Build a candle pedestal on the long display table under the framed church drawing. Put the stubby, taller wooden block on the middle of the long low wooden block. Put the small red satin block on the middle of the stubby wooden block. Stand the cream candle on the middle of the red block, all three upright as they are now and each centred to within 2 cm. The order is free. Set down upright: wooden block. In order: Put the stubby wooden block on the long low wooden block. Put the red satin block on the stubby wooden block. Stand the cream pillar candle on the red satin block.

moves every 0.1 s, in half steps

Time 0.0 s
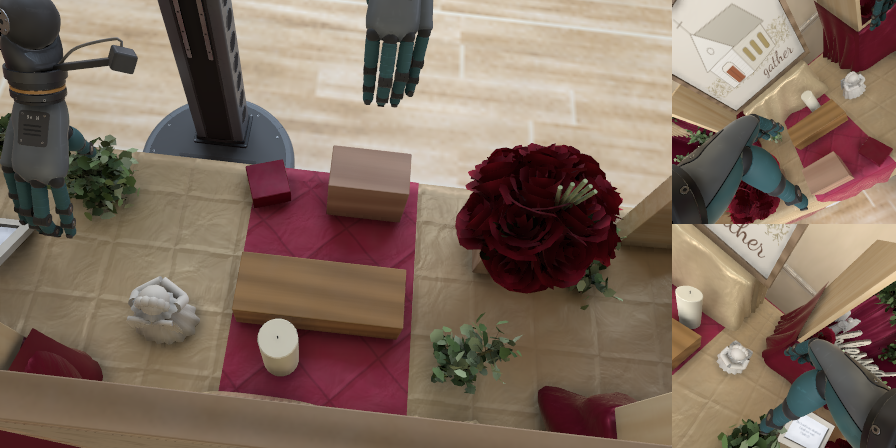C565 R429677339500600500490500401096t515488623i521606624m504606625r487607622l472604602e379658394 L526653376500600500510500599096t515512623i521394624m504394625r487393622l472396602e549652441

R497500504 L497498504
L498512502
L500532500
R500498502 L502558498
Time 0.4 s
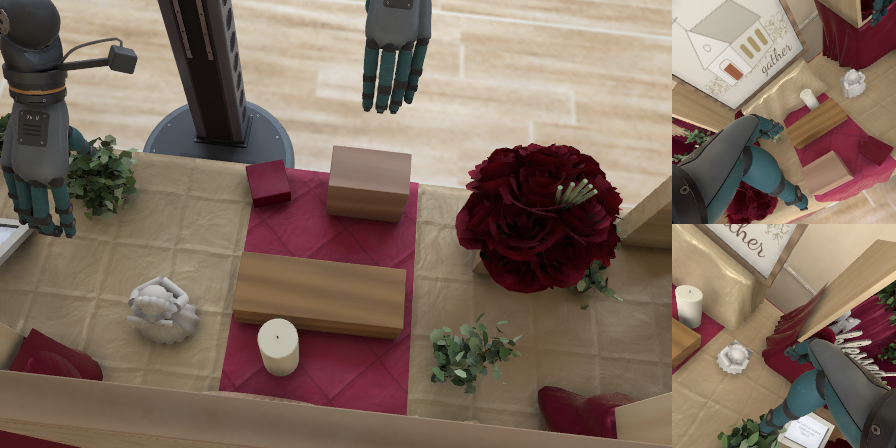C565 R429677339500600500490500401096t515488623i521606624m504606625r487607622l472604602e379658394 L526656376500600500510500599096t515512623i521394624m504394625r487393622l472396602e549655441

L505582497
L505596495
L505602495
L505604497
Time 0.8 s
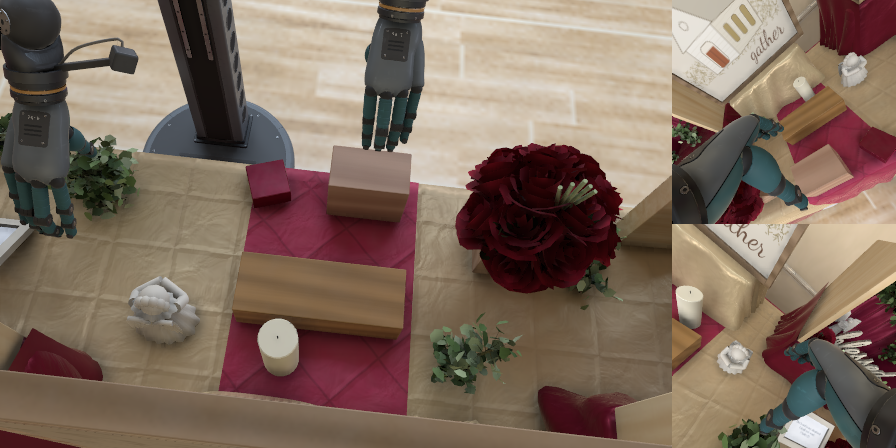C565 R430677339500600500490500401096t515488623i521606624m504606625r487607622l472604602e379658394 L528680374500600500510500599096t515512623i521394624m504394625r487393622l472396602e547674443

L505604497498498500500e477574534
L505602495e476562536
L505596497
L505580497
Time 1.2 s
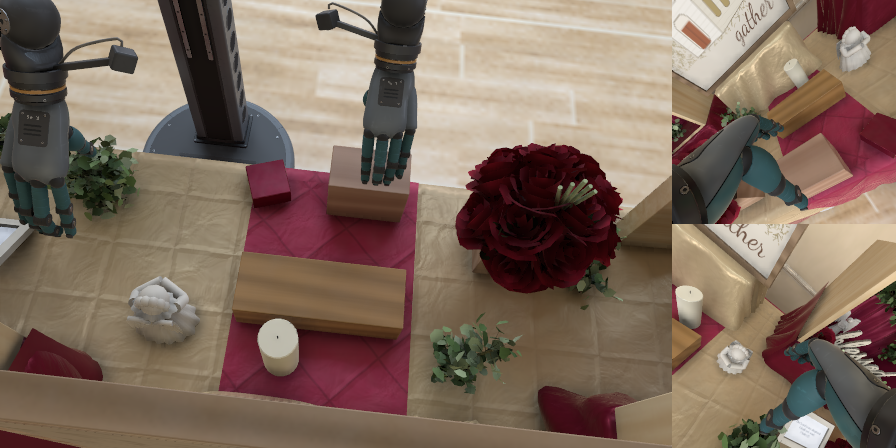C565 R429677339500600500490500401096t515488623i521606624m504606625r487607622l472604602e379658394 L529702373500600500510500600096t515512623i521394624m504394625r487393622l472396602e541689451

L502556498
L500532500
hold
hold
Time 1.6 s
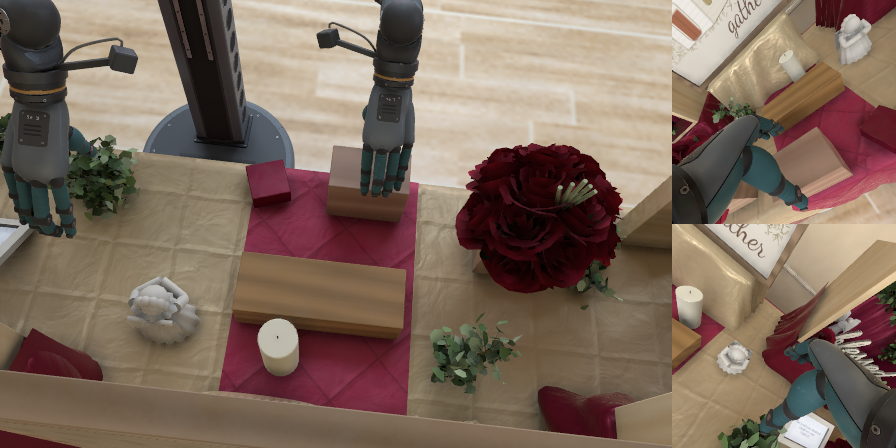C565 R429677339500600500490500401096t515488623i521606624m504606625r487607622l472604602e379658394 L530708372500600500510500600096t515512623i521394624m504394625r487393622l472396602e539693453

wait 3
L497496504
hold
hold
L499502504
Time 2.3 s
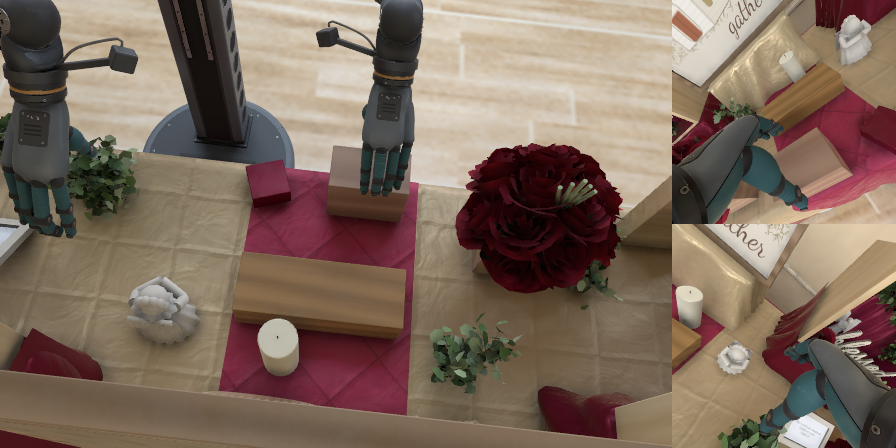C565 R429677339500600500490500401096t515488623i521606624m504606625r487607622l472604602e379658394 L530708373500600500510500600096t515512623i521394624m504394625r487393622l472396602e539693453

L498518502
L498536502
L498550502500502500500
L498556502t500498501i500502501m500503500r500503500l500502501
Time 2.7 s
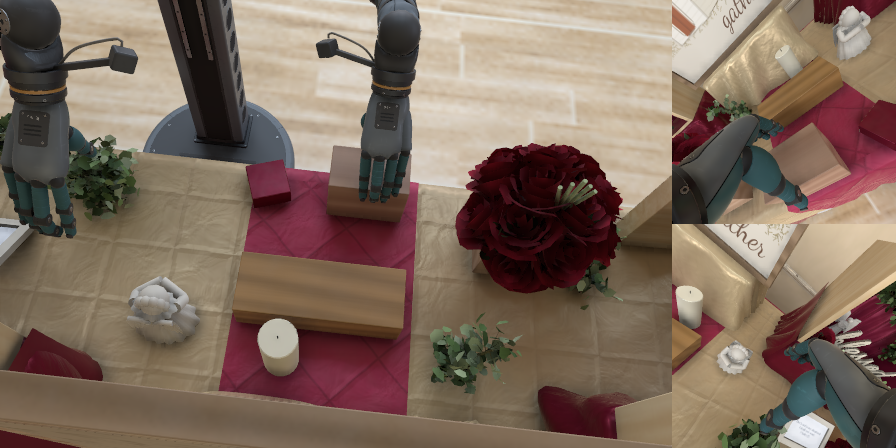C565 R429677339500600500490500401096t515488623i521606624m504606625r487607622l472604602e379658394 L530715372500600500510500599096t515512623i521394624m504394625r487393622l472396602e537696456

L498548502t500492501i500508501m500508500r500508500l500506503
L499534504t500489501i500511501m500512500r500512500l500508504
L497518504t500488500i500512500m500512500r500512500
Lt500496500i500501500m500501500r500506500l501505502
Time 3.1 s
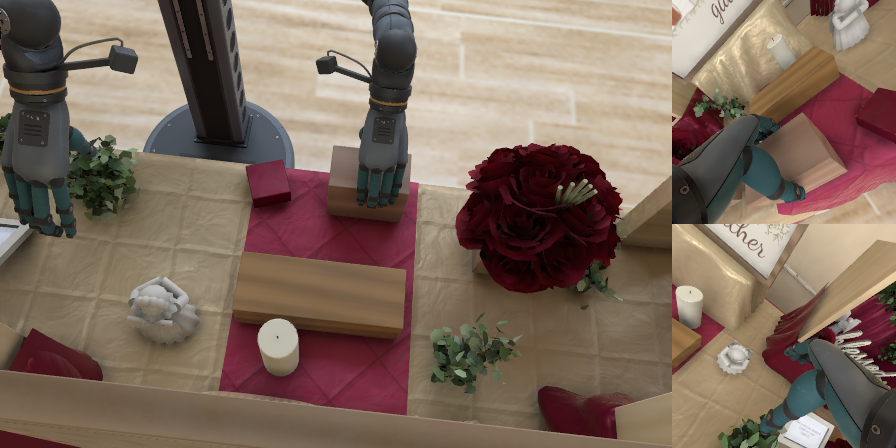C565 R429677339500600500490500401096t515488623i521606624m504606625r487607622l472604602e379658394 L530723373500600500510500599080t515501624i521407626m504406625r488406622l472403606e534699458

Lt500490501i500503501m500501500r500503500l501504502
Lt501476501i500510501m500504500
Lt502461497i499519501m500510500l500502501
Lt502461496i499518500r500506500l500502501
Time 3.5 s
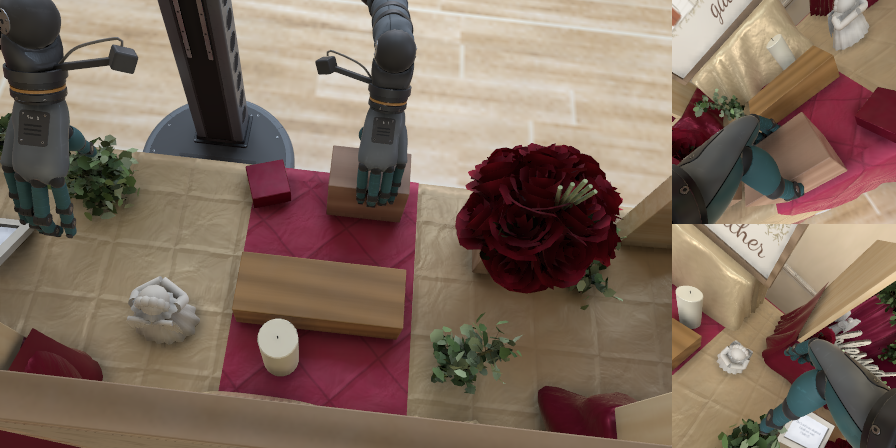C565 R429677339500600500490500401096t515488623i521606624m504606625r487607622l472604602e379658394 L530723373500600500511500599075t516498625i521408626m504407625r487407622l472404607e534699458

Lt502460494i499521499m500510499l500503501
Li500521499
L500496502t501460494r501506500l501502501
L500482502r501507500l501506502
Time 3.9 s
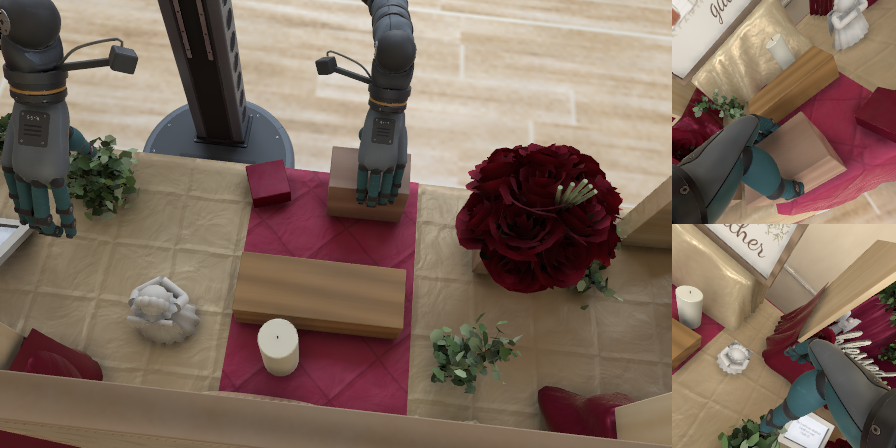C565 R429677339500600500490500401096t515488623i521606624m504606625r487607622l472604602e379658394 L530723373500600500511500599074t516497625i521408626m504408625r487408621l472405607e534699458

L498462500
L492440488t499461494l501501500
L485426474l501503501
L477424454
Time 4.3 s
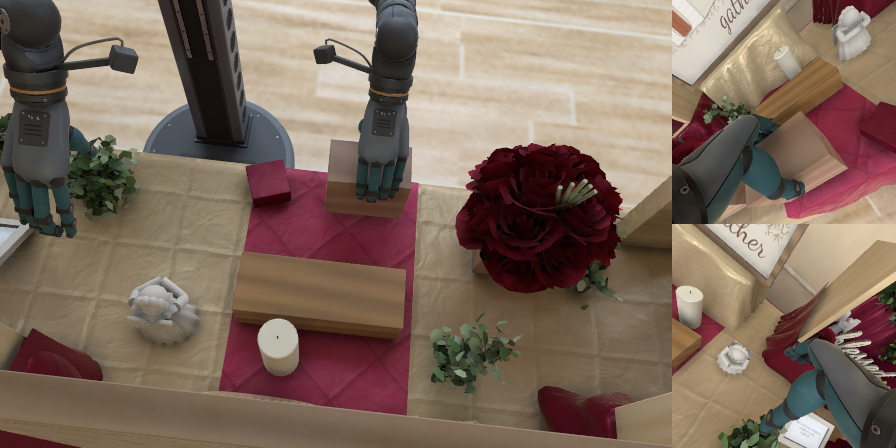C565 R430677339500600500490500401096t515488623i521606624m504606625r487607622l472604602e379658394 L528712369500600500511500599074t517497625i521408626m504408625r488408621l472406607e538694452

L474432439
L474446439t498461495
L475458444t497462495i500520500
L476466446
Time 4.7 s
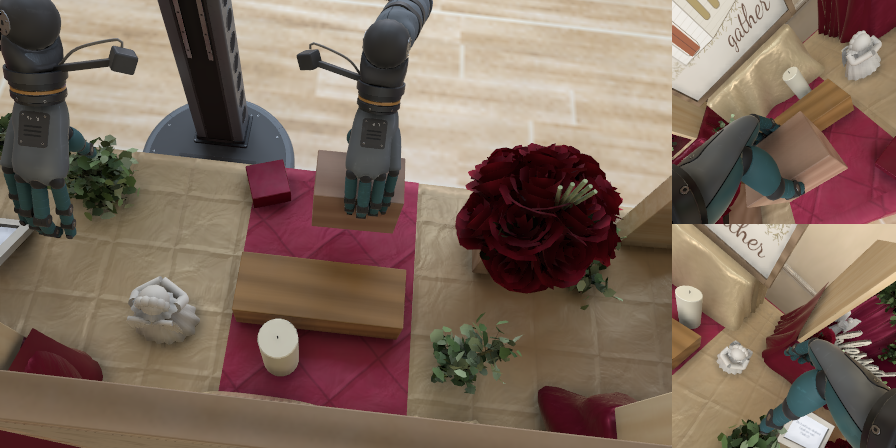C565 R429677339500600500490500401096t515488623i521606624m504606625r487607622l472604602e379658394 L523701356500600501511499599074t517497625i521408626m504408625r488408621l472406607e544679438

L478474447e488484438
L476480446e466524428
L471484441e457528422
L467486430e450516416
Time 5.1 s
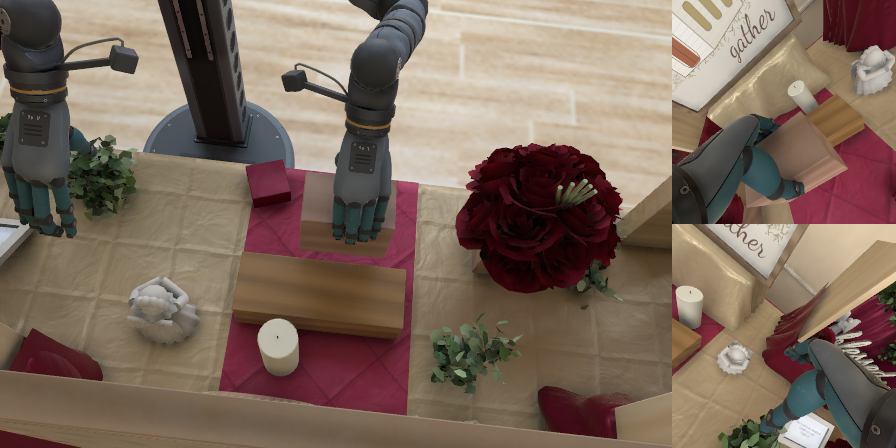C565 R430677339500600500490500401096t515488623i521606624m504606625r487607622l472604602e379658394 L518697343500600500510500599074t516497625i521408626m504408625r488408621l472406607e539679423

L464488419
L463494423
L468500436t496462495
L480510457
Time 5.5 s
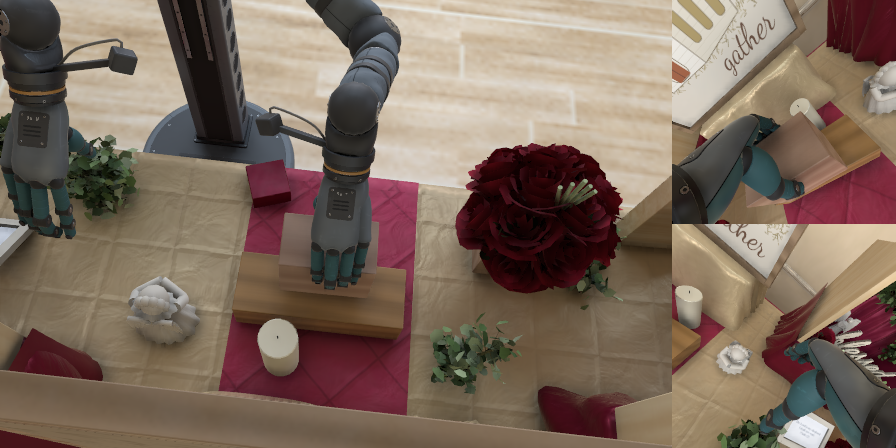C565 R429677339500600500490500401096t515488623i521606624m504606625r487607622l472604602e379658394 L511697326500600501510499599074t516497625i521408626m504408625r488408621l472406607e528679407

L488514477
L495510493
L496502501
hold
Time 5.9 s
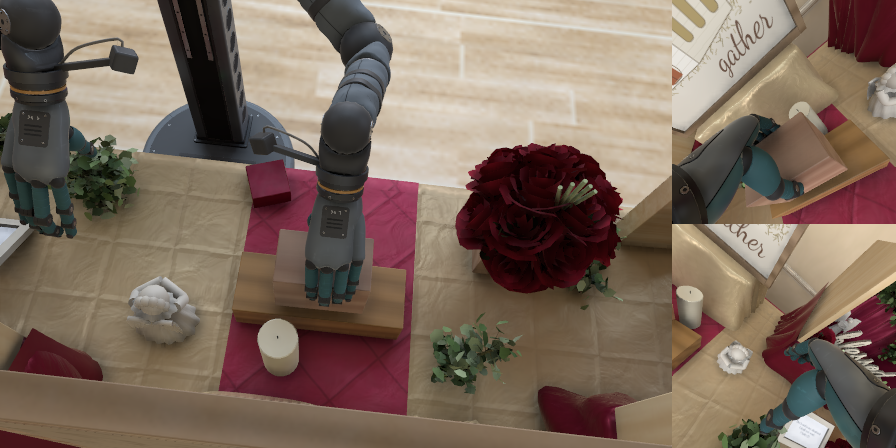C565 R430677339500600500490500401096t515488623i521606624m504606625r487607622l472604602e379658394 L510700323500600500510500599074t515497625i521408626m504408625r488408621l472406607e526680406

L497494504
L499496504
L499508504
L497518504
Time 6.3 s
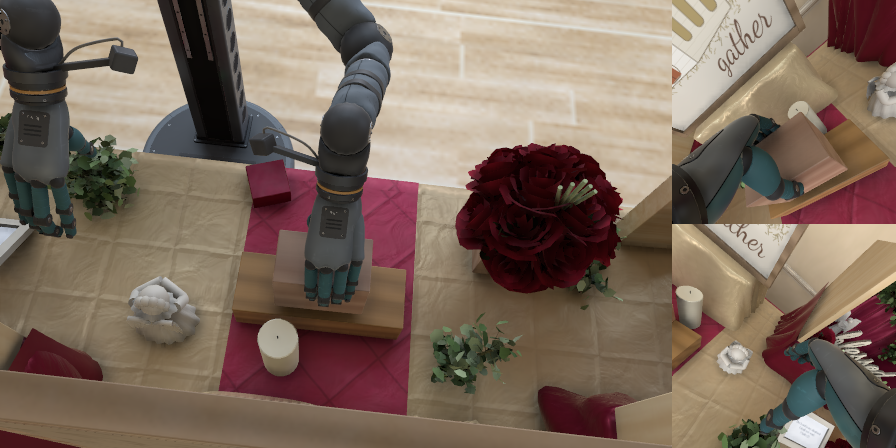C565 R429677339500600500490500401096t515488623i521606624m504606625r487607622l472604602e379658394 L510701323500600500510500599074t515497625i521408626m504408625r488408621l472406607e526681406

L497520504
L497518504t497470498i500516501m501507500r500505500l501502501
L497510504t499490500i500505500m500503500r500502500l500501500
L497502504t500501500i500499500m500499500r500499500l500501500
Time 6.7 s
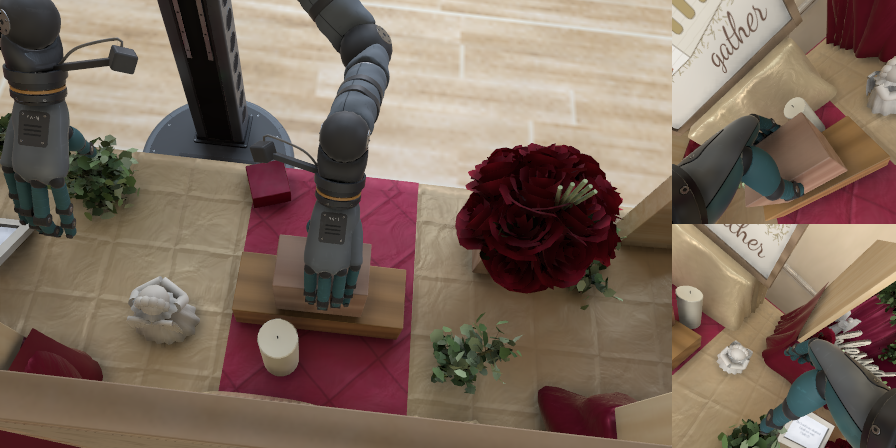C565 R429677339500600500490500401096t515488623i521606624m504606625r487607622l472604602e379658394 L510705323500600499510501599076t515499624i521408626m504408625r487408621l472405607e526683407

Lt500501500i500498500l499500500
Lt499500500i500497500m500497500r500497500l500498499
Lt500500501i500497500m500497500r500497500l500497499
Lt500505500i500495500m500494500r500494500l501497498
Lt500508500i500493500m500493500r500492500l500491495
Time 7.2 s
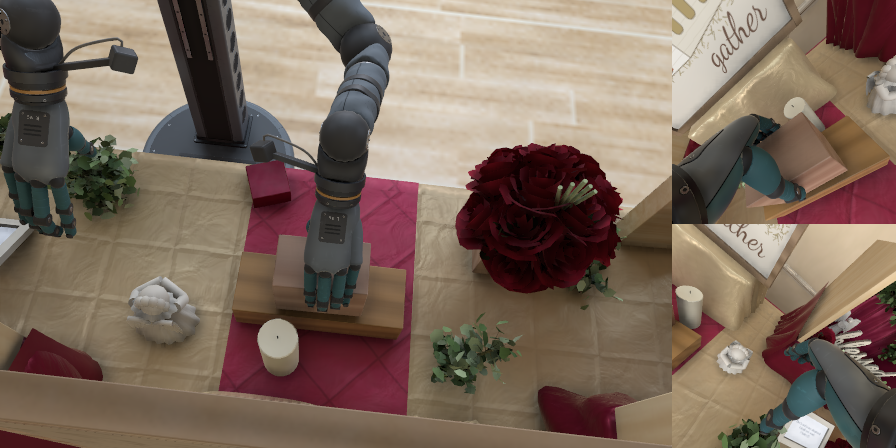C565 R429677339500600500490500401096t515488623i521606624m504606625r487607622l472604602e379658394 L510705323500600499510500599088t515504625i521402626m504402625r487402622l473403606e526683407

Lt500508499i500496500m500495500r500494500
L497500504t500503500
L497502504t500499500l499498499
Ll499500500
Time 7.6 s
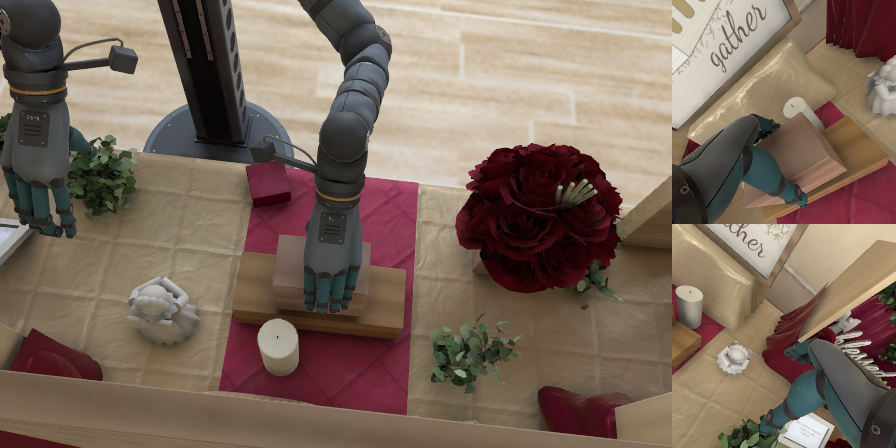C565 R429677339500600500490500401096t515488623i521606624m504606625r487607622l472604602e379658394 L509705323500600500510500599095t515509624i521399626m504399625r487398622l473399604e526683407

hold
hold
L499480504
L499458504
L497430504
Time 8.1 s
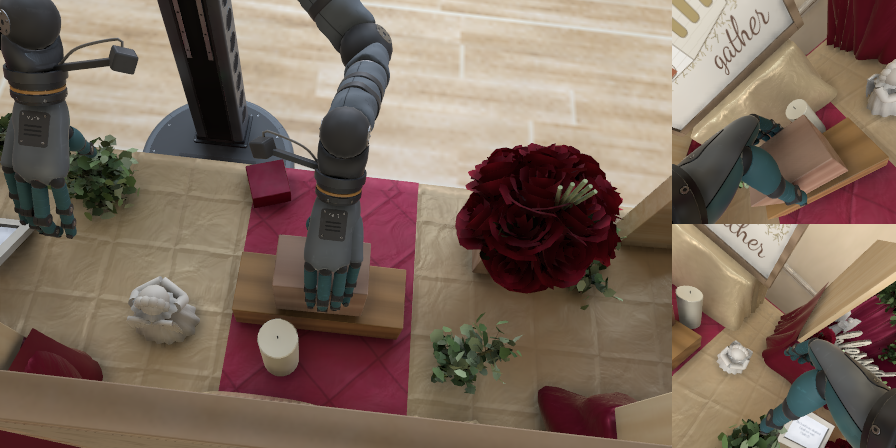C565 R430677339500600500490500401096t515488623i521606624m504606625r487607622l472604602e379658394 L510701323500600500510500599094t515508624i521399626m504399625r487398622l473401605e526681406

L494416509t500499501i500501500m500501500r500501500l499499499
L485420534
L473436560500498500500
L465464581500492500500
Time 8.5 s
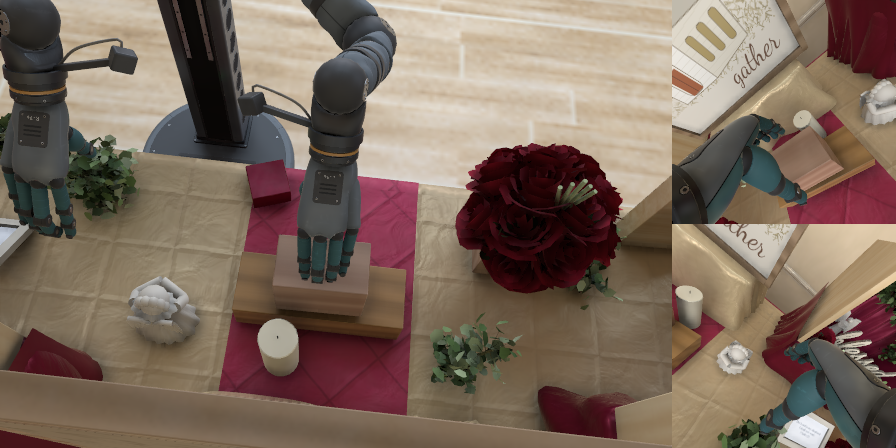C565 R429677339500600500490500401096t515488623i521606624m504606625r487607622l472604602e379658394 L506685330500600499510501600092t515507625i521400626m504400625r487399621l473403606e527676405

L461494592502486500500
L459516592502484500500
L459532588502486500500e530514545
L463552580502486500500e534508552
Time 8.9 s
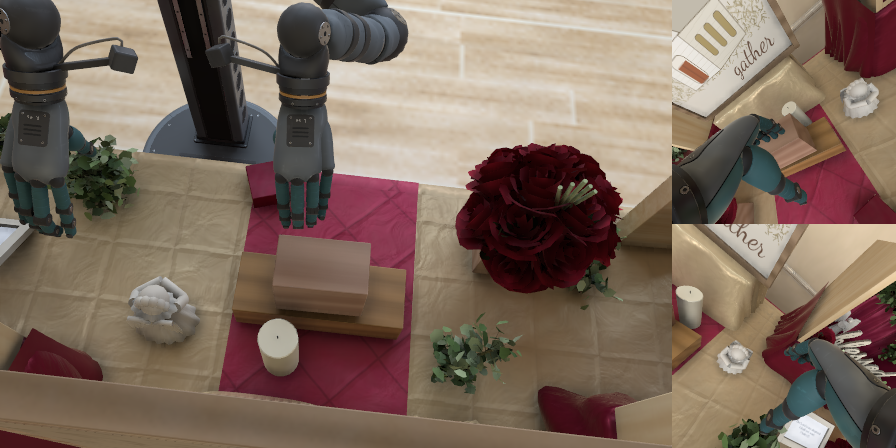C565 R429677339500600500490500401096t515488623i521606624m504606625r487607622l472604602e379658394 L498687349501600499499501600092t515507625i521400626m504400625r487399621l473403606e533679414

L466568575502484500500e526514550
L470578565502484502500e515524546
L474582558502486502500
L475584554502486500500
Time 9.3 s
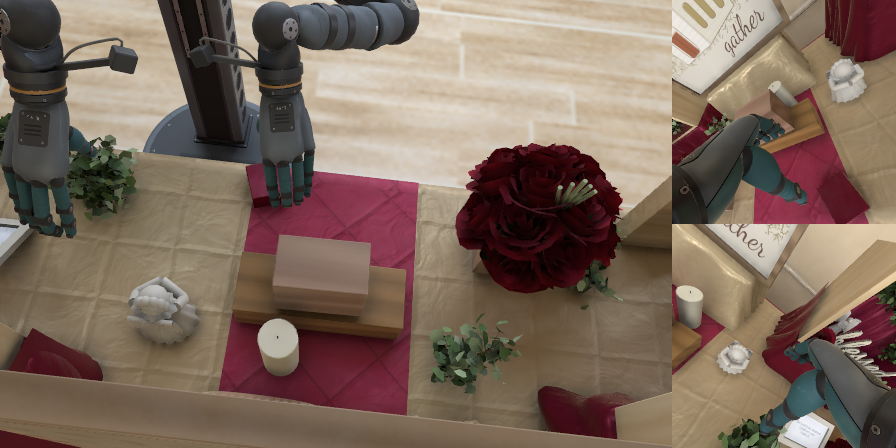C565 R429677339500600500490500401096t515488623i521606624m504606625r487607622l472604602e379658394 L492704363500600499487501599092t515507625i521400626m504400625r487399621l473403606e538684425

L477582552500484498500
L477578550500486500500
L478572547502488500500
L482556537
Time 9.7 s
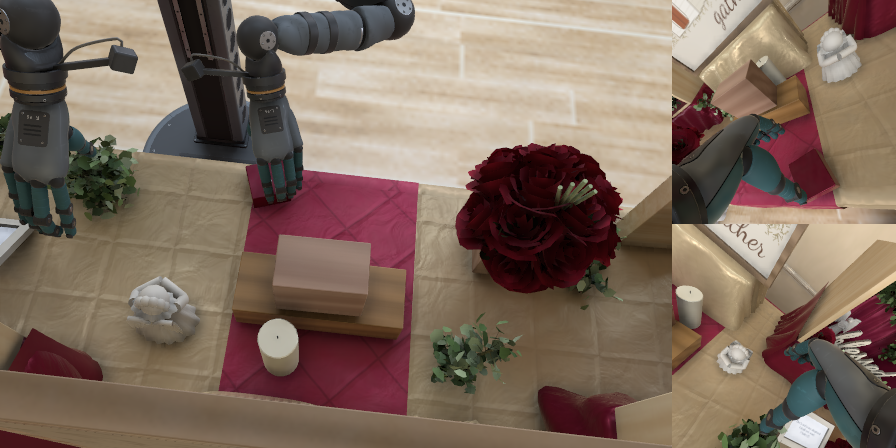C565 R429677339500600500490500401096t515488623i521606624m504606625r487607622l472604602e379658394 L487721374500600500477500597092t515507625i521400626m504400625r487399621l473403606e537691433

L488536526500498500500
L493518515
hold
hold
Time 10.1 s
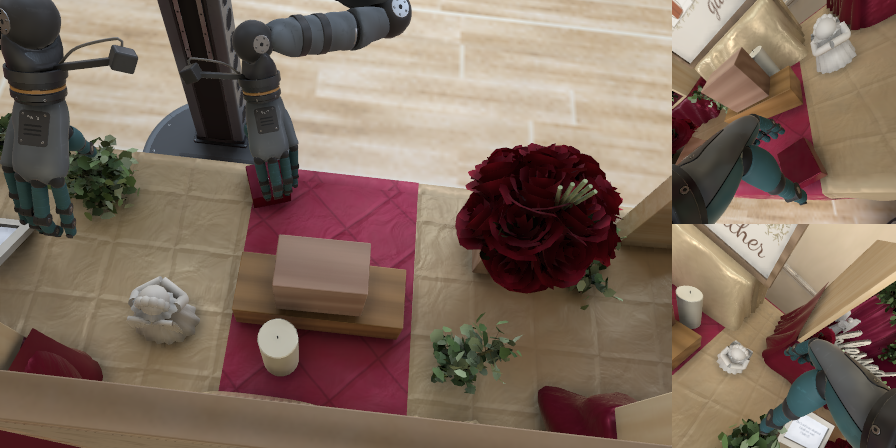C565 R429677339500600500490500401096t515488623i521606624m504606625r487607622l472604602e379658394 L486726377500600500476500597092t515507625i521400626m504400625r487399621l473403606e537692435

hold
hold
hold
L500498500
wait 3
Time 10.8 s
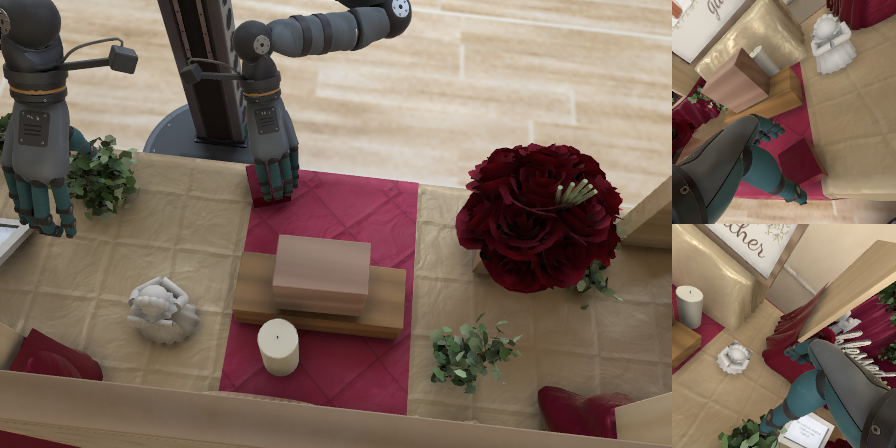C565 R429677339500600500490500401096t515488623i521606624m504606625r487607622l472604602e379658394 L486726377500600500476500597092t515507625i521400626m504400625r487399621l473403606e537692435

L500518502500502500500
L500536502
L500548502500502500500
L500552502t500498500i500502500m500503500r500503500l500503502
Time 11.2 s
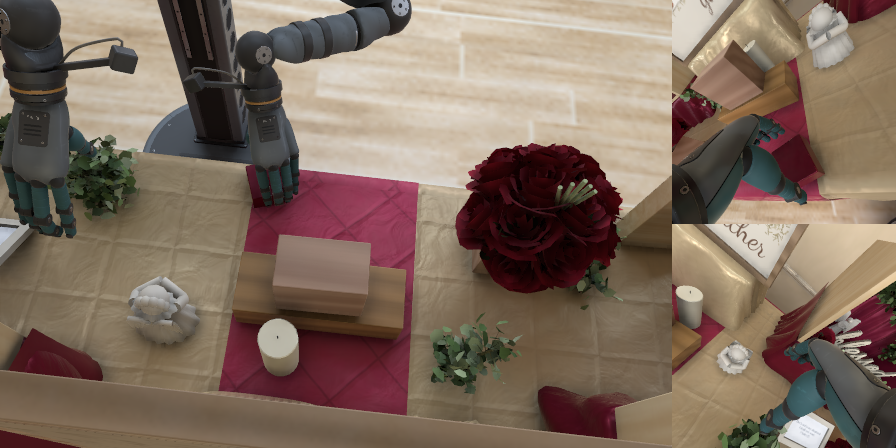C565 R429677339500600500490500401096t515488623i521606624m504606625r487607622l472604602e379658394 L486733377500600500477500597092t515507625i521400626m504400625r487399621l473403606e537693438

L499544504t500493500i500508500m500508500r500509500l500508503
L498532502t500489500i500511500m500512500r500512500l500511503
L498516502t499490500i500510500m500512500r500512500
Lt499490500i500509500m500506500r500505500
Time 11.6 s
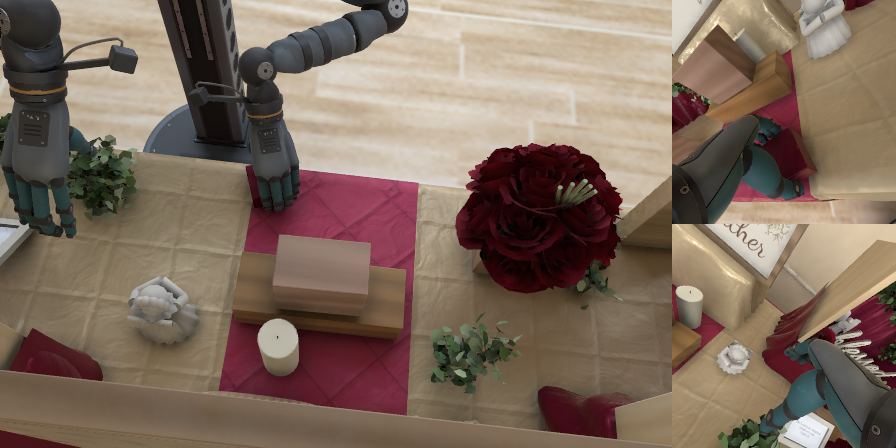C565 R429677339500600500490500401096t515488623i521606624m504606625r487607622l472604602e379658394 L486741377500600500477500597070t515496625i521411626m504412625r487411621l473414609e536695440

Lt500497500i500503500m500505500r500505500
Lt500496500m500502500r500504500
Lt501480499i500509500m500506499
Lt502464495i500516499m500509499r500504500
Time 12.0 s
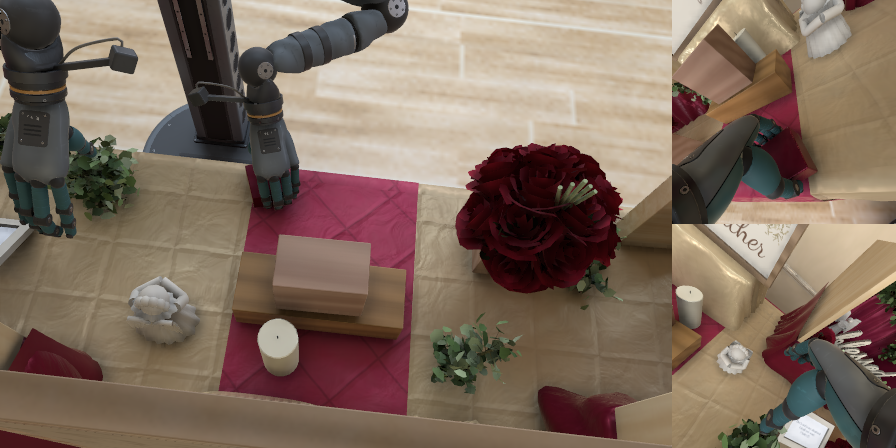C565 R429677339500600500490500401096t515488623i521606624m504606625r487607622l472604602e379658394 L486741377500600500477500597065t516494625i521414626m504414625r487414622l473415609e536695440

L500496502t502461493i500519498m500510498r500505500
L500482502t501460492i500521497m501513498l500502500
L500464500i500522497m501514498l500503500
L502442492
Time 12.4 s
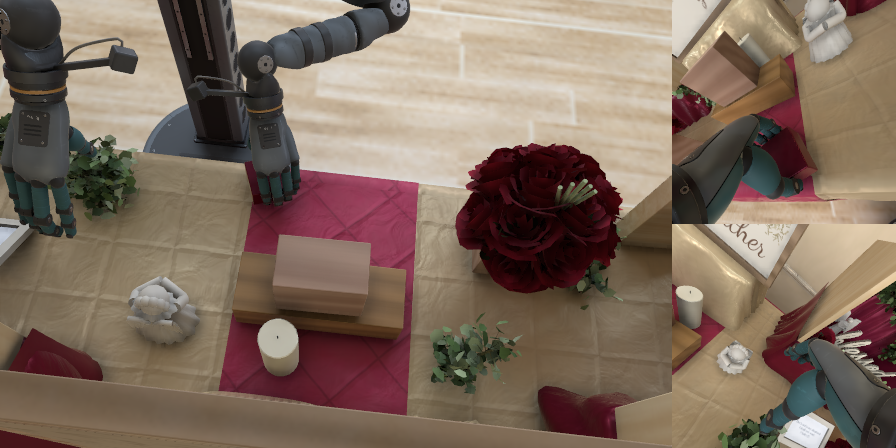C565 R429677339500600500490500401096t515488623i521606624m504606625r487607622l472604602e379658394 L486735377500600500477500597064t516493625i521414625m504414625r487415622l473416609e536694439

L508424483500502498500l500501500
L512414472500506498500e512468460
L516412460500510500500t500462492i499521498m500513498l500501500
L519414455500512500500
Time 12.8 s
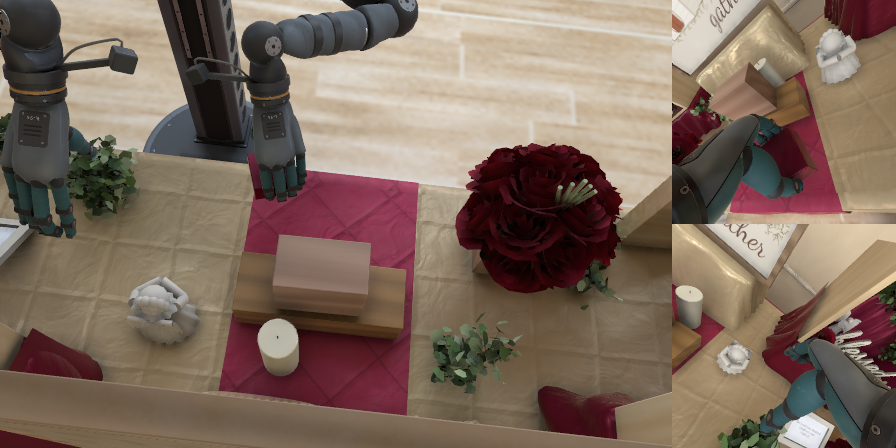C565 R429677339500600500490500401096t515488623i521606624m504606625r487607622l472604602e379658394 L489717369500600500483500598064t516493625i521414625m504414625r487415622l472416609e538688432

L520414453500514500500t500463493i500520498m500512498r501505500
L520414453498512500500t499465494i500519498
L522416451498512500500t499469495i500517498m501511498r501504500
L523420446500512500500t498471496i500516499m501510499l501501500
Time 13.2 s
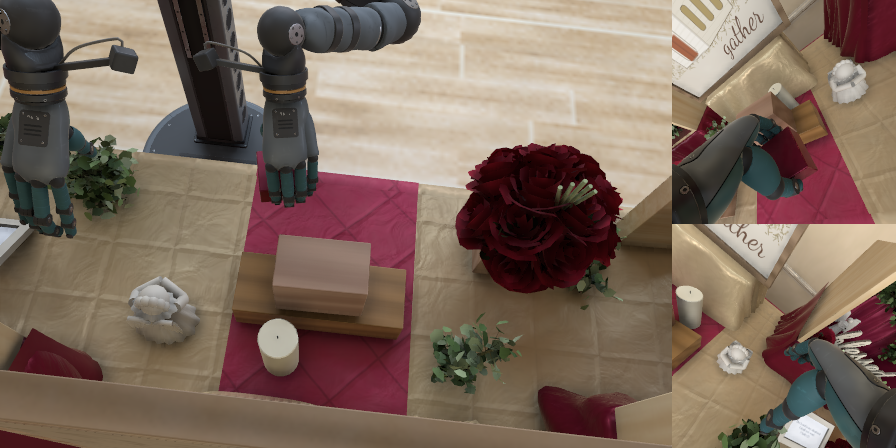C565 R429677339500600500490500401096t515488623i521606624m504606625r487607622l472604602e379658394 L495698358500600500492500600064t516493625i521414625m504414625r488415622l472416609e538682423

L525426440500512500500t498473497i500514499
L528440432498512500500t498474497i500513499m500509499r500503500
L534454423498512500500t499471496i499514499r500504500
L538472416498512500500t500466495i499517499m500511499
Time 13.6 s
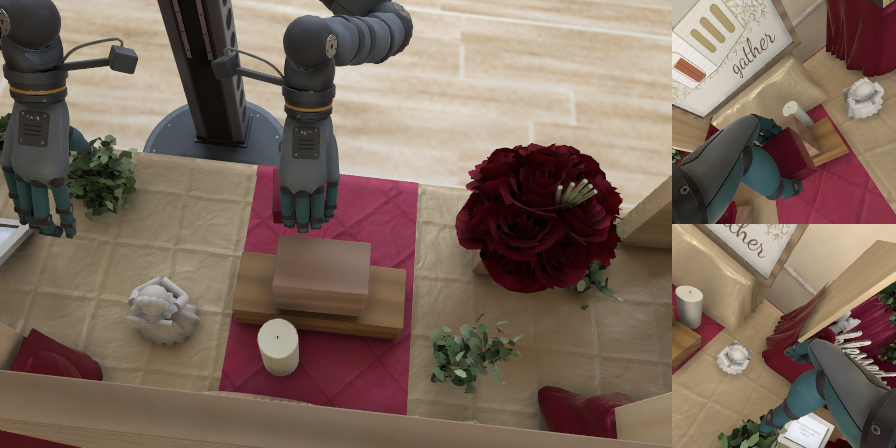C565 R429677339500600500490500401096t515488623i521606624m504606625r487607622l472604602e379658394 L502686341500600500502500600064t515494624i521414625m504414625r487415622l473416609e533677412

L536486415498512500500t500464494i500518498m500511498l500502500
L532498423498510500500
L528506434r501505499
L519514457496502497500l501502500
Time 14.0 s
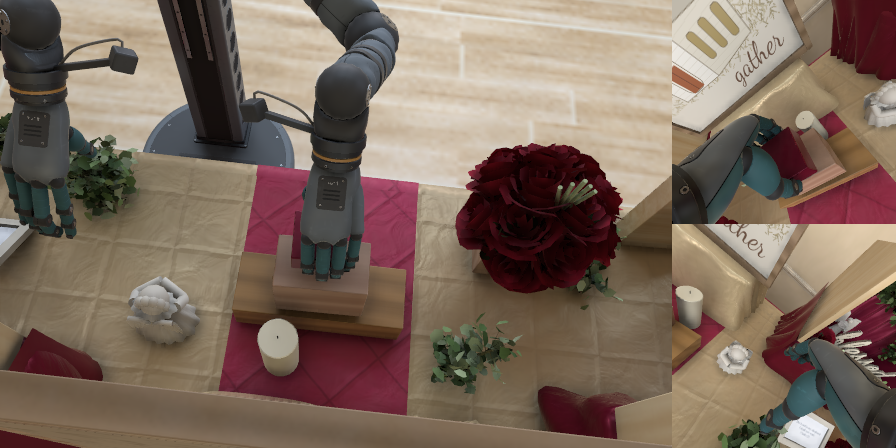C565 R429677339500600500490500401096t515488623i521606624m504606625r487607622l472604602e379658394 L509686325499600501508499600064t515494625i521415625m504415625r488415621l473417609e527673404

L511520478
L504514493
L500506500t500465494r500505500
hold
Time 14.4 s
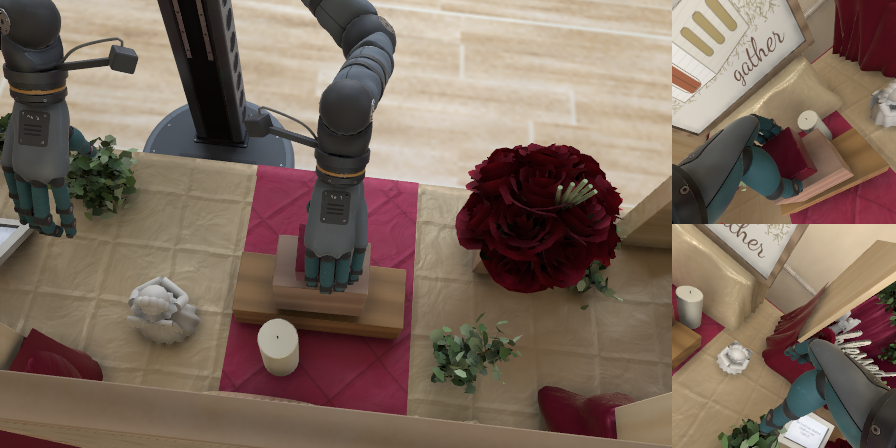C565 R429677339500600500490500401096t515488623i521606624m504606625r487607622l472604602e379658394 L510689323500600500508500600064t515494625i521415625m504415625r488415621l473417609e526674403

Lt500466495i499517499
L499498504
hold
Lt500465494
L497498505t500463493i500518498m501511498l501502501
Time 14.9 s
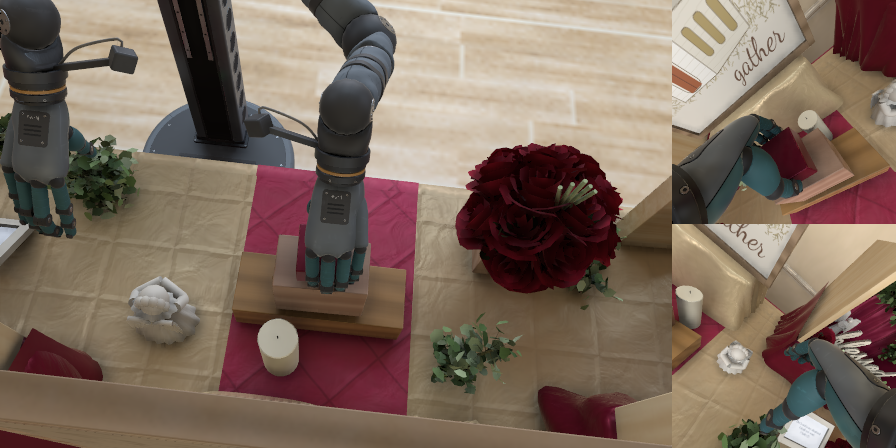C565 R429677339500600500490500401096t515488623i521606624m504606625r487607622l472604602e379658394 L510689323500600499508501600064t515494625i520415626m503415625r487415621l473417609e526674403

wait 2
Lt500464494l500501500
Lt500465494i500517498
L499504504t500469496i500515499m500510499r500504500l501500500
L499516504l501501500
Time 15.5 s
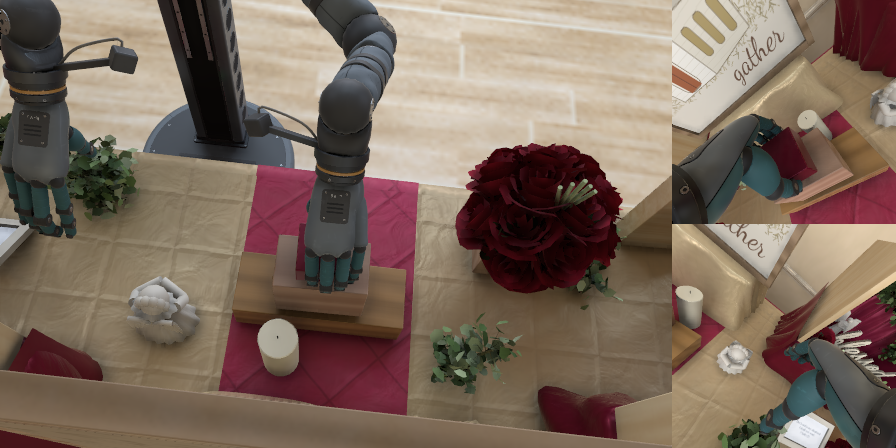C565 R429677339500600500490500401096t515488623i521606624m504606625r487607622l472604602e379658394 L510690323501600499508501600064t515494624i521415625m504415625r487415621l473416609e526674404

L499522504
L499520504t500468495
L497514504t500484499i500508500m500505499r500502500l500501500
L497506504t500500501i500501500m500501500r501500500l500499500
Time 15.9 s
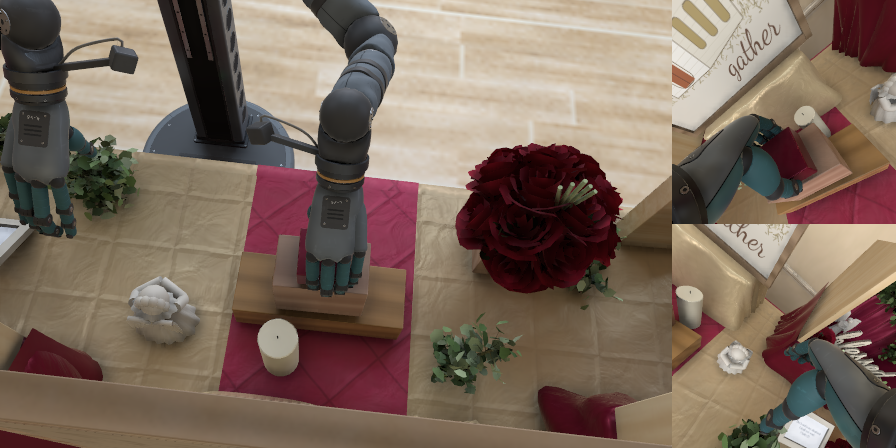C565 R430677339500600500490500401096t515488623i521606624m504606625r487607622l472604602e379658394 L510694323501600499508501600065t515494624i521414626m504414625r487415621l473416609e527676405

L497502504t500501500i500499500m500499500r500499500
Lt500501500i500498500m500498500r500498500l500498500
Lt500501500i500497500m500497500r500497500l500497500
Lt500502500i500497500m500497500r500497500l501499501
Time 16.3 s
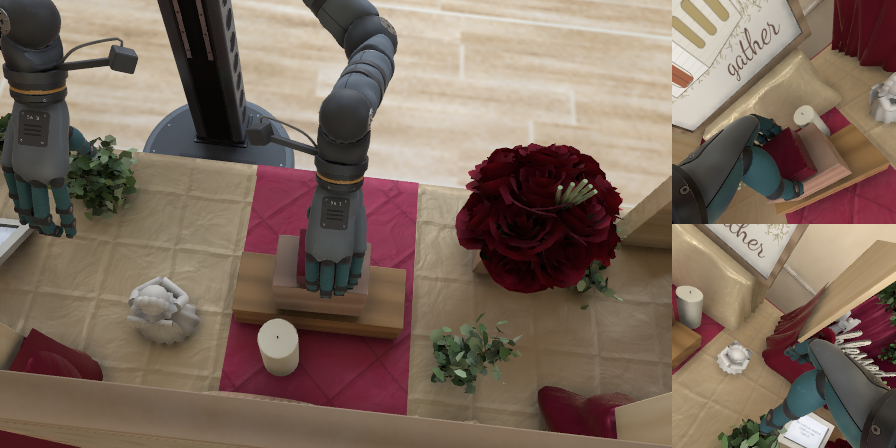C565 R429677339500600500490500401096t515488623i521606624m504606625r487607622l472604602e379658394 L510695323501600499508501600070t515497625i521412626m504412625r488413622l473414609e527677405

Lt500507500i500492500m500492500r500491500l501493498
Lm500492500l500492497
Lt500503500r500494500l499492497
L498488502
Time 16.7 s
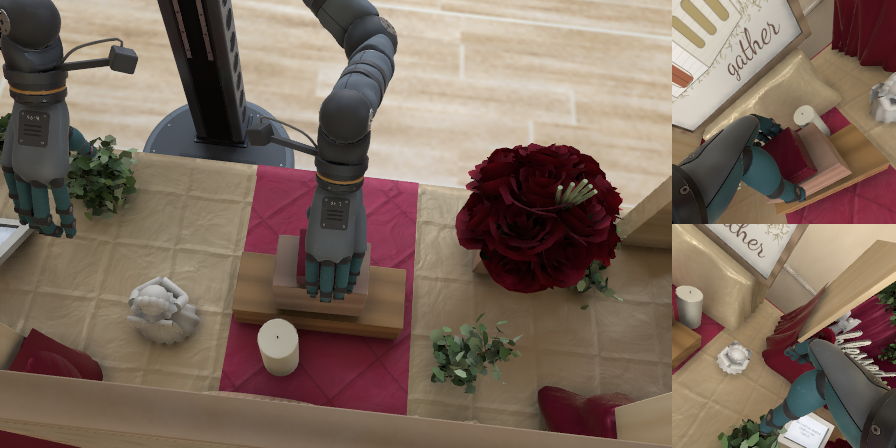C565 R429677339500600500490500401096t515488623i521606624m504606625r487607622l472604602e379658394 L510695323501600499508501600084t515504625i521405626m504404625r487404622l473408608e527677405

L497468504i500499500
L493446494
L484430480
L471438463498492498500
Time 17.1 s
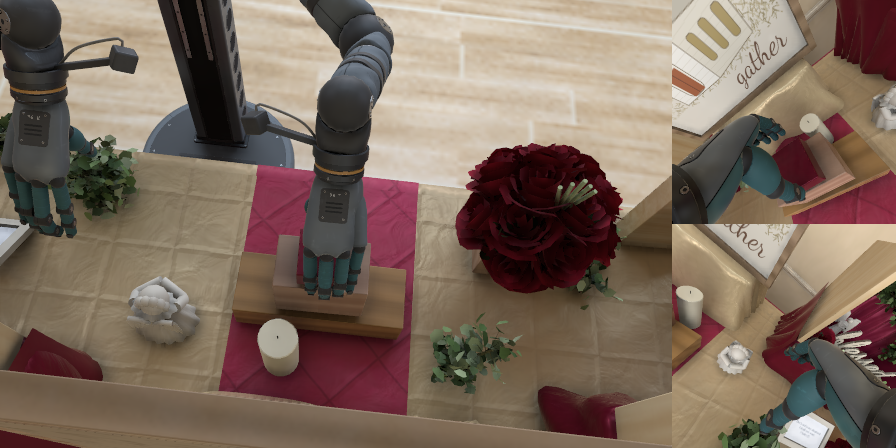C565 R430677339500600500490500401096t515488623i521606624m504606625r487607622l472604602e379658394 L509684321500600499508501600085t515503625i521404626m504404625r487403622l472403606e524671400

L461464451496480489500
L456486444493472484500
L457500442491468482500
L460516445491468482500
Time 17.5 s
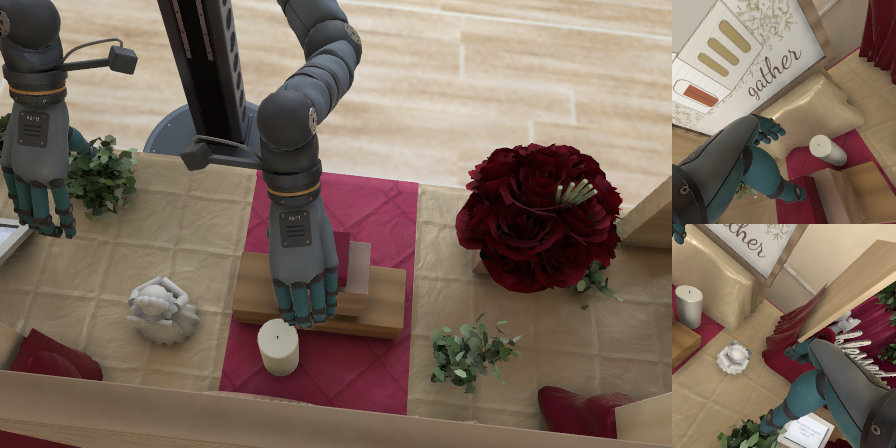C565 R429677339500600500490500401096t515488623i521606624m504606625r487607622l472604602e379658394 L500680308510599497489504599085t515503625i521403626m504403625r487403622l472403606e510664390

L463534452490468482500
L470552465490468480500
L480566479490468480500
L489566492491472484500
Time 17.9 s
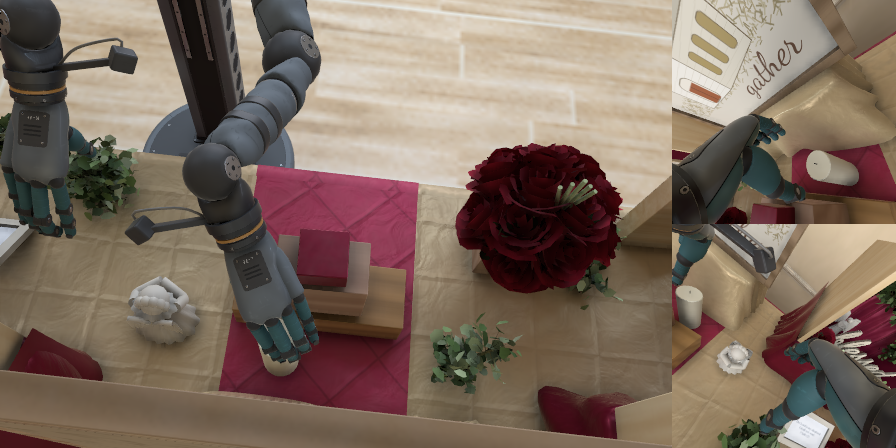C565 R429677339500600500490500401096t515488623i521606624m504606625r487607622l472604602e379658394 L495690299526596495467513593085t515503625i521403626m504403625r487403622l472403606e497666386

L496554501494482491500
L497536505497492495500
L499516506
L499502504
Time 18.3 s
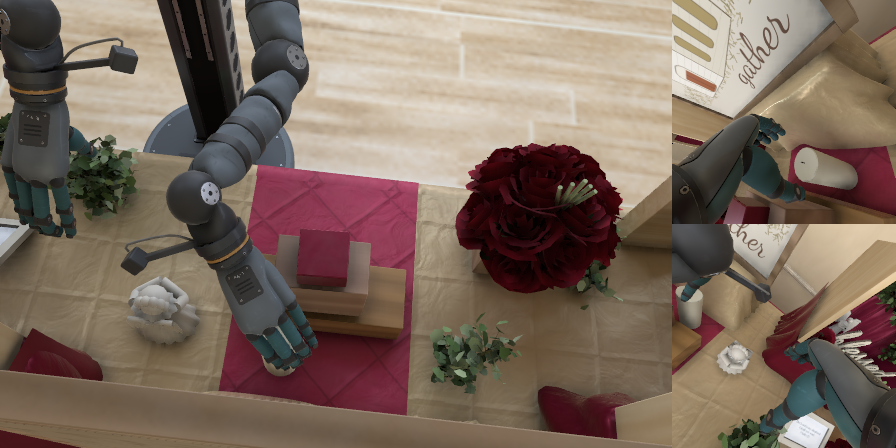C565 R429677339500600500490500401096t515488623i521606624m504606625r487607622l472604602e379658394 L494699299531595495460518590085t515503625i521403626m504403625r487403622l472403606e494669386

hold
hold
L499512504
L501530504
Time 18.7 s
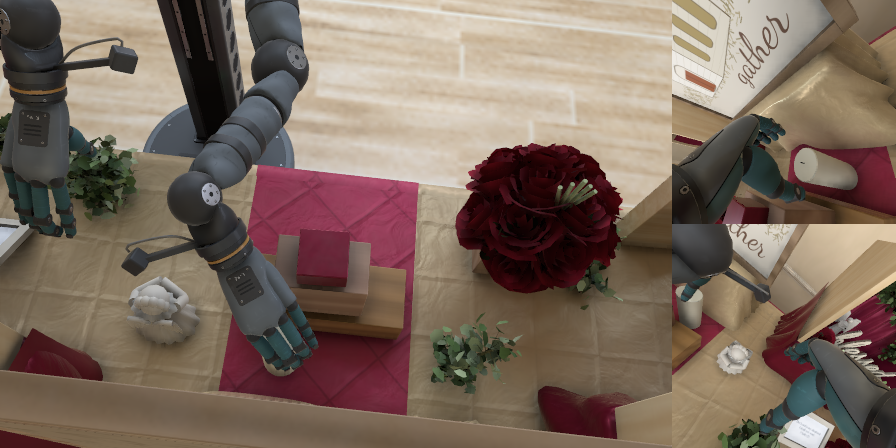C565 R429677339500600500490500401096t515488623i521606624m504606625r487607622l472604602e379658394 L495700299531595495460518590085t515503625i521403626m504403625r487403622l472403606e494670386

L503552505
L505562505
L503560505
L499548504t500498500i500502500m500502500r500503500l500502501
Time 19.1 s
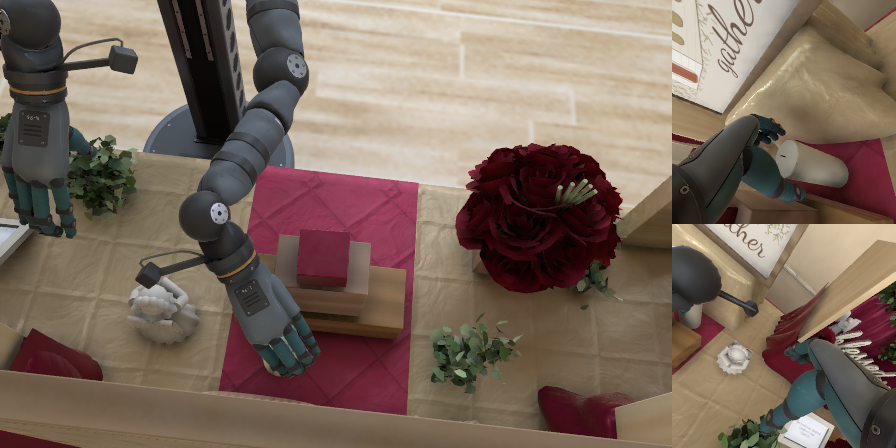C565 R429677339500600500490500401096t515488623i521606624m504606625r487607622l472604602e379658394 L496713299531595495460518590085t515503625i521403626m504403625r487403622l472403606e494675388

L497536504t500492500i500507500m500508500r500508500l500507503
L497528505t500489500i500511500m500512500r500512500l500511503
L499514506t500490500i500511500m500512500r500512500l500511502
Lt500490500i500511500m500512500r500511500l500510500
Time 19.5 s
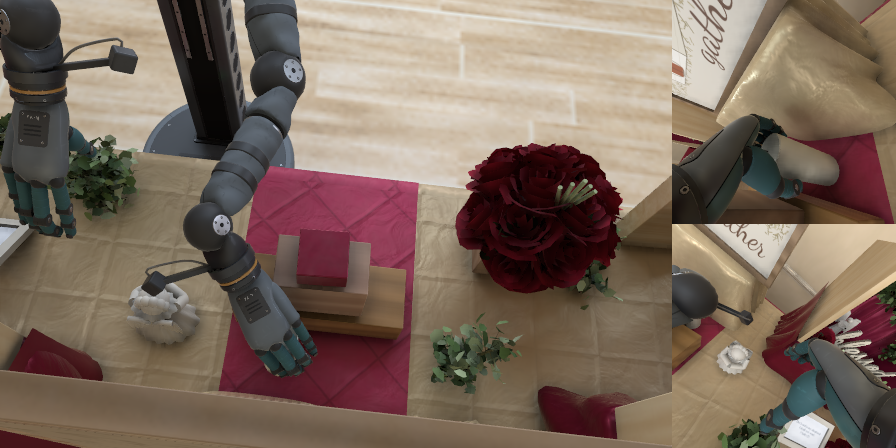C565 R429677339500600500490500401096t515488623i521606624m504606625r487607622l472604602e379658394 L495719299531595495460518590063t515492625i521414626m504415625r488415622l472415610e493678388

Lt500491500i500505500m500505500r500505500l500504500
Lt500503500i500504500m500505500r500504500l500503500
Lt500494499i500504499m500502499r500505500l500504500
Lt501478497i500511499m500506499r500504500
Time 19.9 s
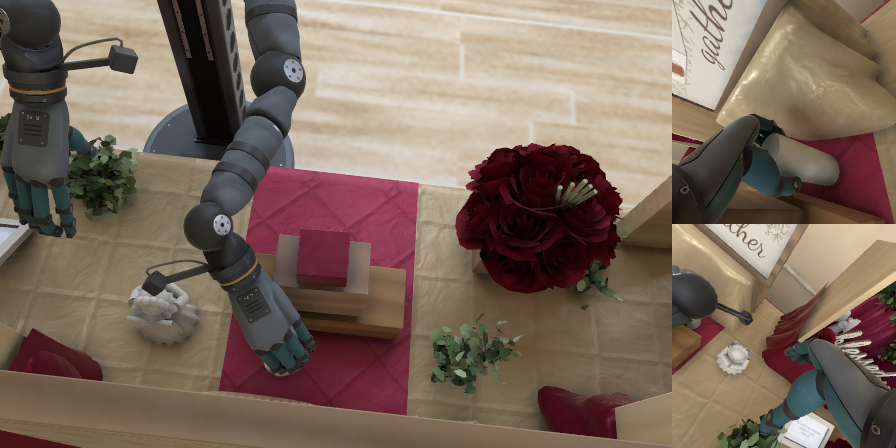C565 R429677339500600500490500401096t515488623i521606624m504606625r487607622l472604602e379658394 L496719299531595495460518590054t515490625i521421626m504422625r488423622l472421609e493678388

L497494504t502464492i499518497m501509498
L497478504t503463491i499519497m501510498
L497456504i499523495m501514497r500502500l500502500
L499428506500502500500t502470493i499520496m500513497r500505500l500504500e508466491
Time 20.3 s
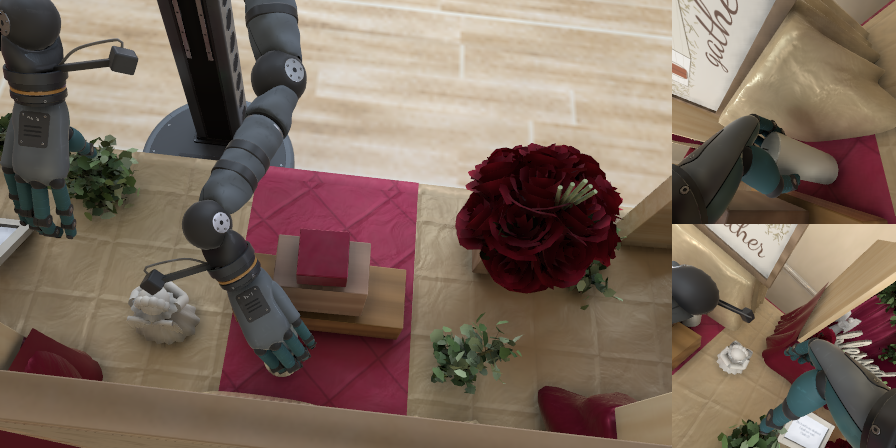C565 R430677339500600500490500401096t515488623i521606624m504606625r487607622l472604602e379658394 L495715299531595495460517590050t515486624i521420626m504422625r488425622l472423609e493677388

L499406506500506500500t502475495i499517497m500510498r500504500
L499392506500516500500t501481497i500513499m500508499
R497500504 L497390505500526500500t500486498i500510499m501506499
L499388506500530500500t500490499i500508499m501505499
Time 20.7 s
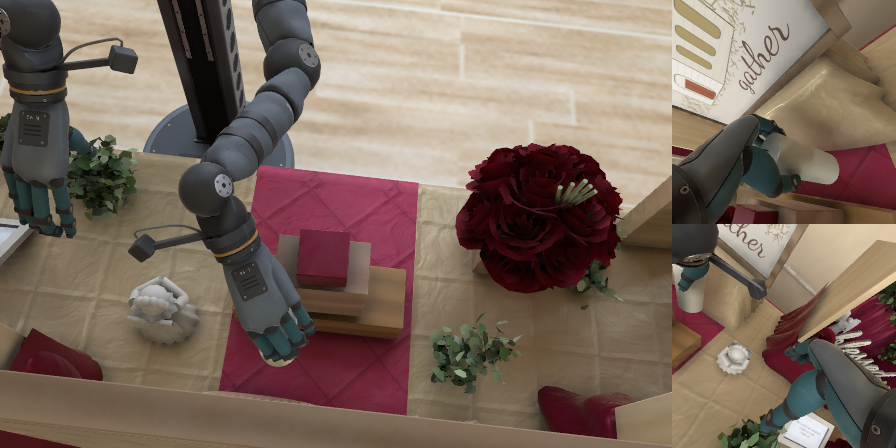C565 R429677339500600500490500401096t515488623i521606624m504606625r487607622l472604602e379658394 L495694299530595492471517594051t516487625i522421626m504422626r488429622l472427609e499669387

L501388506500532500500t500493499i499507499
L499388506500532500500i499506499
L500390510500532500500t500488499i499507499
L507396524498532500500t500482498i500510499m500505499
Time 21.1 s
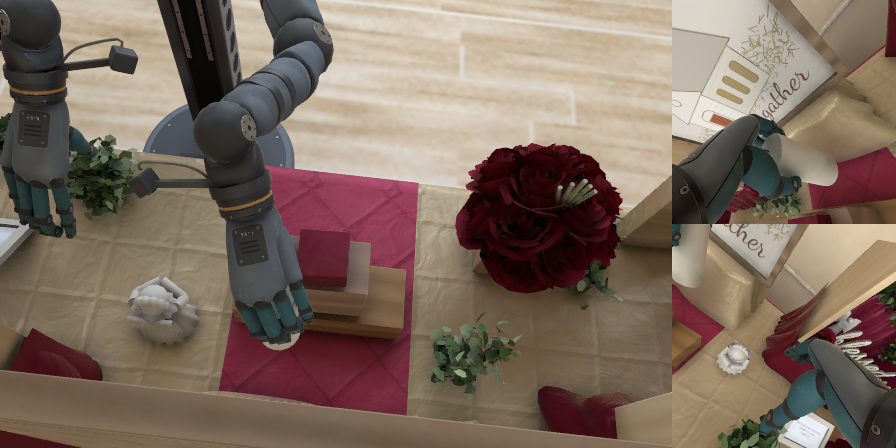C565 R429677339500600500490500401096t515488623i521606624m504606625r487607622l472604602e379658394 L496670299527595485494517598052t515489624i521422625m504424625r488429622l472427609e502658387

L520404541498532500500t501479497i500511499m500506499
L536432565500532500500e560484525
L546462583500530500500t501481497
L550486586502524500500t500483498i499510498
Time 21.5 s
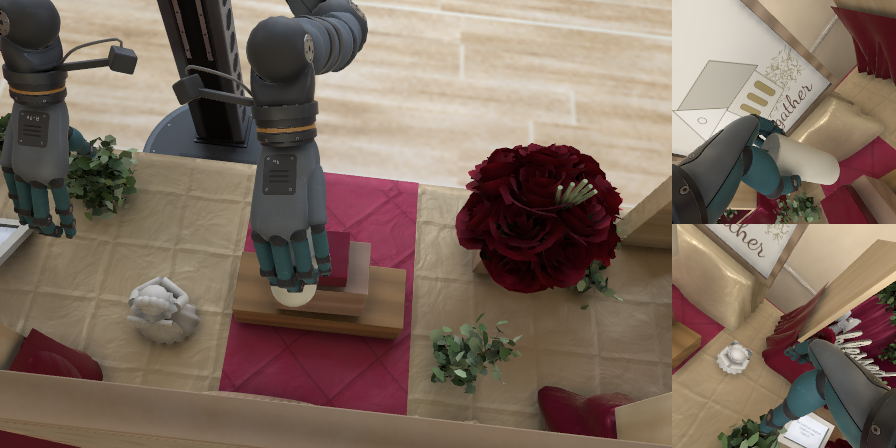C565 R429677339500600500490500401096t515488623i521606624m504606625r487607622l472604602e379658394 L503655311523595478518518597051t516488624i522421626m504423626r488429622l472427609e516655393

L543502576502518502500t500485499i499509499m500506499
L528514555502510502500t500487499i499508499m500505499
L512520531502504500500
L501514515
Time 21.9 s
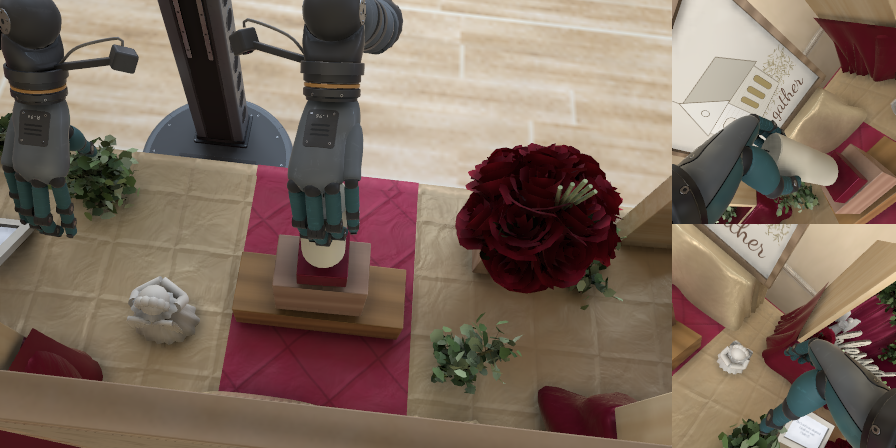C565 R430677339500600500490500401096t515488623i521606624m504606625r487607622l472604602e379658394 L510657323520595476527518595051t515489625i521422626m504424626r488429622l472427609e527661401

L499504506
hold
hold
L499510504
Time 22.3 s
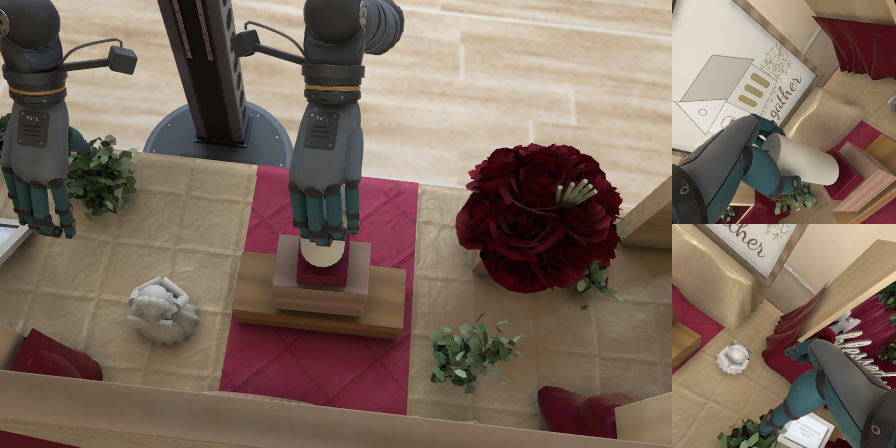C565 R429677339500600500490500401096t515488623i521606624m504606625r487607622l472604602e379658394 L510658324520595477527517595051t515489625i521422626m504424626r488429622l472427609e527661401

L501522504
L501522504
L499518504t500490499i500506499m500503499
L497510504t500496500i500502500m500501500
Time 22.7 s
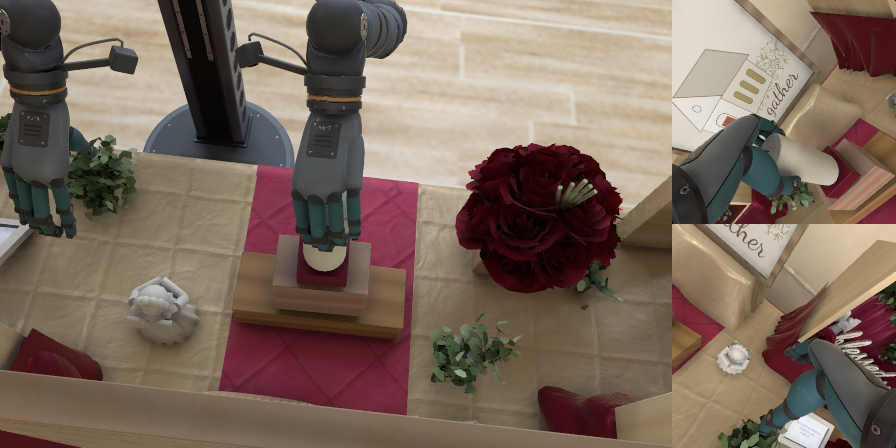C565 R429677339500600500490500401096t515488623i521606624m504606625r487607622l472604602e379658394 L511663324520595477527517595051t515489625i521422626m504424626r488429622l472427609e529664403

L497502504t500501500i500499500m500499500r500499500l500499500
Lt500501500i500499500m500499500r500498500l500498500
Lt500502500i500498500m500498500r500497500l500497500
Lt500502500i500498500m500498500r500497500l500497500
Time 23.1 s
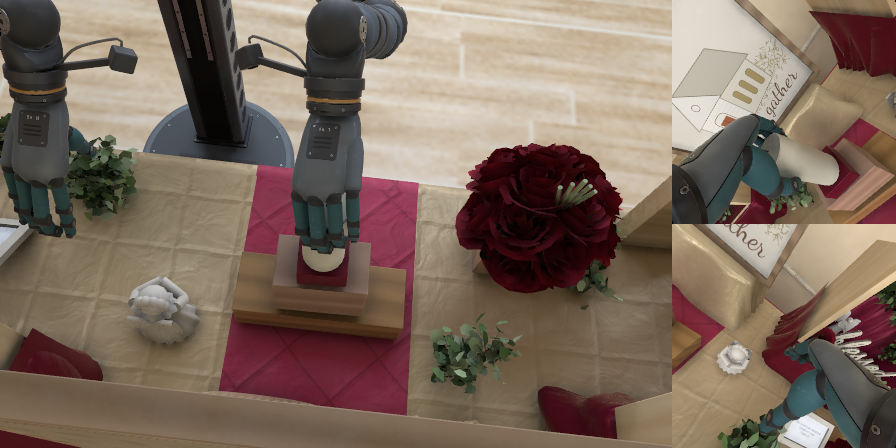C565 R429677339500600500490500401096t515488623i521606624m504606625r487607622l472604602e379658394 L511664324520595477527518595056t515491625i521419626m503421626r488427622l472424609e529665403

Lt500505500i500494500m500493500r500493500l500493500
Lt500509500i500490500m500486499r500483500l501486500
Lt500506500m500489500l501487499
Lr500489500
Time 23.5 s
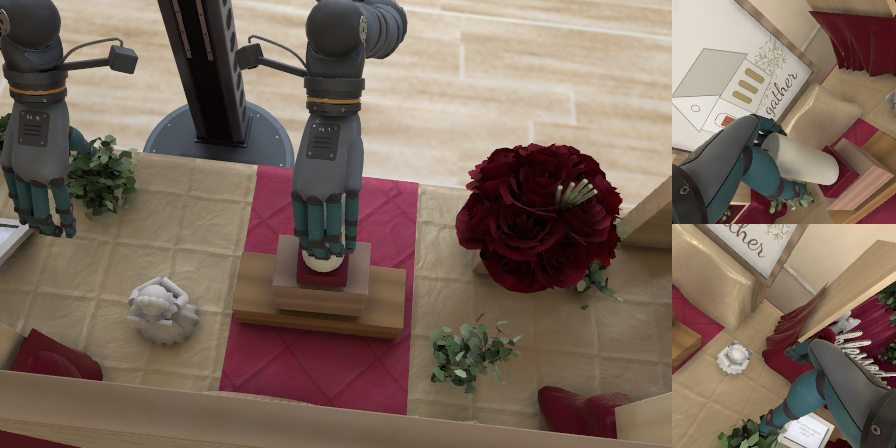C565 R429677339500600500490500401096t515488623i521606624m504606625r487607622l472604602e379658394 L511664324520595477527517595074t515498625i521410626m503409626r488412622l472410609e529665403

L500496502t500503500i500496500m501496500r500493500l500494498
L499482504t500508500i500492500m501493500r500491500l500493497
L497462504t500507500l500493497
L497438504l499493497
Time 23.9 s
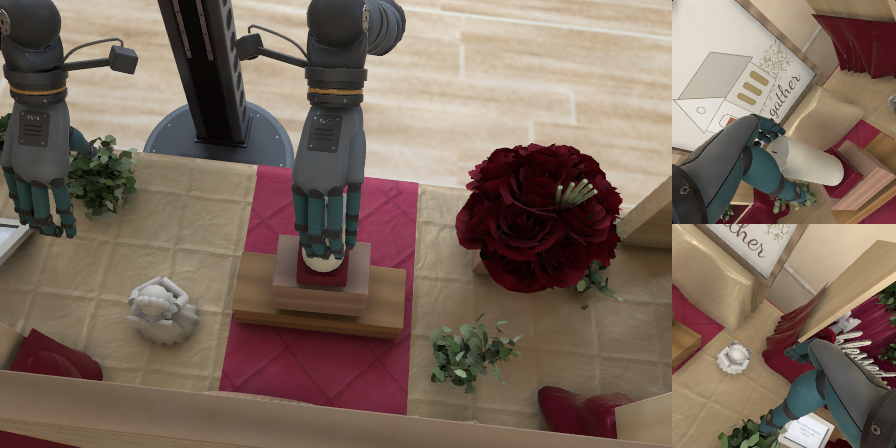C565 R429677339500600500490500401096t515488623i521606624m504606625r487607622l472604602e379658394 L511658324520595477527517595089t515506625i521401626m504402626r487401622l474407608e528662402

L502422509
L519424528
L539436551
L556460567
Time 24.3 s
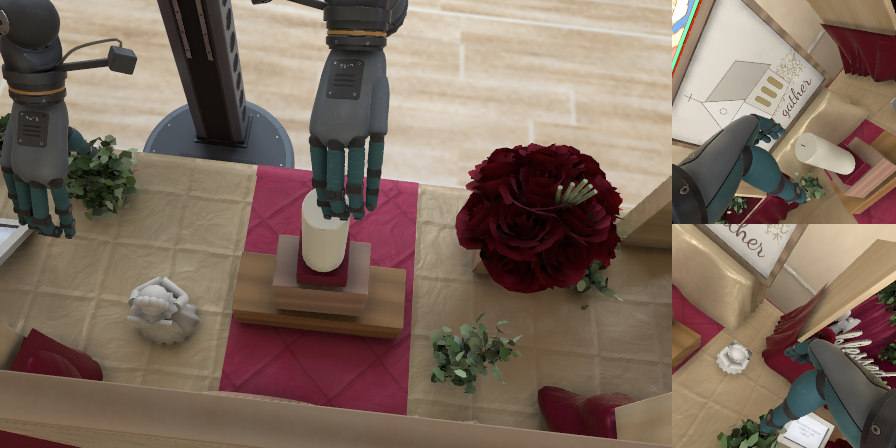C565 R429677339500600500490500401096t515488623i521606624m504606625r487607622l472604602e379658394 L517643331520595477527518595090t515506625i521401626m504401626r487401622l472401605e527653401

L562482574
L562492574
L555494569
L540496553
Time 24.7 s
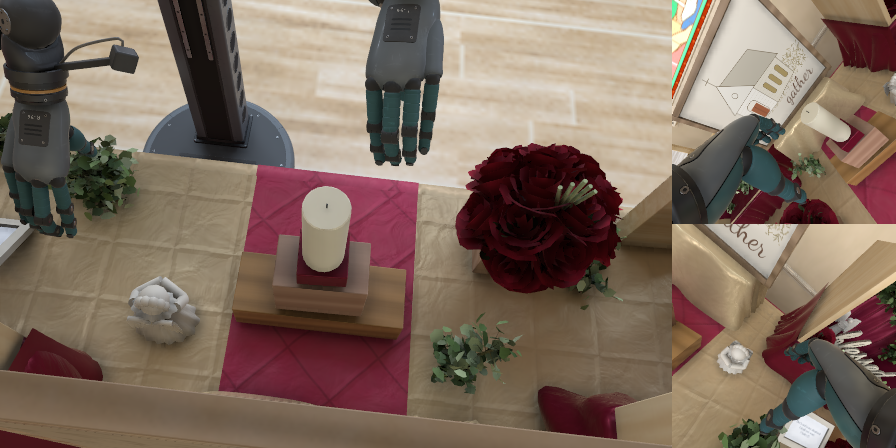C565 R430677339500600500490500401096t515488623i521606624m504606625r487607622l472604602e379658394 L531641346520595476527518595090t515506625i521401626m504401626r487401622l472401605e537655411

L525496536
L512498519
L503498507
hold
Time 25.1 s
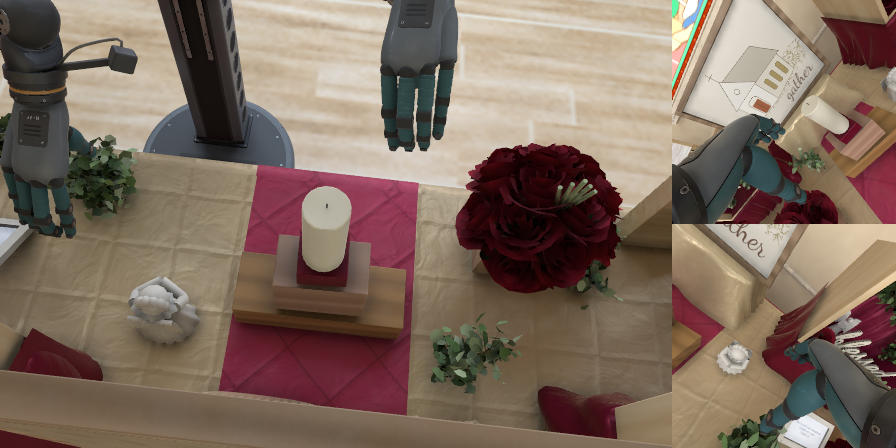C565 R429677339500600500490500401096t515488623i521606624m504606625r487607622l472604602e379658394 L533641349520595477527517595090t515506625i521401626m504401626r487401622l472401605e539655415

hold
hold
hold
hold
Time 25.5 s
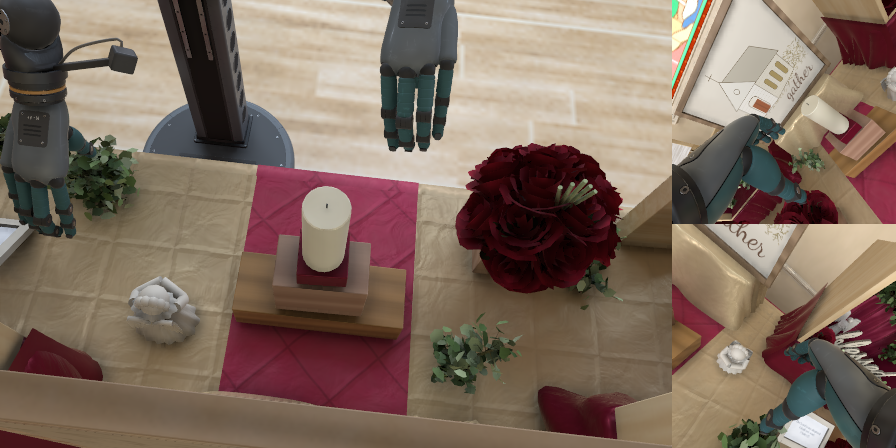C565 R429677339500600500490500401096t515488623i521606624m504606625r487607622l472604602e379658394 L533641349520595477527517595090t515506625i521401626m504401626r487401622l472401605e539655414

hold
hold
hold
hold
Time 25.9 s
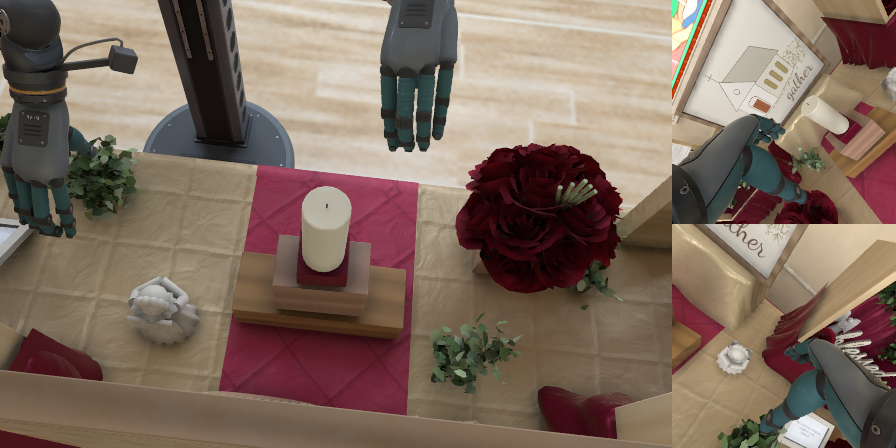C565 R429677339500600500490500401096t515488623i521606624m504606625r487607622l472604602e379658394 L533641349520595477527517595090t515506625i521401626m504401626r487401622l472401605e539655414

done
